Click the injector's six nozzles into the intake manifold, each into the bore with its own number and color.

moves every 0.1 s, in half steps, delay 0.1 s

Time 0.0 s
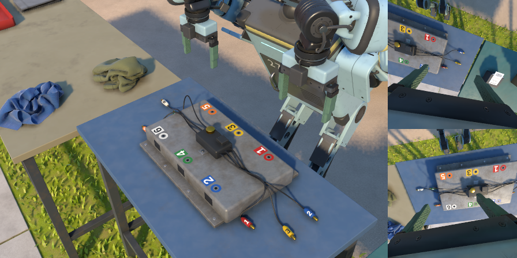C540 R490662514500600501564501423110e465624585 L549648432500600500565500424110e624610444

hold
B505500500
B515500500
B522500500
B520500500
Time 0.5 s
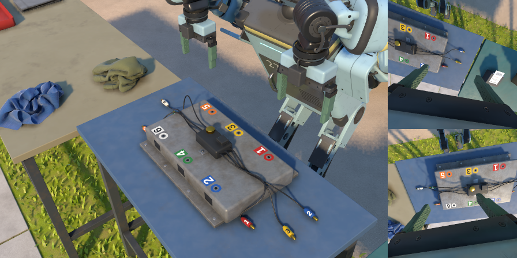C540 R487662511500600500564500423110e461624582 L545648429500600499565500424110e620610441

hold
hold
hold
hold
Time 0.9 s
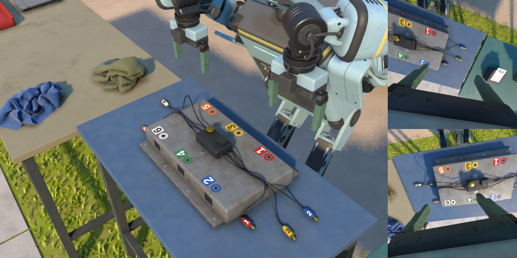C540 R485662510500600500564500423110e459624580 L544648427500600499565500424110e618610439

hold
hold
hold
hold
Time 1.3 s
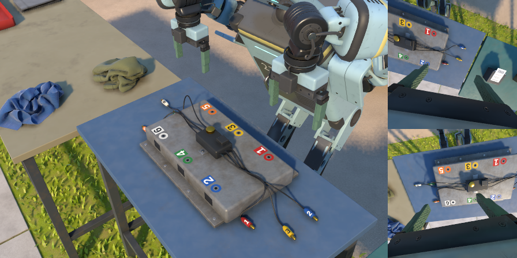C540 R484662509500600501564501423110e459624580 L543648427500600500565500424110e618610439

hold
hold
L499516494500492500486
L499532488498480500473
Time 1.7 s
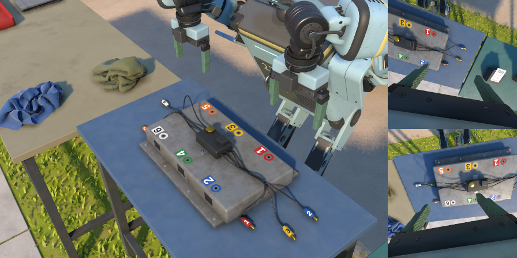C540 R484662510500600501564500423110e459624580 L543649426500600500566500425102e618610439

L498550482496470500500
L498562476494460501483
L498574472494454502500e506528475
L497582468494450502487e504534472
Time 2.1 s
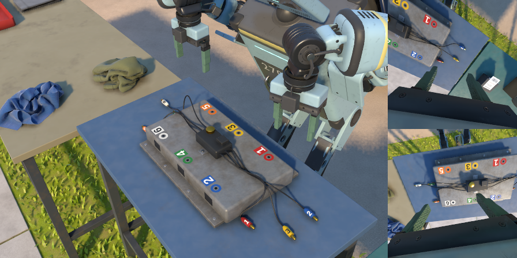C540 R484662510500600501564500423110e459624580 L543663421500600496585497447070e619613436

L499586468494448502500e498524480
L499586470494446502486
L497586470494446502500
L497586470494446501487
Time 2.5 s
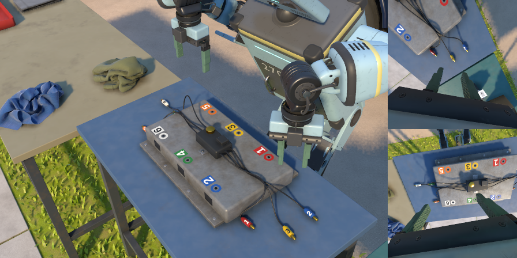C540 R484662510500600501564500423110e459624580 L543682414501600492599497484043e617617433

L500586472494446501500e480524480
L500584472492448503500e484534473
L500586476494448502500e476528480
L500586480494448502500e474530480
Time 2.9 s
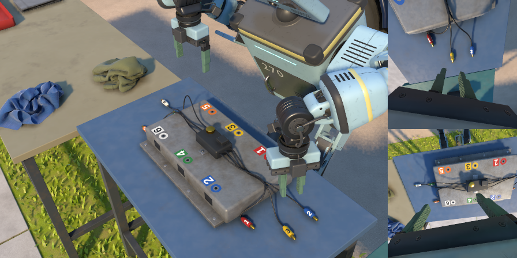C540 R484662509500600501564501423110e459624580 L543701408505599488597498524031e613623428

L501576486494456501500e480536478
L499564492496466500500e483528483
L500550496498480500500
L500532500
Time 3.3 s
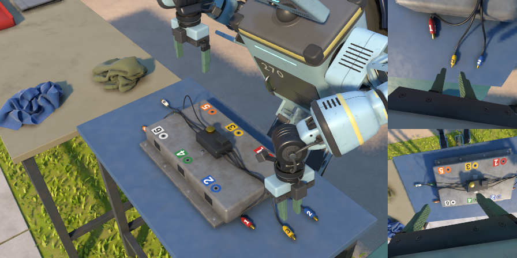C540 R484662509500600501564501423110e459624580 L543715406508599487588499548031e608629425

L500514500
hold
L500500500
hold
L500502500
L502508498496500498500
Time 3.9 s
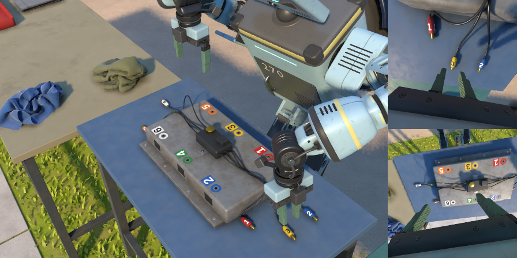C540 R484662509500600501564501423110e459624580 L543717406508599486588500548031e607630424

L504516498490500495500e492506497
L506526496483500491500e485518491
L505532494479500490500e479520492
L504538496477500488500e469520493
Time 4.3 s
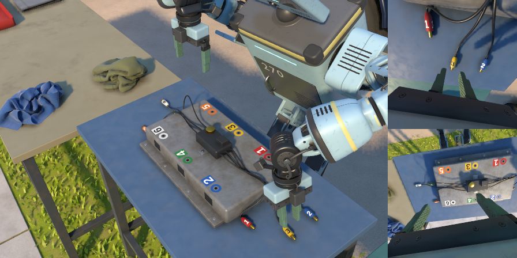C540 R484662510500600501564501423110e459624580 L544721405513597478587500548031e604632423

L500538500477500488500e463522493
L498536504483500491500e469530491
L499532506490500495500e481532490
L499522506e491528491
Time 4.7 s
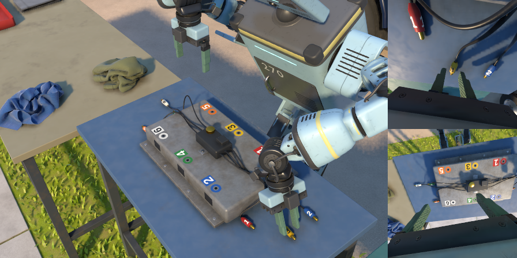C540 R484662510500600501564501423110e459624580 L544729406520591464588500548031e598638421

L499514506e499522492
L498506502
hold
hold
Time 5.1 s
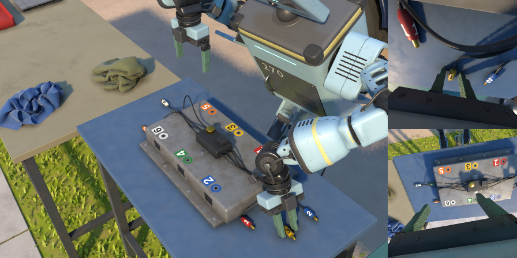C540 R484662510500600501564501423110e459624580 L544732407520591463588500548031e598641420

L500500500500500500470
hold
hold
hold
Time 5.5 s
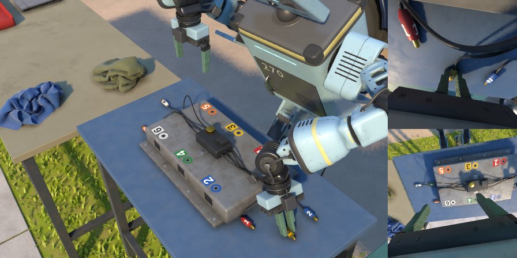C540 R484662510500600501564501423110e459624580 L544732407520591463588500548013e598641420

hold
hold
hold
L495486508504500504500
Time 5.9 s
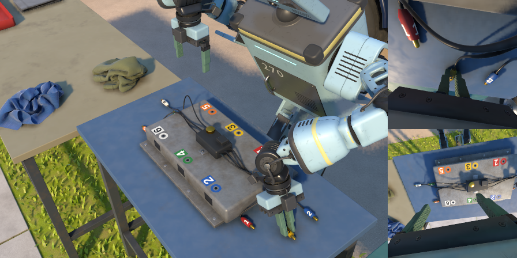C540 R484662510500600501564501423110e459624580 L544732407520591463588500548013e598641420

L489468517513500507500
L484446523519498512500
L479432532525498516500
L473422542530498520500
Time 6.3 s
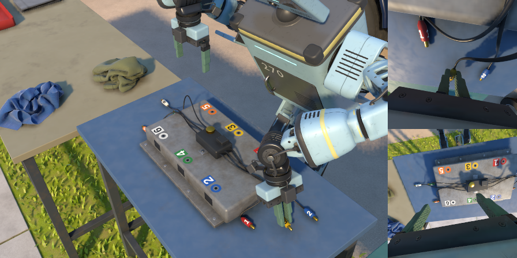C540 R484662509500600501564500423110e459624580 L540722412512596476587501549013e604638421

L470416553534496521500
L469424567538496523500
L469434583540496525500e530508497
L470456597540498525500
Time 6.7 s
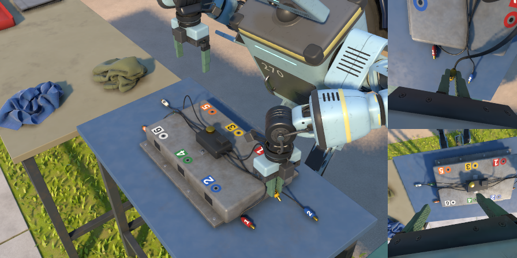C540 R484662510500600501564500423110e459624580 L533705426495600503585503552013e612637421

L473474605542496527500
L475486610544496526500
L477490612544496526500
L477494612545496528500
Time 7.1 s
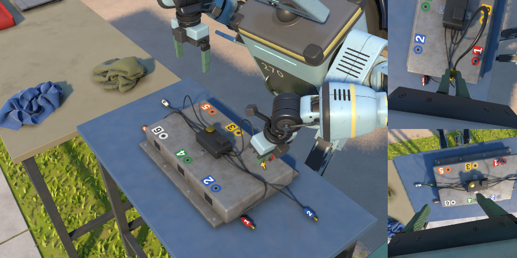C540 R484662510500600501564500423110e459624580 L527701450475591532583503555013e617641420

L477494610545496528500e515540489
L479496610545496528500e511548487
L479498608545496528500
L479502608545496528500
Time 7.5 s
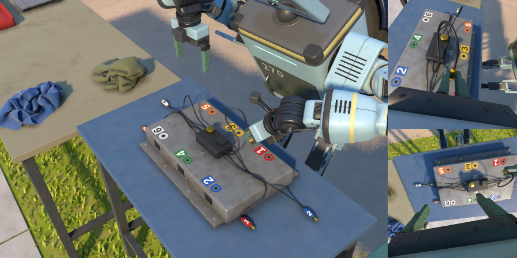C540 R484662509500600501564501423110e459624580 L522700473456569557581502559013e618649417

L479508604542496527500
L481524582536496521500
L485536555525498516500
L489538531513498509500
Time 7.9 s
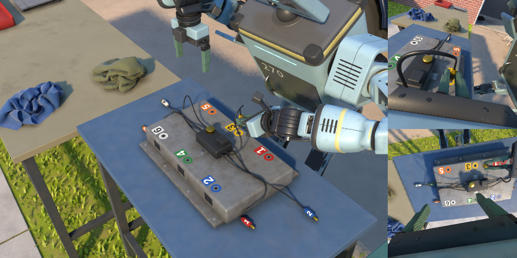C540 R484662510500600501564501423110e459624580 L517704491445545571579500561013e613661415

L493530517504500504500
L497516508
hold
L500502500
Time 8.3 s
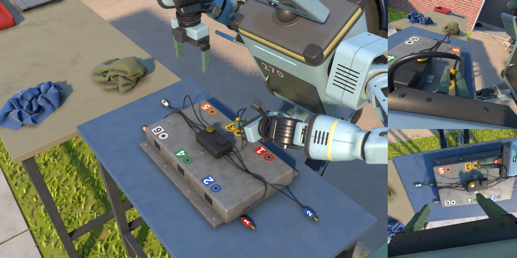C540 R484662510500600501564501423110e459624580 L516708493445542572579500561013e610664415

hold
hold
hold
L502512500502500502500
L504522498504500502500
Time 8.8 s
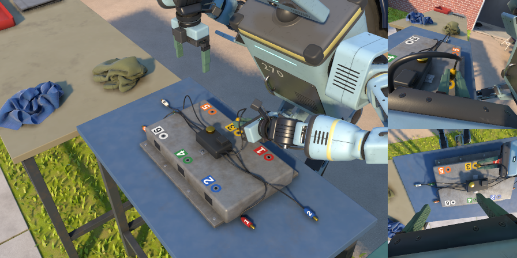C540 R484662510500600501564501423110e459624580 L516708493445542572579500561013e611665415

L502522498
L500516500
L500516500
L500518500
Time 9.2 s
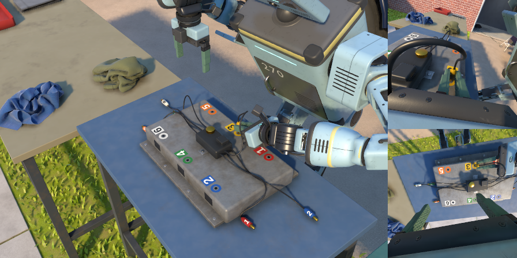C540 R484662509500600501564501423110e459624580 L517713493444541572579500561013e611669415

L500524498
L500528498
L500530498
L500526498498500498500
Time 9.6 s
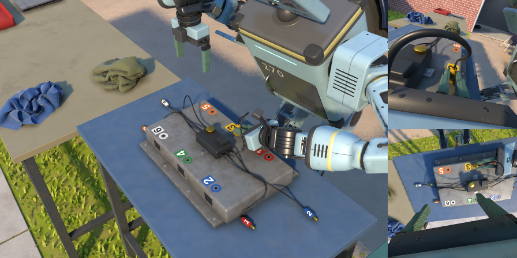C540 R485662510500600501564501423110e459624580 L517716493444539573579500561013e611672415

L500528498
L500526498
L500516498
L500504498
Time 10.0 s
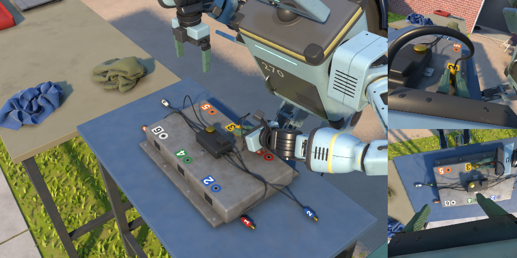C540 R485662510500600501564501423110e459624580 L517716493443538573579501561013e612673415

L500498500
L500494500
L500492498
hold
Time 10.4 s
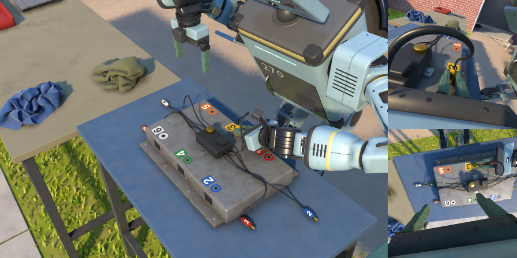C540 R484662509500600501564501423110e459624580 L517716493444541572579500561013e610670415

hold
L500494498502498502517
L502496498
hold
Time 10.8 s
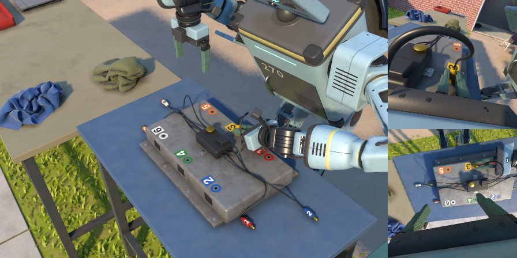C540 R484662509500600501564500423110e459624580 L517715493444541572579500562029e611670415

L504502496
L509500487
L516496479
L527492466498502500500
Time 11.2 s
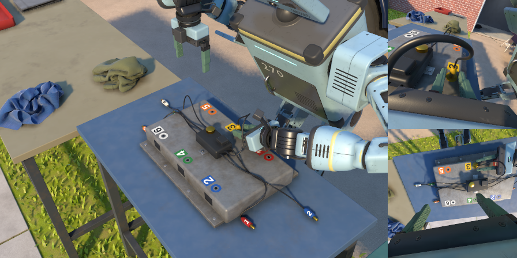C540 R484662510500600501564500423110e459624580 L518715491444540572579500562030e615671415

L534488455494502497500e557484505
L541476444483500489500
L545464434472502480500
L533466419466502475500
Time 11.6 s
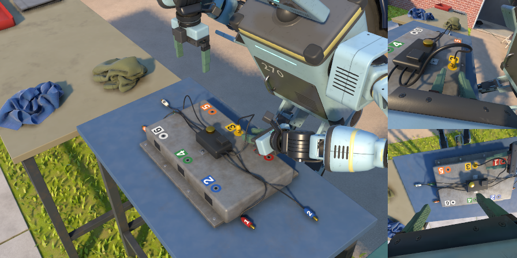C540 R484662509500600501564500423110e459624580 L526711480447549569579501561030e627663417

L516476404462502473507
L497488394459502471500
L483498391459502469512e454456498
L475502390459502469500
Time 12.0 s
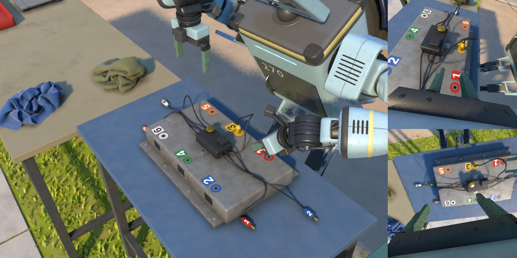C540 R484662509500600501564501423110e459624580 L529706460460575552580501559043e625653418

L473504388459500469507
L473504388457500471500
L473504388457502471500
L471508388457502469500
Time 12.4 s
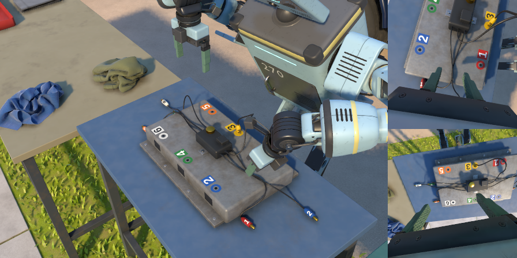C540 R484662509500600501564501423110e459624580 L524706436480594527581501559050e610643419

L471514394457502469500e411472516
L477530418462502473500e421490513
L485546445468502479500
L492544471479502488500
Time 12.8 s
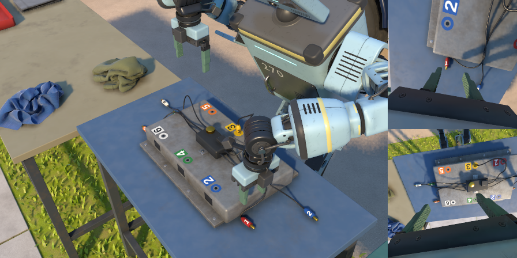C540 R484662510500600501564501423110e459624580 L520711416501600500582499557050e594640421

L495534488490500495500e480514500
L498518498e494514497
Le498506498
hold
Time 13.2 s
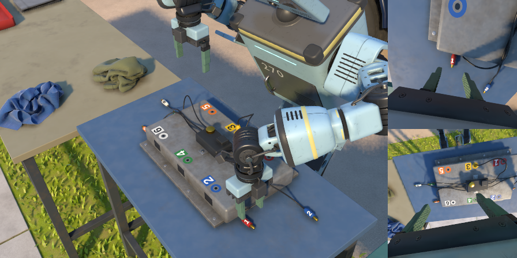C540 R484662509500600501564501423110e459624580 L519717413505600493582500557050e591642421

hold
L500512500496500496500e494516497
L498526500489500493500e486522497
L498544500485500491500e474528498
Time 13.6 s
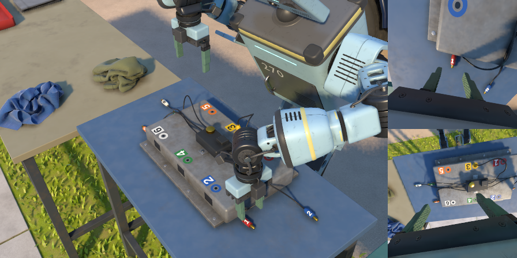C540 R484662510500600501564501423110e459624580 L519720413507599490582500557050e590644421

L496552502483500489500e468536499
L497552506485500489500e468534501
L495544508489500493500e468522505
L493530509494500497500
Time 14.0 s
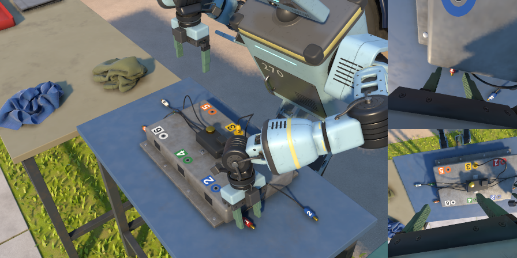C540 R484662509500600501564501423110e459624580 L518730414514597479582500557050e583651421

L495520508
hold
hold
L500500500500500500460
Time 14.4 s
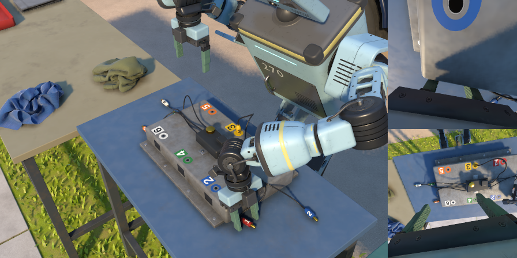C540 R484662510500600501564501423110e459624580 L517732416515596478582500557050e581651421

L500500500500500500460
L500500500500500500460
L500500500500500500466
hold
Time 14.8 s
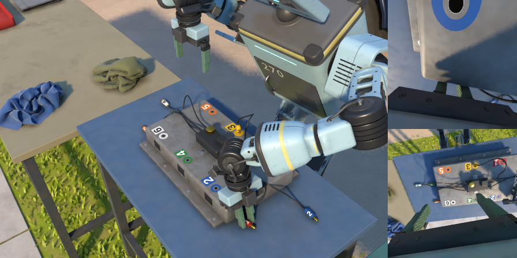C540 R484662510500600501564501423110e459624580 L517732416515596478582500557014e581651421

hold
hold
hold
L500482500508500505500
L498462502517500511500
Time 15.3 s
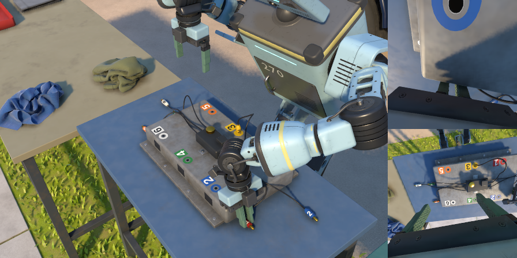C540 R484662510500600501564500423110e459624580 L517731416514597480582500557013e582651421

L498440502526500518500
L499424506532500521500
L503410516538500525500
L508406527543500529500
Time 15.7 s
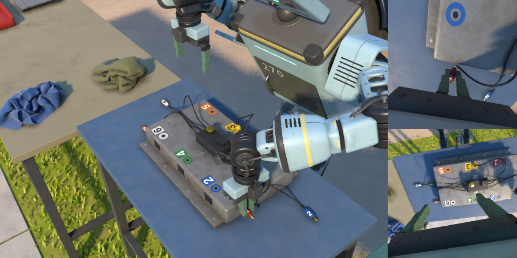C540 R484662509500600501564500423110e459624580 L517716417498600503582500557013e595648418

L518422545543500531500e581512487
L525442562545500530500e585524489
L532464574545500528500e582536491
L537480577545502528500
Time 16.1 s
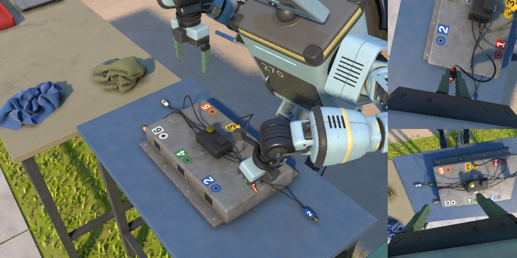C540 R484662509500600501564500423110e459624580 L522702430475591534582501557013e613652416

L539490577545502528500
L539494577547500528500
L538496575547500528500
L538496575545500530500
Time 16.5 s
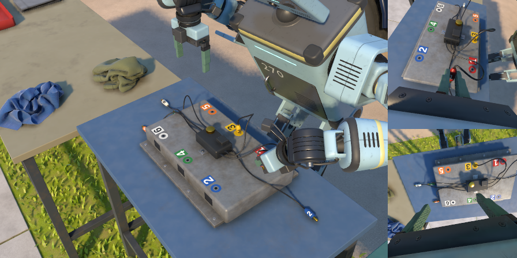C540 R484662509500600501564500423110e459624580 L530700447458567561582500557013e630661418

L538502575545502530500e568534518
L534510571545502528500e556526517
L523522554538500525500e531522511
L511534537530500520500e512526505
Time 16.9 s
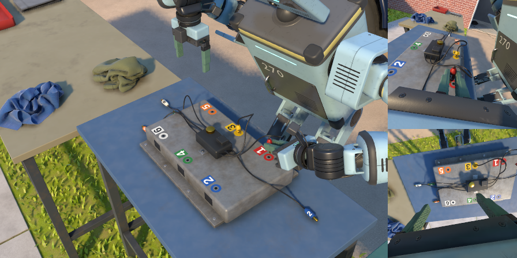C540 R484662510500600501564500423110e459624580 L537702461446535577582500557013e642668421

L502534524517500511500
L497528514506500503500
L497516508
hold
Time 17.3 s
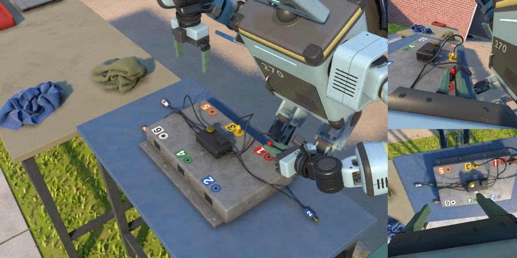C540 R484662509500600501564500423110e459624580 L536708465445526579582500557013e641671421

hold
hold
hold
L502506498502508502500
L502512498502516502500e479512492
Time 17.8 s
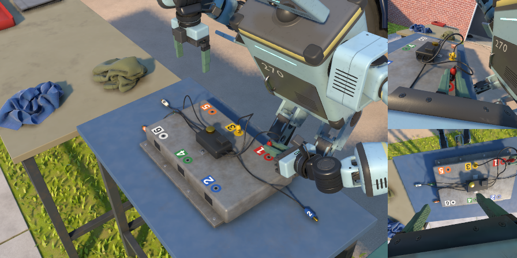C540 R484662510500600501564501423110e459624580 L537709465446526580583500555013e640671421

L502514498502516500500
L500512500500510500500
L500512500
L500516502500502500500
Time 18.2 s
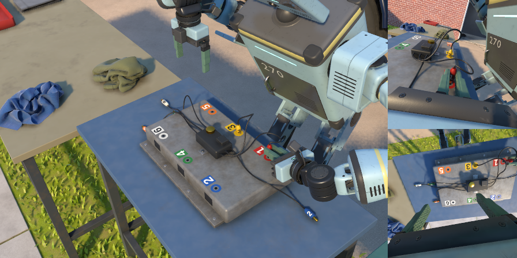C540 R484662509500600501564501423110e459624580 L537711465453525585587500548013e636673419

L500518500
L500518500
L500522498498500498500
L500530498
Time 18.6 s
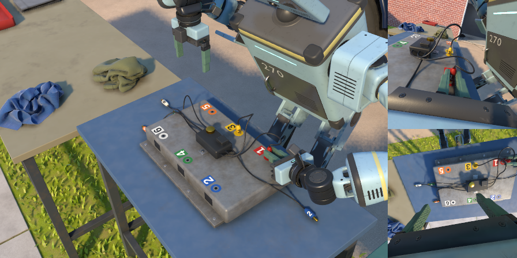C540 R484662510500600501564500423110e459624580 L537714465454524585588500548013e635674419

L500530498496498498500
L502532500494498497500
hold
L502522498
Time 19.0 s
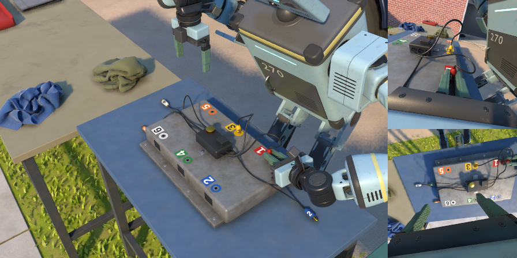C540 R484662510500600501564500423110e459624580 L537716465453524585588501548013e635674419

L500512498496500496500
L500504498
L500498498
L500494498
L500492498500500500500
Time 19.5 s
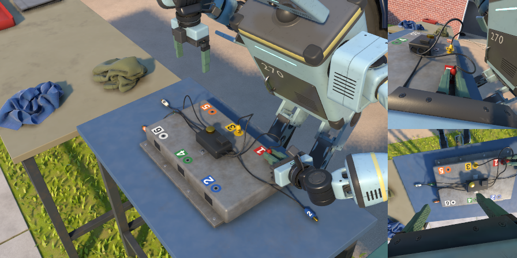C540 R484662510500600501564500423110e459624580 L537716465454526585588500548013e635674419

hold
hold
L500494498500500502517
L502496498
L502500496
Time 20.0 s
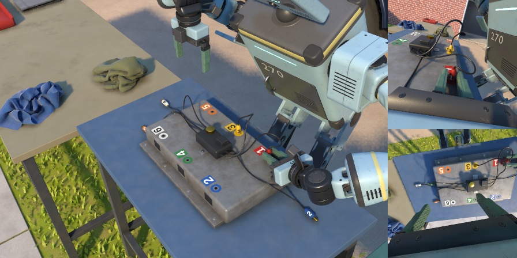C540 R484662510500600501564500423110e459624580 L537715465454526585588501548030e635673419

L501502494
L507500487
L514496477
L519492464
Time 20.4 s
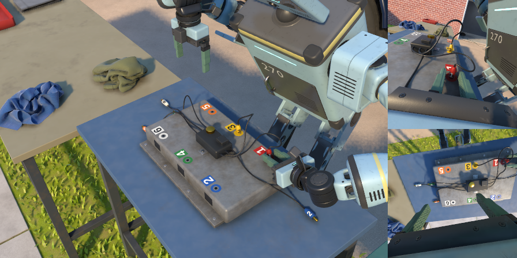C540 R484662509500600501564501423110e459624580 L539715462454526585588500548030e636673419

L524490454498498496500
L524486454483496487500
L524482456468496481500e529466510
L525476458462498475500
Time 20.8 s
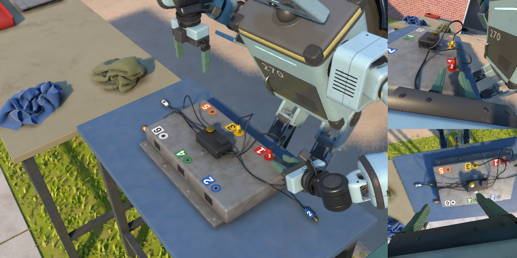C540 R484662509500600501564501423110e459624580 L544712452455539580587499550030e642669422

L524474456460496473500
L524480452457494471500
L524486450457494471500
L524490450457494471500
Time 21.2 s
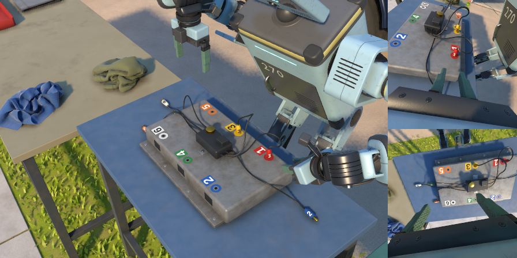C540 R484662510500600501564501423110e459624580 L550707441464570561584497554030e645664423

L524494448458494473500
L524500448460496473500
L524504450459496471500
L522506450457494471500
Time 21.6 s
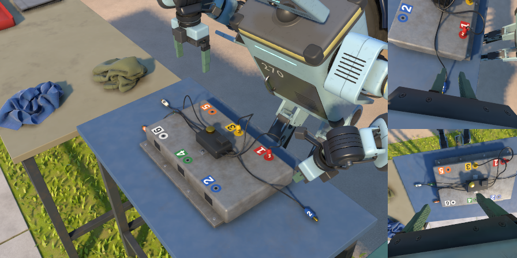C540 R484662509500600501564501423110e459624580 L555706430479591535581497558030e643659422

L520510452458494473500e477488492
L518520456460496473500
L517530462460496473500
L512532475464496475500
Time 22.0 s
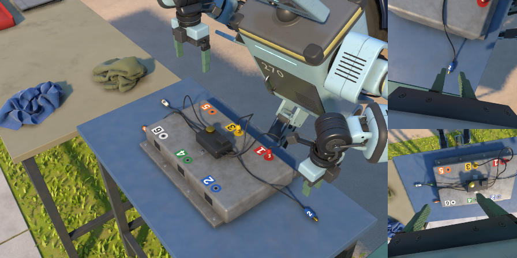C540 R484662509500600501564501423110e459624580 L559710421498600504579498562030e638656421

L505532488470496480500
L502528496481498488500
L502520500489500493500
L500510500
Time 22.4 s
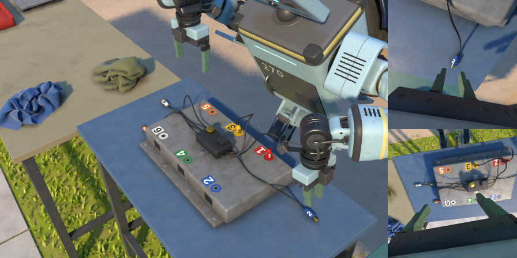C540 R484662510500600501564501423110e459624580 L560716419509599488578500563030e632655419

L500504500
L500502500500500500500
hold
hold
L502508500496502496500
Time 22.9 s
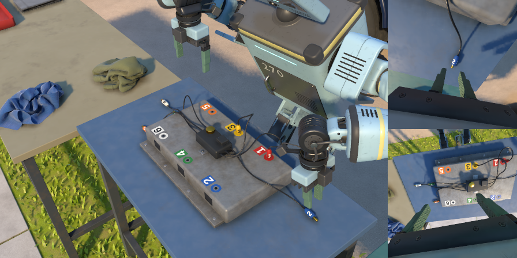C540 R484662510500600501564501423110e459624580 L560717419510599488578500563030e632655419

L502516500492506495500
L504528500485508491500
L504536500481510488500
L502540502479512486500
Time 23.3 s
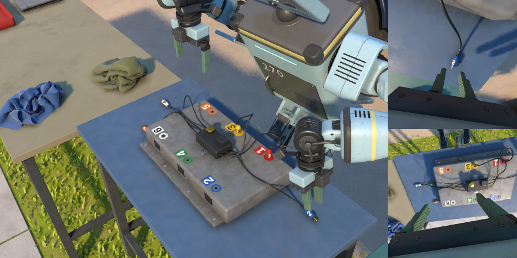C540 R484662510500600501564501423110e459624580 L561722419516596477581501559030e627654418

L500540504479512486500e459508489
L501538506483510487500e461512491
L497532508491506493500e467508495
L497524508496504496500e476502498
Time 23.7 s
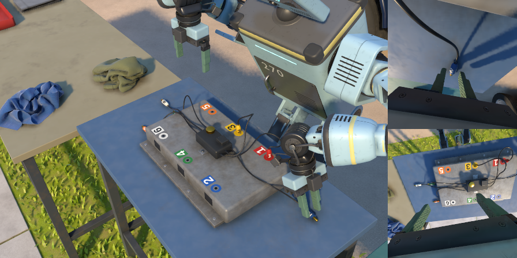C540 R484662510500600501564501423110e459624580 L561731420522591465585500552030e619656416

L497514506e486500499
hold
hold
L500502500
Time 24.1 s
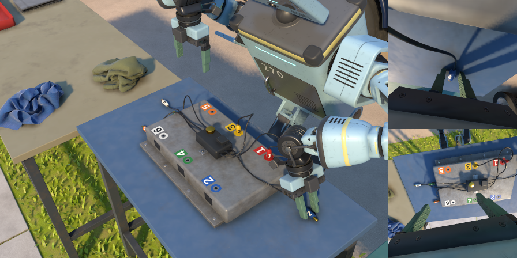C540 R484662510500600501564500423110e459624580 L561732421522591464586500552030e617656416

L500502500500500500470
hold
hold
hold
hold
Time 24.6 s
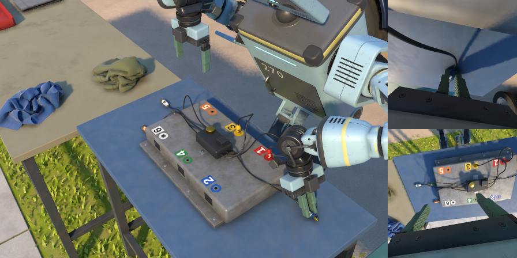C540 R484662510500600501564501423110e459624580 L561732421522590464586500552013e617656416

hold
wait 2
L495486506506500505500
L489466513515498511500
L486442521525498516500
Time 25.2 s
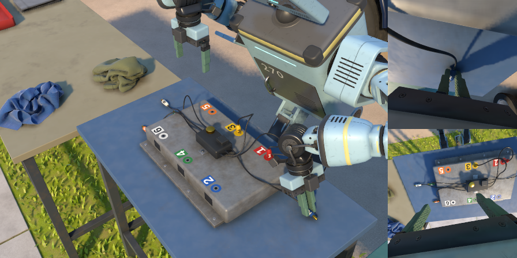C540 R484662509500600501564501423110e459624580 L559729422519593469585501552013e619655416

L480426528532500519500
L471414535538500525500
L461412535544498526500
L442422531547498528500e512496503
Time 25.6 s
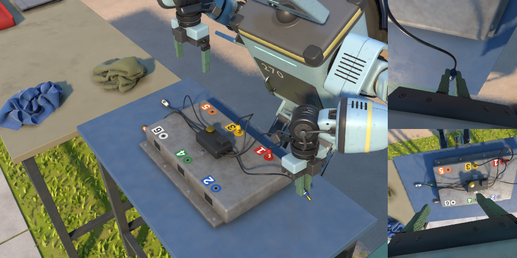C540 R484662510500600501564500423110e459624580 L553711429501600496585501553013e628652419

L426436526547498528500e490500497
L413460519547500528500e471506492
L407478512545500528500
L404488506545498528500
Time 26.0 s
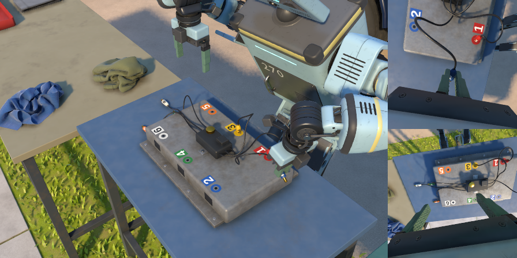C540 R484662510500600501564501423110e459624580 L535701433480593529584501554013e623653417

L404492504545498528500
L404494502545498530500
L406498502545498530500
L406502502547498530500e439556493
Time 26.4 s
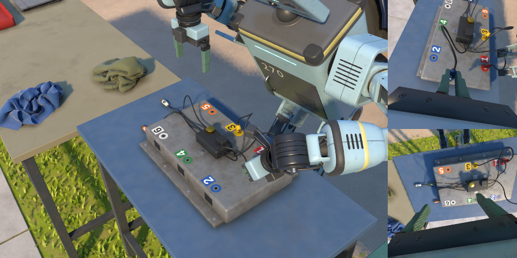C540 R484662510500600501564501423110e459624580 L514700434461572557583501555013e612658415

L412510503545498528500e442564497
L430526508538498523500e448564500
L451536510530498520500
L473538510517498511500
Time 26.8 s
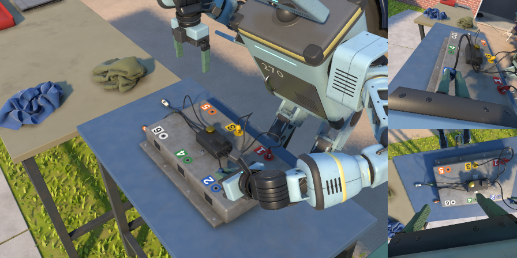C540 R484662509500600501564501423110e459624580 L498704435449545574582500557013e601672415

L489528509506498503500
L497514506
hold
L500502500
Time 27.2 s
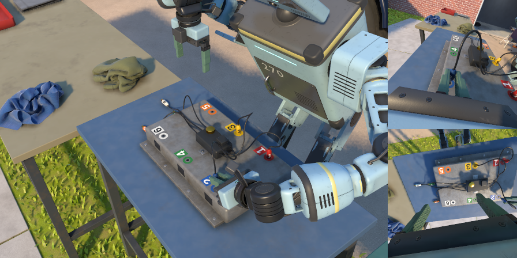C540 R484662510500600501564501423110e459624580 L497708436448542574582500557013e599674415

hold
L500502500
L500510502
L500520502
L500520502
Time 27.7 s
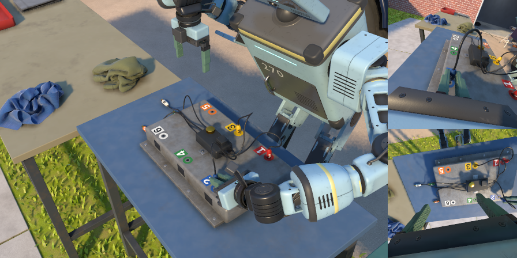C540 R484662510500600501564501423110e459624580 L497711437448542574582500557013e599675415

L500516500
L500516500
L500520500
L500528500
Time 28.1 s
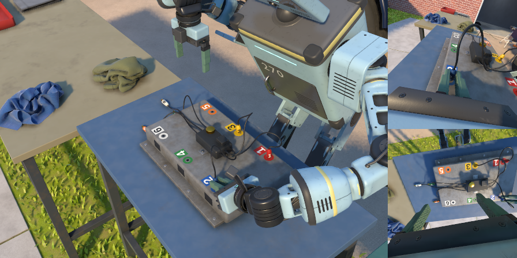C540 R484662510500600501564500423110e459624580 L497714437448542574582500557013e599676416

L500536500
L500540500
L500540500
L500542500
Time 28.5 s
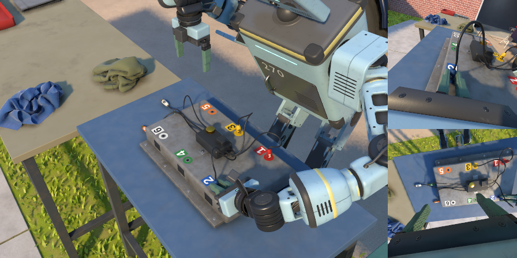C540 R485662510500600500564500423110e459624580 L497715437447540575582501557013e598676416

L500538500
L500524500
L500508500
L500500500
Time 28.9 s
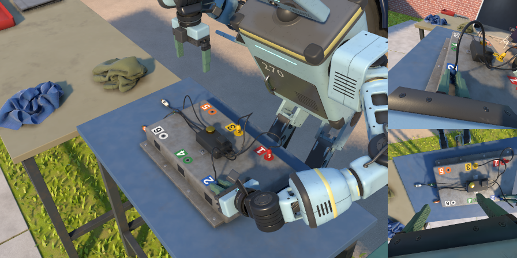C540 R484662510500600501564500423110e459624580 L497715437448541575582500557013e598675416

L500496500
L500494500
hold
hold
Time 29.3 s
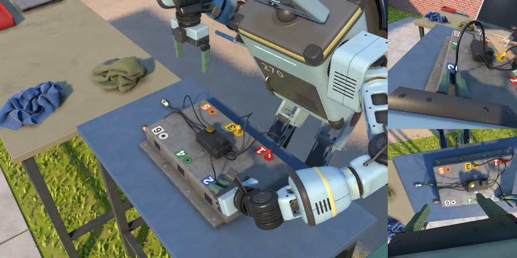C540 R484662509500600501564500423110e459624580 L497715437448542574582500557013e598674415

R492508503500508500492 L500496500500500500527
R480518504500518502485
R468530507500528504500 L502498498
R458538508500536504492 L504504496
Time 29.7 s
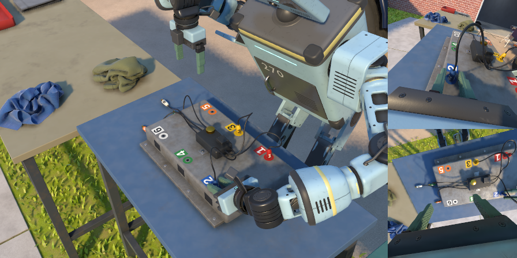C540 R481666510498600501554501416095e458625582 L497715437448542574582500557040e598674415

R451544508500544504500 L507504489
R447548509500548504493e490512521 L512500481
R447550509501550506500 L522496470
R447548511501550506492 L527490462
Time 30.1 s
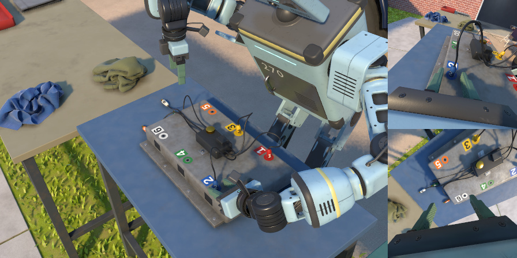C540 R469676512496600502521503402080e455628586 L499714433448542574582500557040e600674415

R445550511501550506500 L534482451
R447548509501550506493 L536474447
R449548510501550506500 L537462445
R449550510500548504492e492516505 L536452447
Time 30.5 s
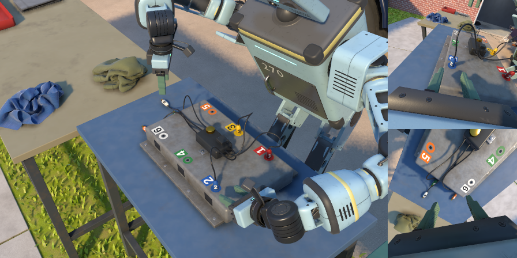C540 R458687514493600505483504401065e453633588 L507709421448542574582500557040e604671415

R449550508500548504500e494512504 L529450457
R449550508501550506493 L520456470
R451552510501550506500 L513466483
R455554510501550506500 L507476491
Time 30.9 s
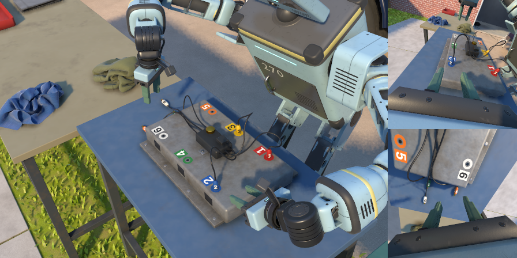C540 R447698516491599509448503415050e451636588 L512699414448542574582500557040e606667415

R458558508501550506500 L504488496
R464560507501548506500
R476556504500538504500e495516490
R486552503500528504500
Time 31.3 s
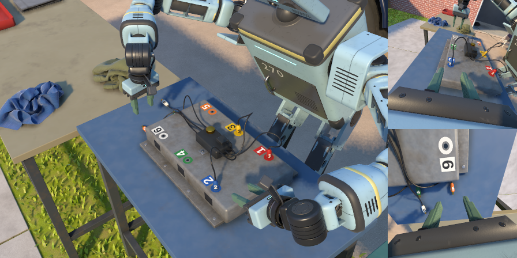C540 R439710518491599512422501437050e449641587 L513697414448542574582500557040e606667415

R494540501500516502500
R498530500
R498514500
R500506500
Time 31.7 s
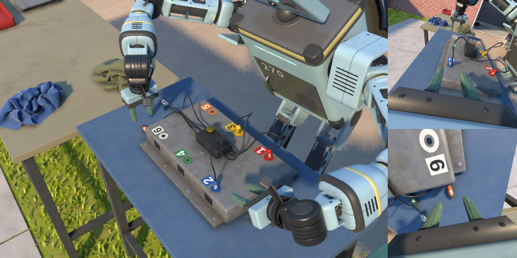C540 R438717518491599513418500443050e449644585 L513697414448542574582500557040e606667415

hold
hold
R500512504504500504500
R499526506509500507500
R501542508515500511500
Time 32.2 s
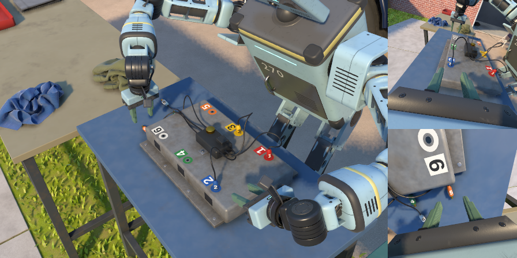C540 R438719519489598515418500443050e449645584 L513697414448542574582500557040e606667415

R501550508519500512500
R502552504517500511500
R506544498513500509500
R506530496
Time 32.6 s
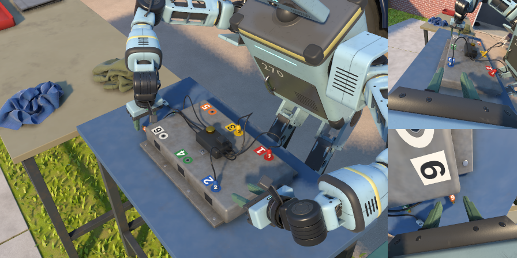C540 R438729520481595527418500443050e449648575 L513697414448542574582500557040e606667415

R505518494
R502508496
hold
R500502500
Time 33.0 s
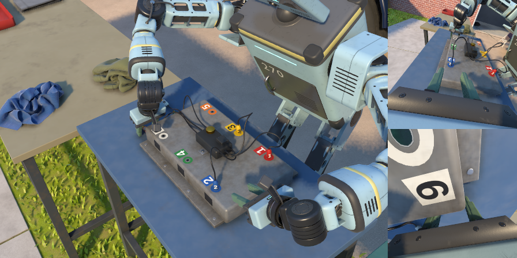C540 R439733519480594529418500443050e449650573 L513697414448542574582500557040e606667415

R500502500500500500460
R500502500500500500460
R500502500500500500460
R498502498498500500468
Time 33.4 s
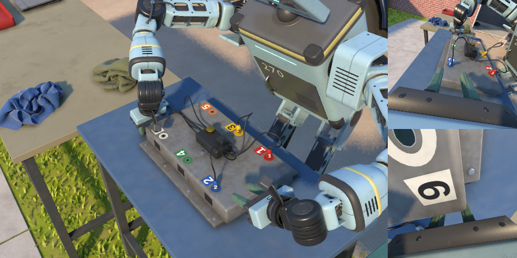C540 R439733519480594529418500443017e449650573 L513697414448542574582500557040e606667415

hold
R498502500
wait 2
R500484500494500495500
R500464498485500489500e497480536
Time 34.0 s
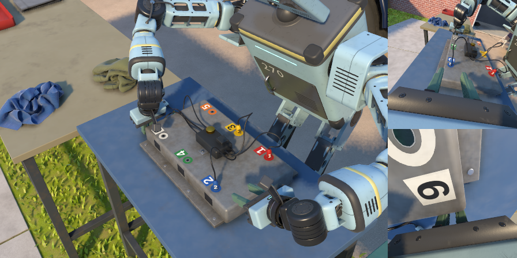C540 R439732519481594528418500443013e449649575 L513697414448542574582500557040e606667415

R500438498477500484500
R506420498470500480500
R518406496462500475500
R530404497457500471500
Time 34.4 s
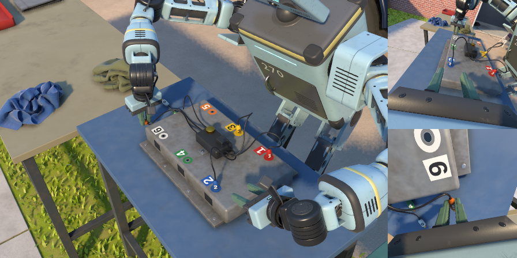C540 R440718518493599509418500443013e448645591 L513697414448542574582500557040e606667415

R552420502457500469500e504498592
R575442504457500469500
R587464505455498470500
R591480506455498470500
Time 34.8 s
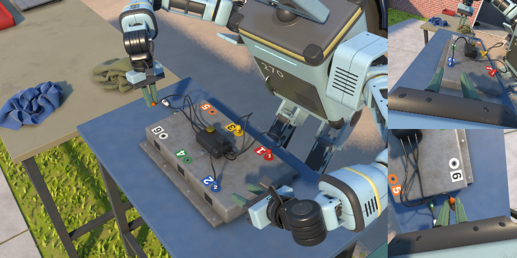C540 R453702518515596476418499443013e449647611 L513697414448542574582500557040e606667415

R593490508455500468500
R593494508457500467500
R593494510457500467500
R591496510455498468500e526548570
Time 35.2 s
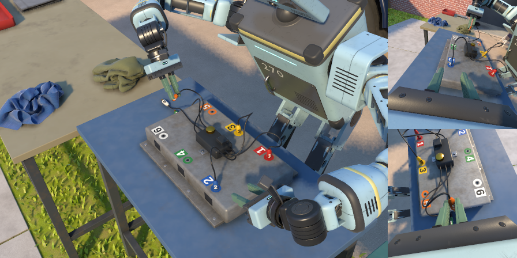C540 R473700520536577448418500443013e452658628 L513697414448542574582500557040e606667415

R589502509455498470500e527542562
R587510507457500469500
R570524502462500473500
R546534496470500478500
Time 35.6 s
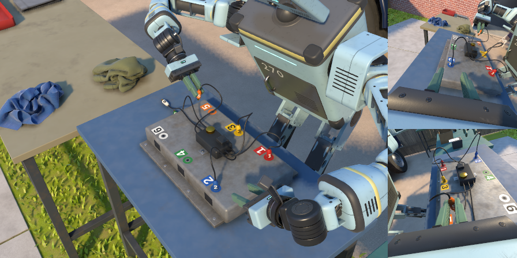C540 R492701522550547427418500443013e457667639 L513697414448542574582500557040e606667415

R526536494483500487500
R513530493
R505518494
hold
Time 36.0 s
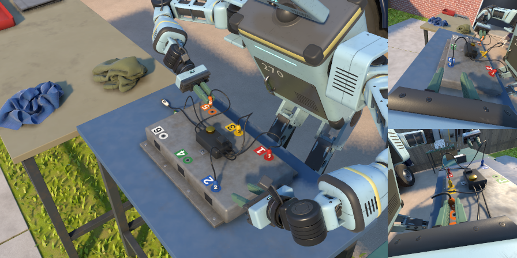C540 R497707521553534423418500443013e456672637 L513697414448542574582500557040e606667415

hold
hold
R504506506500500498500
R507512507
R504514506498500498500
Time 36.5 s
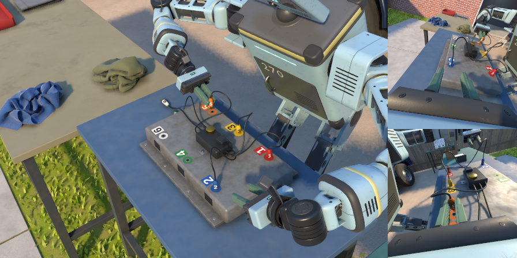C540 R498709521553534423418501443013e457673638 L513697414448542574582500557040e606667415

R500512502
R498514500
R500514500
R500516500
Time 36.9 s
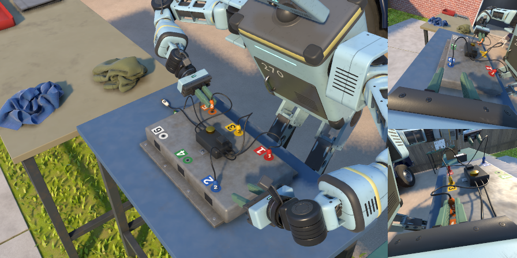C540 R498712522554533422418500443013e457674638 L513697414448542574582500557040e606667415

R500518500
R498524500
R498530500
R498530500
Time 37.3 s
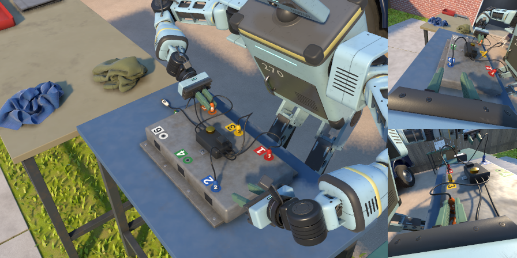C540 R498714522554532422418500443013e457676638 L513697414448542574582500557040e606667415

R498534500
hold
hold
R500514500
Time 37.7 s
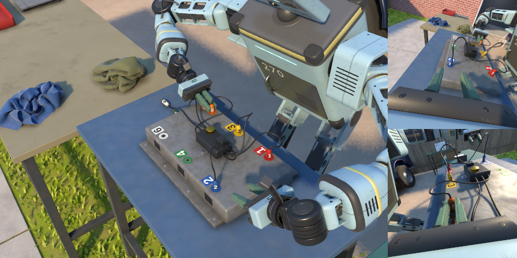C540 R498715522554531422418499443013e457677638 L513697414448542574582500557040e606667415

R500504500
R500500500
R500494502
hold
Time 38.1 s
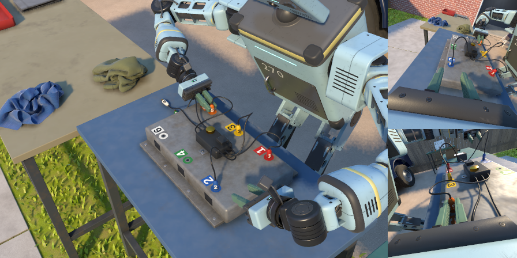C540 R498715521554533422418500443013e456676637 L513697414448542574582500557040e606667415

hold
R498496502500498500517
hold
R498498504
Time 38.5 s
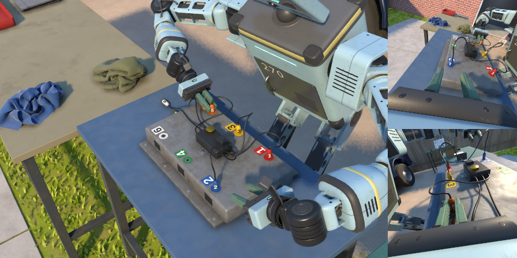C540 R498715521554534423418501443025e456675637 L513697414448542574582500557040e606667415

R498500504
R491500513
R484496523
R475492536502500502500
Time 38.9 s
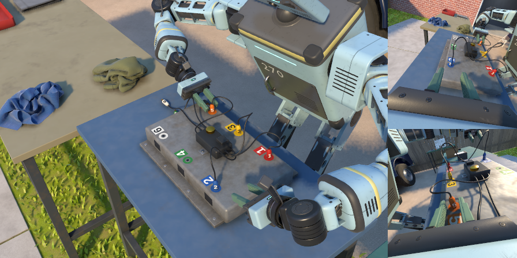C540 R497715524554534423418501443030e459675641 L513697414448542574582500557040e606667415

R470488545506500503500
R468480549517500513500
R468474549532500521500
R462472549540500527500
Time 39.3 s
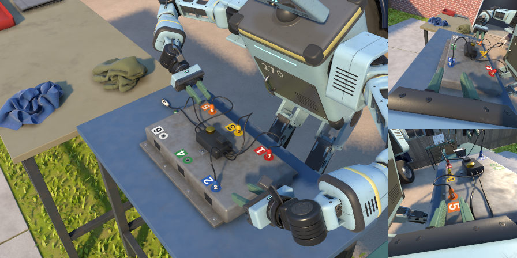C540 R490711533552544426418500443030e465671650 L513697414448542574582500557040e606667415

R452474550545500530500
R444482549545500530500
R439490543545500530500
R437498537545500530500
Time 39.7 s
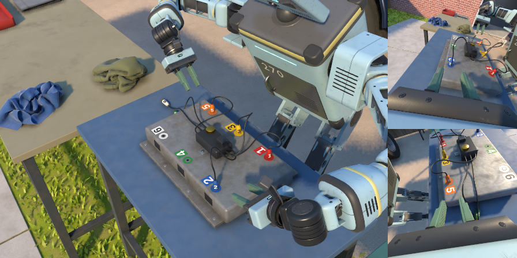C540 R479706544538575446418500443030e465668650 L513697414448542574582500557040e606667415

R435504536545500530500e467480461
R435506534545500530500e466476457 Le500496500
R434508532545500532500
R438516529545500530500
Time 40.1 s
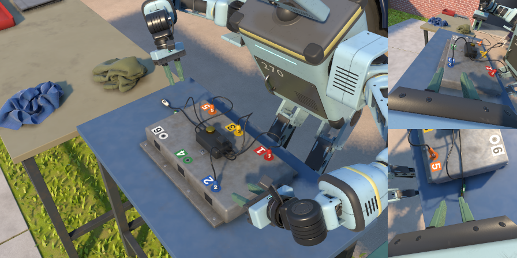C540 R465707552518595474417500444030e459663641 L513698414448542574582500557040e606666415

R444524527545500530500
R459534519540498527500
R475540512534498521500
R488536505523500514500 L500500500
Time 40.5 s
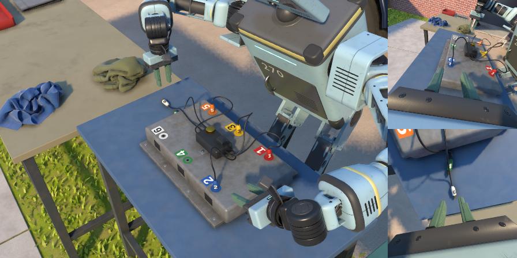C540 R454712557497600504418500443030e453662630 L513697414448542574582500557040e606666415

R498526500513500509500
R500516500
hold
hold
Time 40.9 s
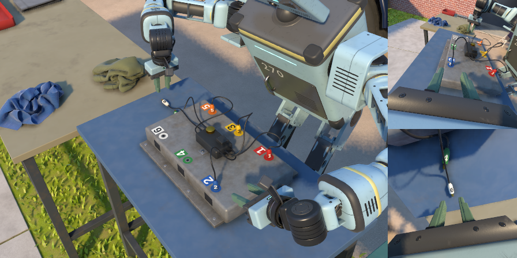C540 R453717558491599513418500443030e451663627 L513697414448542574582500557040e606666415

hold
R500508500504500504500
R500516500508500505500e492494481
R500528502515500509500
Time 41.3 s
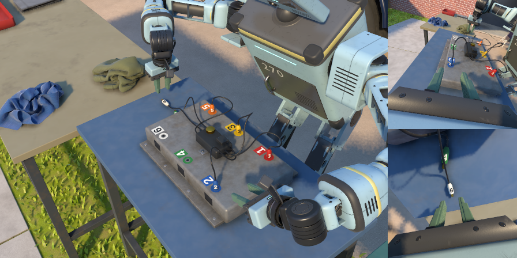C540 R453719558489598516418500443030e450662625 L513697414448542574582500557040e606666415

R500536502519500512500
R502542500521500514500
R504540496521500514500
R505536494517500511500
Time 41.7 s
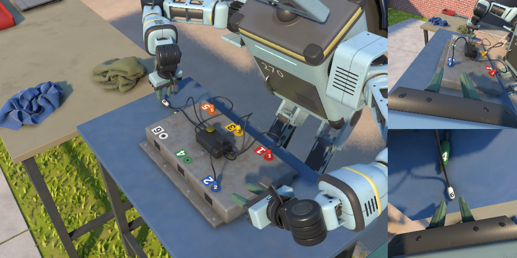C540 R454727558479593530418500443030e447664615 L513697414448542574582500557040e606666415

R505532494511500507500
R505522494
R504514496
R502506498
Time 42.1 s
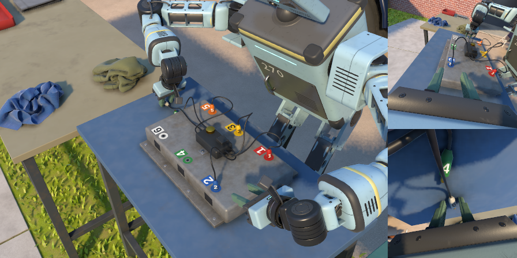C540 R455732556476591535418500443030e446666609 L513697414448542574582500557040e606666415

hold
R500502500500500500470
hold
hold
hold
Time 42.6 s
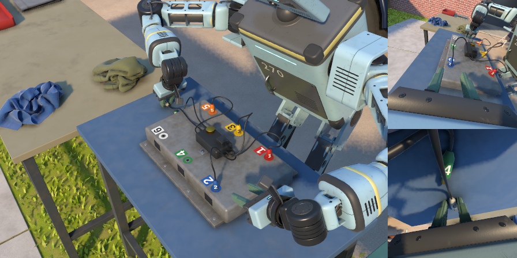C540 R455732556476591535418500443014e446667609 L513697414448542574582500557040e606666415

hold
hold
R505486492492500495500
R511468483483500489500
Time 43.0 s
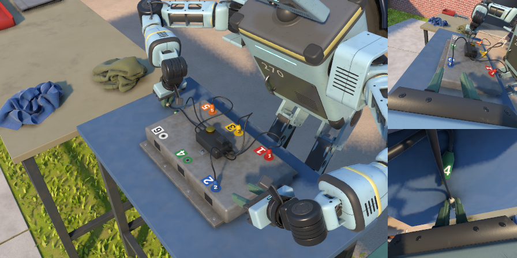C540 R455731556478592533418500443013e446666610 L513697414448542574582500557040e606666415

R518446474475500484500
R523432466468500479500
R525420460462500473500e513472541
R526416452459500471500
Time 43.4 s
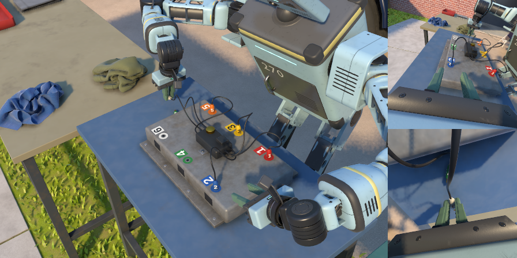C540 R460717548493599511418500443013e448661618 L513697414448542574582500557040e606666415

R521422442457500469500
R514434431455498470500
R503452421455498470500
R495468416455500470500
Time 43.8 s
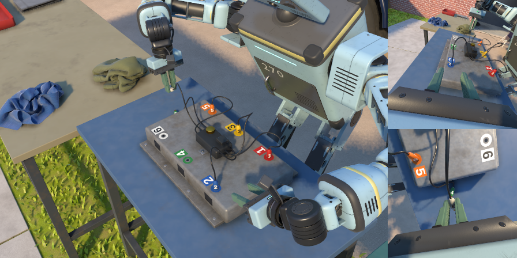C540 R463703534515596478418500443013e449661622 L513697414448542574582500557040e606666415

R489482413455500470500
R485490413455500472500e495520488
R481494413455500472500e492530481
R481496415455500470500e492538477
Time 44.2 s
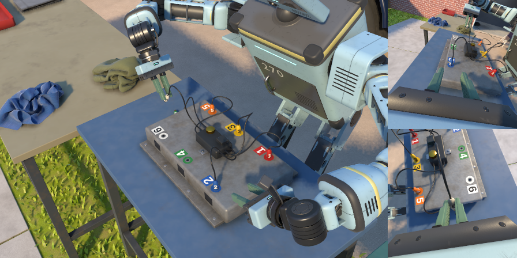C540 R460700515535579449418500443013e448666619 L513697414448542574582500557040e606666415

R483504415457500469500
R483508419457500471500
R490528435462500475500
R496538454468502481500
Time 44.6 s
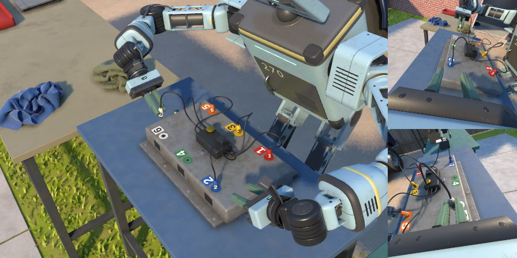C540 R457702498550550429418500442013e447677612 L513697414448542574582500557040e606666415

R504536474483502487500
R507528485
R505516494
R502508498
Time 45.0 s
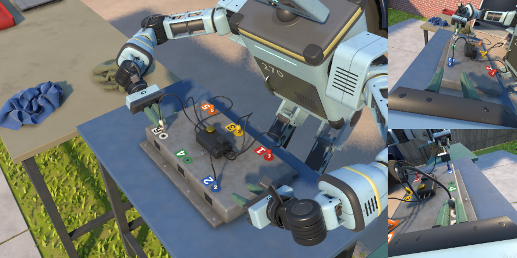C540 R458708494552542425418500443013e447684610 L513697414448542574582500557040e606666415

hold
hold
R500512500
R500522500498500500500
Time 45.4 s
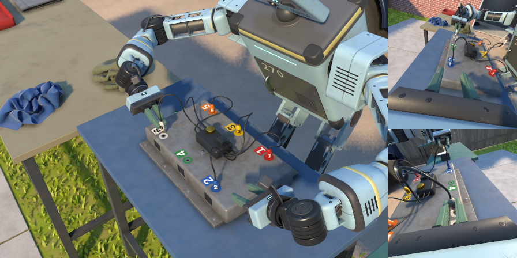C540 R458709494552542425418500443013e447684610 L513697414448542574582500557040e606666415

R500524500
R500516500
R500514500
R500520500
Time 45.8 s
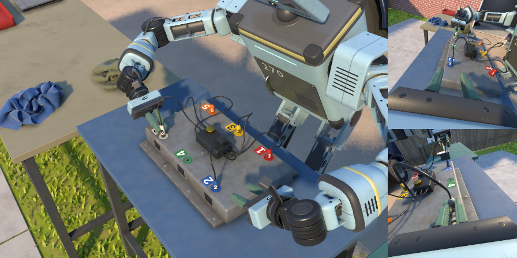C540 R458713494552541425418500443013e448686610 L513697414448542574582500557040e606666415

R500530500
R500538500
R500542500
R500546500
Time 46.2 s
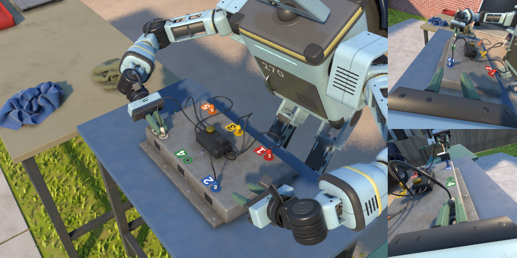C540 R458715494552539424418499443013e448689610 L513697414448542574582500557040e606666415

R500540500
R500538500
R500522500
R500508500e496484498
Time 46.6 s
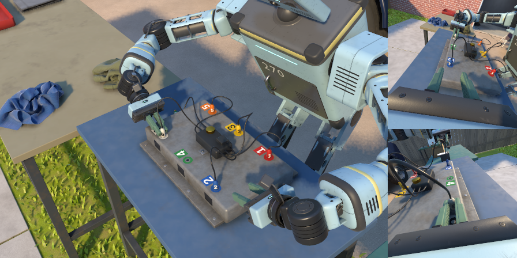C540 R458715494552539424418499443013e448689610 L513697414448542574582500557040e606666415

R500500500
R500496500
R500494500
hold
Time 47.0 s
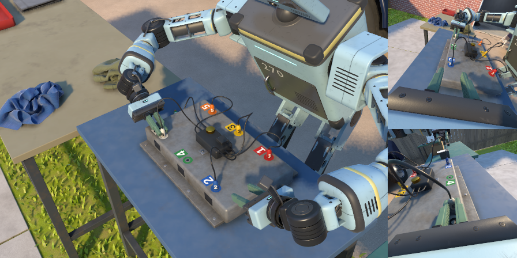C540 R458716494552542425418500443013e448687610 L513697414448542574582500557040e606666415

hold
R500496502500500500517
hold
R498498502
R497504506
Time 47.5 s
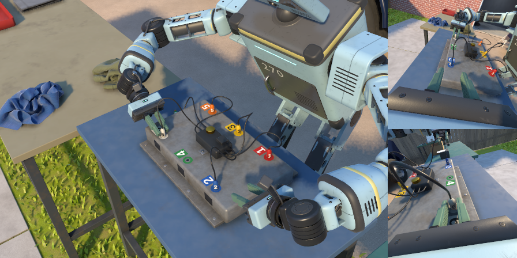C540 R458715494551542425418500443030e448686610 L513697414448542574582500557040e606666415

R491502513
R486498521
R477494534
R470490545504500502500
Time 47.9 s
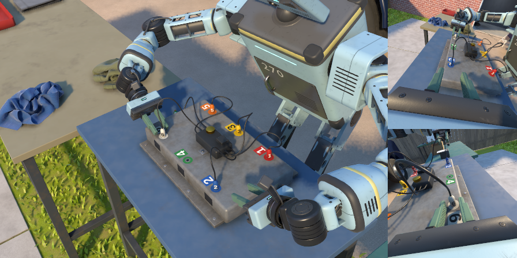C540 R456714497551542425418500443030e448686613 L513697414448542574582500557040e606666415

R468482549519504508500
R470476549533508515500
R476470554540510519500
R483472560544510520506
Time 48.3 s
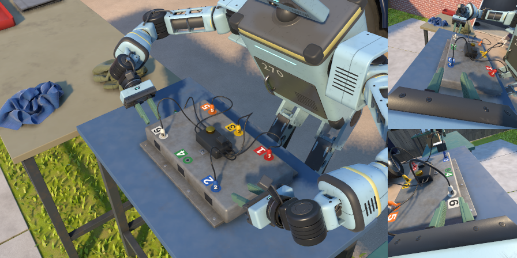C540 R449710508545558432415503447030e449676620 L513697414448542574582500557040e606666415

R501480562544510520500
R519490565544512520507
R533498561544512520500
R541502557544512520507e502462504
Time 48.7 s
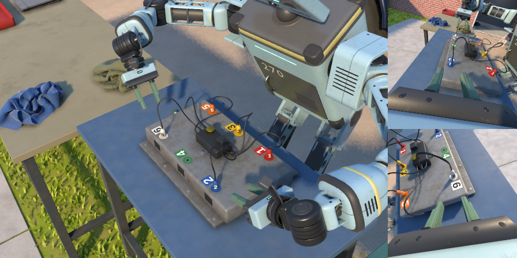C540 R450706522528583451411505456043e450667624 L513697414448542574582500557040e606666415

R545506554546510518500
R545508554546510518500
R542520551544512520500
R538526543542512521500
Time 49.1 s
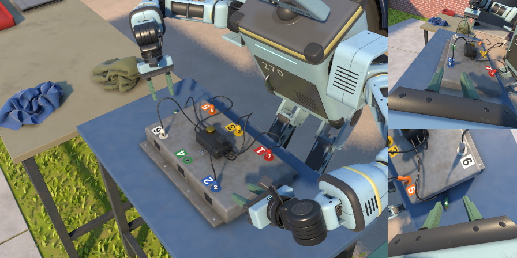C540 R459708534512597480407504465050e449661621 L513697414448542574582500557040e606666415

R527534532538510517500
R515536517531506513500
R509532507521504508500
R504524502510502503500
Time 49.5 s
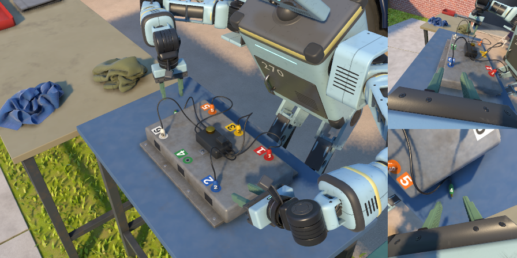C540 R464715540498600505404500471050e446661611 L513697414448542574582500557040e606666415

R500514502504502502500
Re500494496
hold
hold
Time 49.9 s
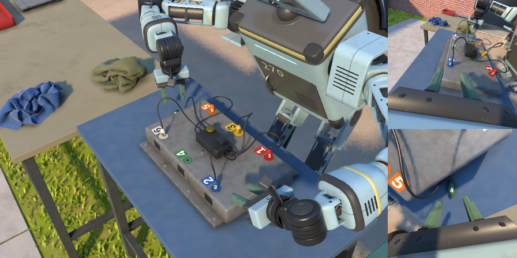C540 R464718540497600508404499472050e446661610 L513698414448542574582500557040e606667415

R502510500506500501500
R502528500514500503500
R500544496522500504500
R501552494527500506500
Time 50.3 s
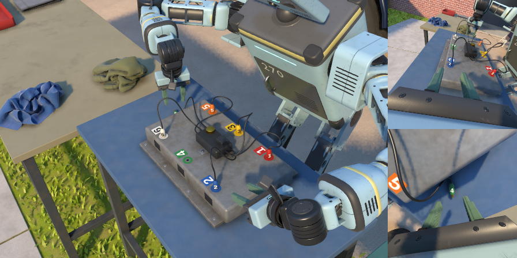C540 R465721540495599515404500472050e445662604 L513697414448542574582500557040e606666415

R503550492523500506500
R503540490516500505500
R503528490508500503500
R501520492
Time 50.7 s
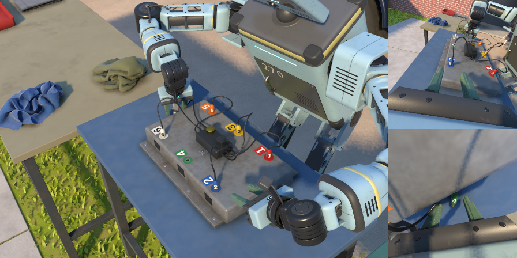C540 R465731538492595530404500472050e444666593 L513697414448542574582500557040e606666415

hold
hold
R502500500500500500460
R502500500500500500460
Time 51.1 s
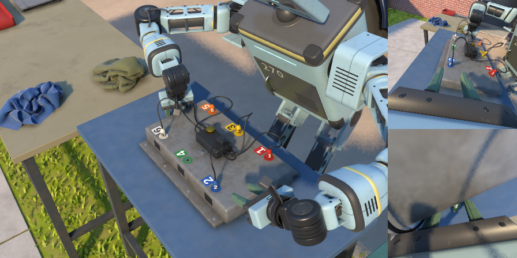C540 R465733538491595530404500472050e444666592 L513697414448542574582500557040e606666415

R500500500500500500460
R500500500500500500468
hold
hold
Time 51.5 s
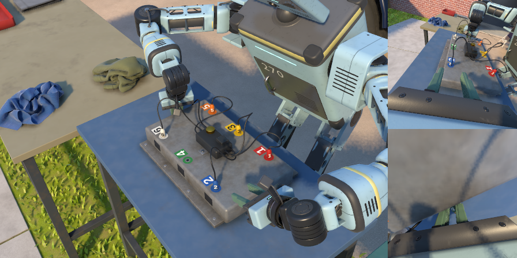C540 R465733537491595530404500472013e444666592 L513697414448542574582500557040e606666415

hold
hold
R500484500494500497500
R502464498488498495500
R502442498481496492500e503472540
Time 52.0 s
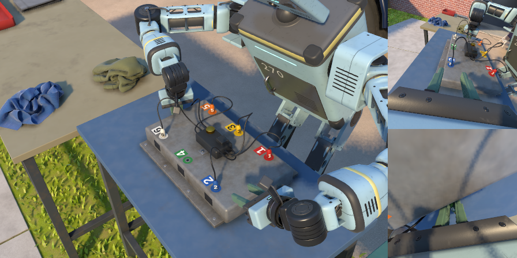C540 R466729537493596526404501472013e444665595 L513697414448542574582500557040e606666415

R504424500477496490500e505468556
R504410500473496486500e509470559
R506404496471494484500e509474561
R507400483469494485500e512472549
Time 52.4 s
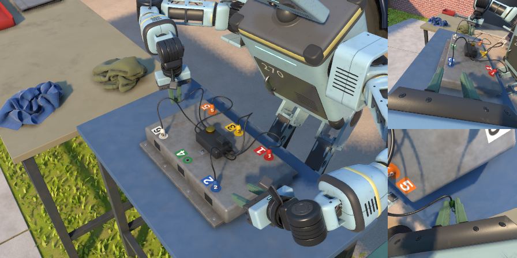C540 R467710537502600506405504468013e446658608 L513697414448542574582500557040e606666415

R509402469467494485500
R512410449464494483500
R514420431462492483500
R517434414462492483500
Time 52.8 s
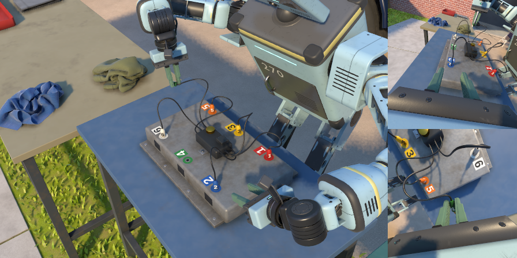C540 R469691526515597480408506462013e447655611 L513697414448542574582500557040e606666415

R520446404460492481500
R520454398458494479500e493510464
R513462397458494479500e493514464
R507476397458488481500e492526458
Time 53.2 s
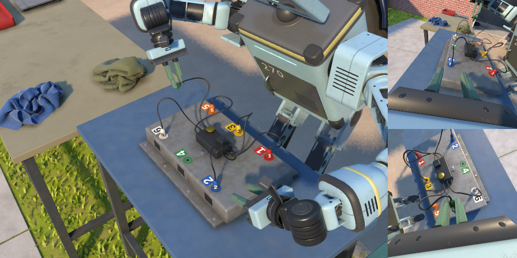C540 R473680504530584454411507455013e446656603 L513697414448542574582500557040e606666415

R504492399460484481500
R498506408464476481500
R495514416468468481500
R494522424470464480500
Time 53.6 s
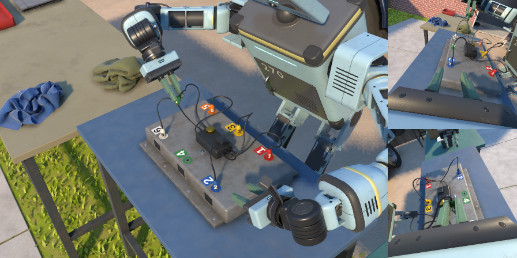C540 R473680484550564442422505438013e444667590 L513697414448542574582500557040e606667415

R494526426472462480500
R496538434474462480500
R503552442474462478500
R510568457478464478500
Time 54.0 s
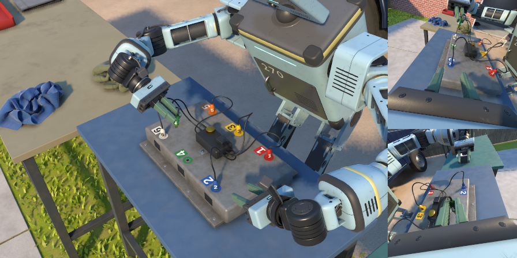C540 R473688470575543450444502417013e449681571 L513697414448542574582500557040e606667415

R516578473482466481500
R519576484491470489500
R521566490498476496500
R518550495
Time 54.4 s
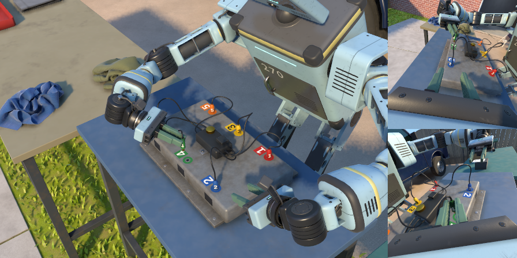C540 R477704466589531466464500407013e457691556 L513697414448542574582500557040e606667415

R510532497500496502500
R502516500
hold
hold
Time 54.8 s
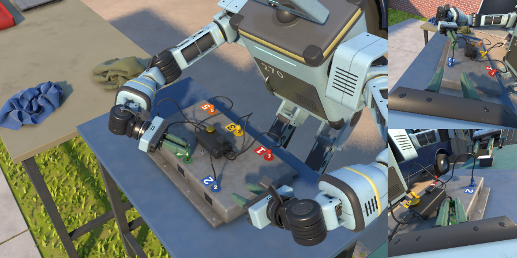C540 R478708465589532467466500406013e458692555 L513697414448542574582500557040e606667415

hold
R500504500
R502508498502500500500
R502512498
R500512500
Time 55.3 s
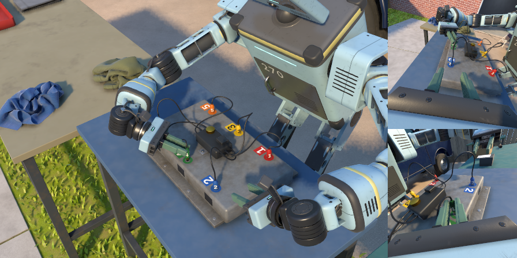C540 R479709465589532468466501406013e458693554 L513697414448542574582500557040e606667415

R500516500
R500520500
R500532500
R500542500
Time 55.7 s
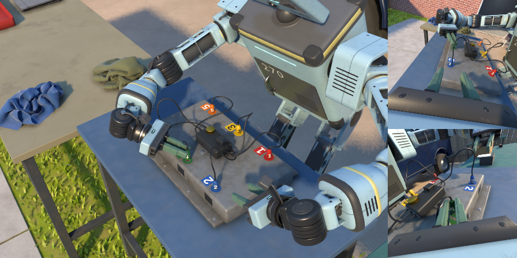C540 R479712465589531467466500406013e459694554 L513697414448542574582500557040e606667415

R502548500
R502550500
R502548500
R502542500
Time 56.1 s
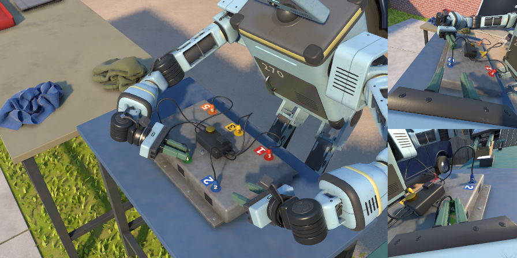C540 R478714465590528467466499406014e460696553 L513697414448542574582500557040e606667415

R502522500
R502504500e493486509
R502496500
R502492500
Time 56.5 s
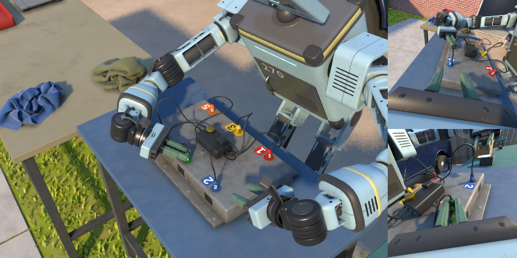C540 R479714465589531467466500406013e459694554 L513697414448542574582500557040e606666415

R500490500
hold
hold
R500492500498502500515
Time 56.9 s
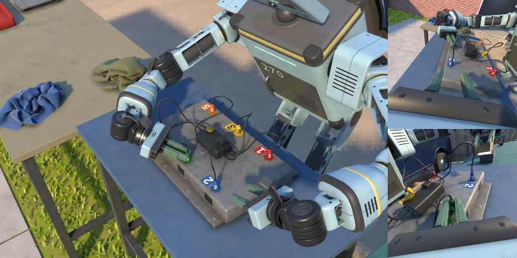C540 R479714465589532468466501406013e459694554 L512697414448542574582500557040e606666415

hold
R498504502
R494508502502500500500
R486504505
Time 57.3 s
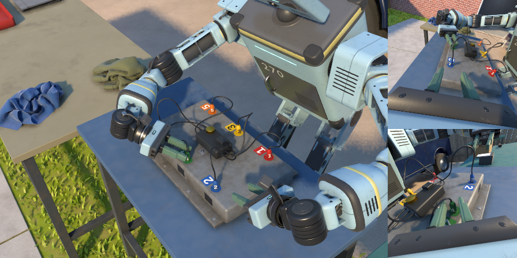C540 R478713465589532467465500406028e459693555 L513697414448542574582500557040e606666415

R477498510
R465494513502500506500
R455488514505500514500
R451472514510498523500
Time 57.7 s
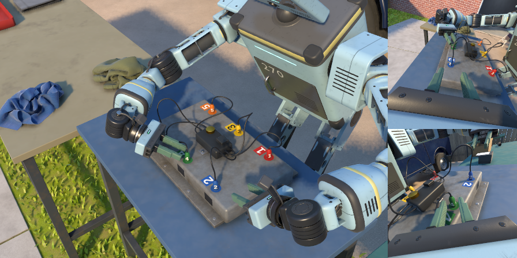C540 R472712467588535467465500406028e458690554 L513697414448542574582500557040e606666415

R451454514513498533508
R455438512515500541500
R459432511516500543516
R467438509513500537500
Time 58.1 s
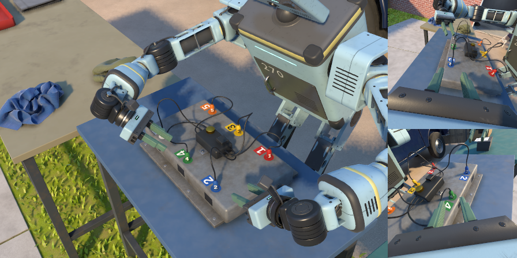C540 R462701470576559472465500406043e456673553 L513697414448542574582500557040e606666415

R474448506513500531500
R480464504510500521500
R488476503505500514500
R494490502503500508500
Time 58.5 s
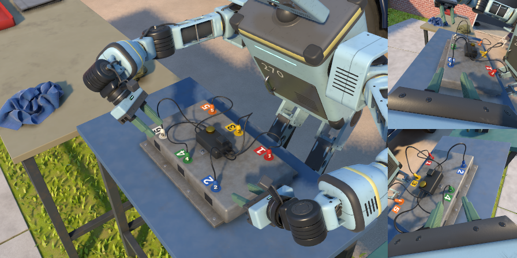C540 R456691471562575478465501406044e457663551 L513697414448542574582500557040e606666415

R498496500
hold
R500500500
hold
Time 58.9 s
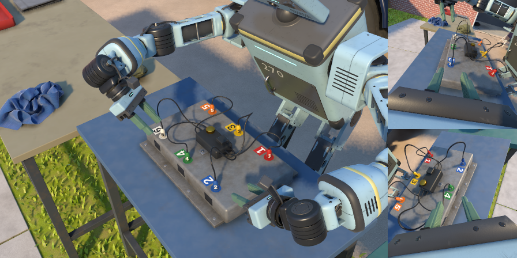C540 R456690471560577478465501406044e457662551 L513697414448542574582500557040e606666415

hold
hold
hold
hold
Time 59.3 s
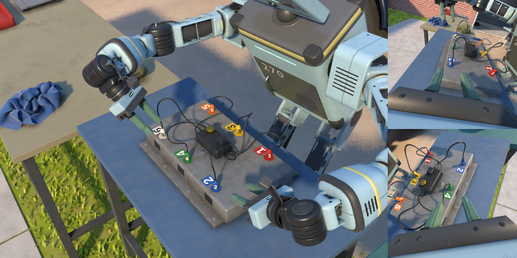C540 R456690471560577478465501406044e457663551 L513697414448542574582500557040e606666415

hold
hold
hold
hold
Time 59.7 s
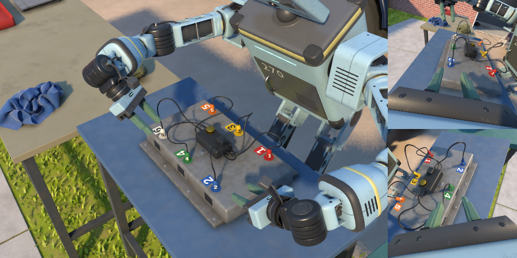C540 R456690471560577478465501406044e457663551 L513697414448542574582500557040e606666415

done
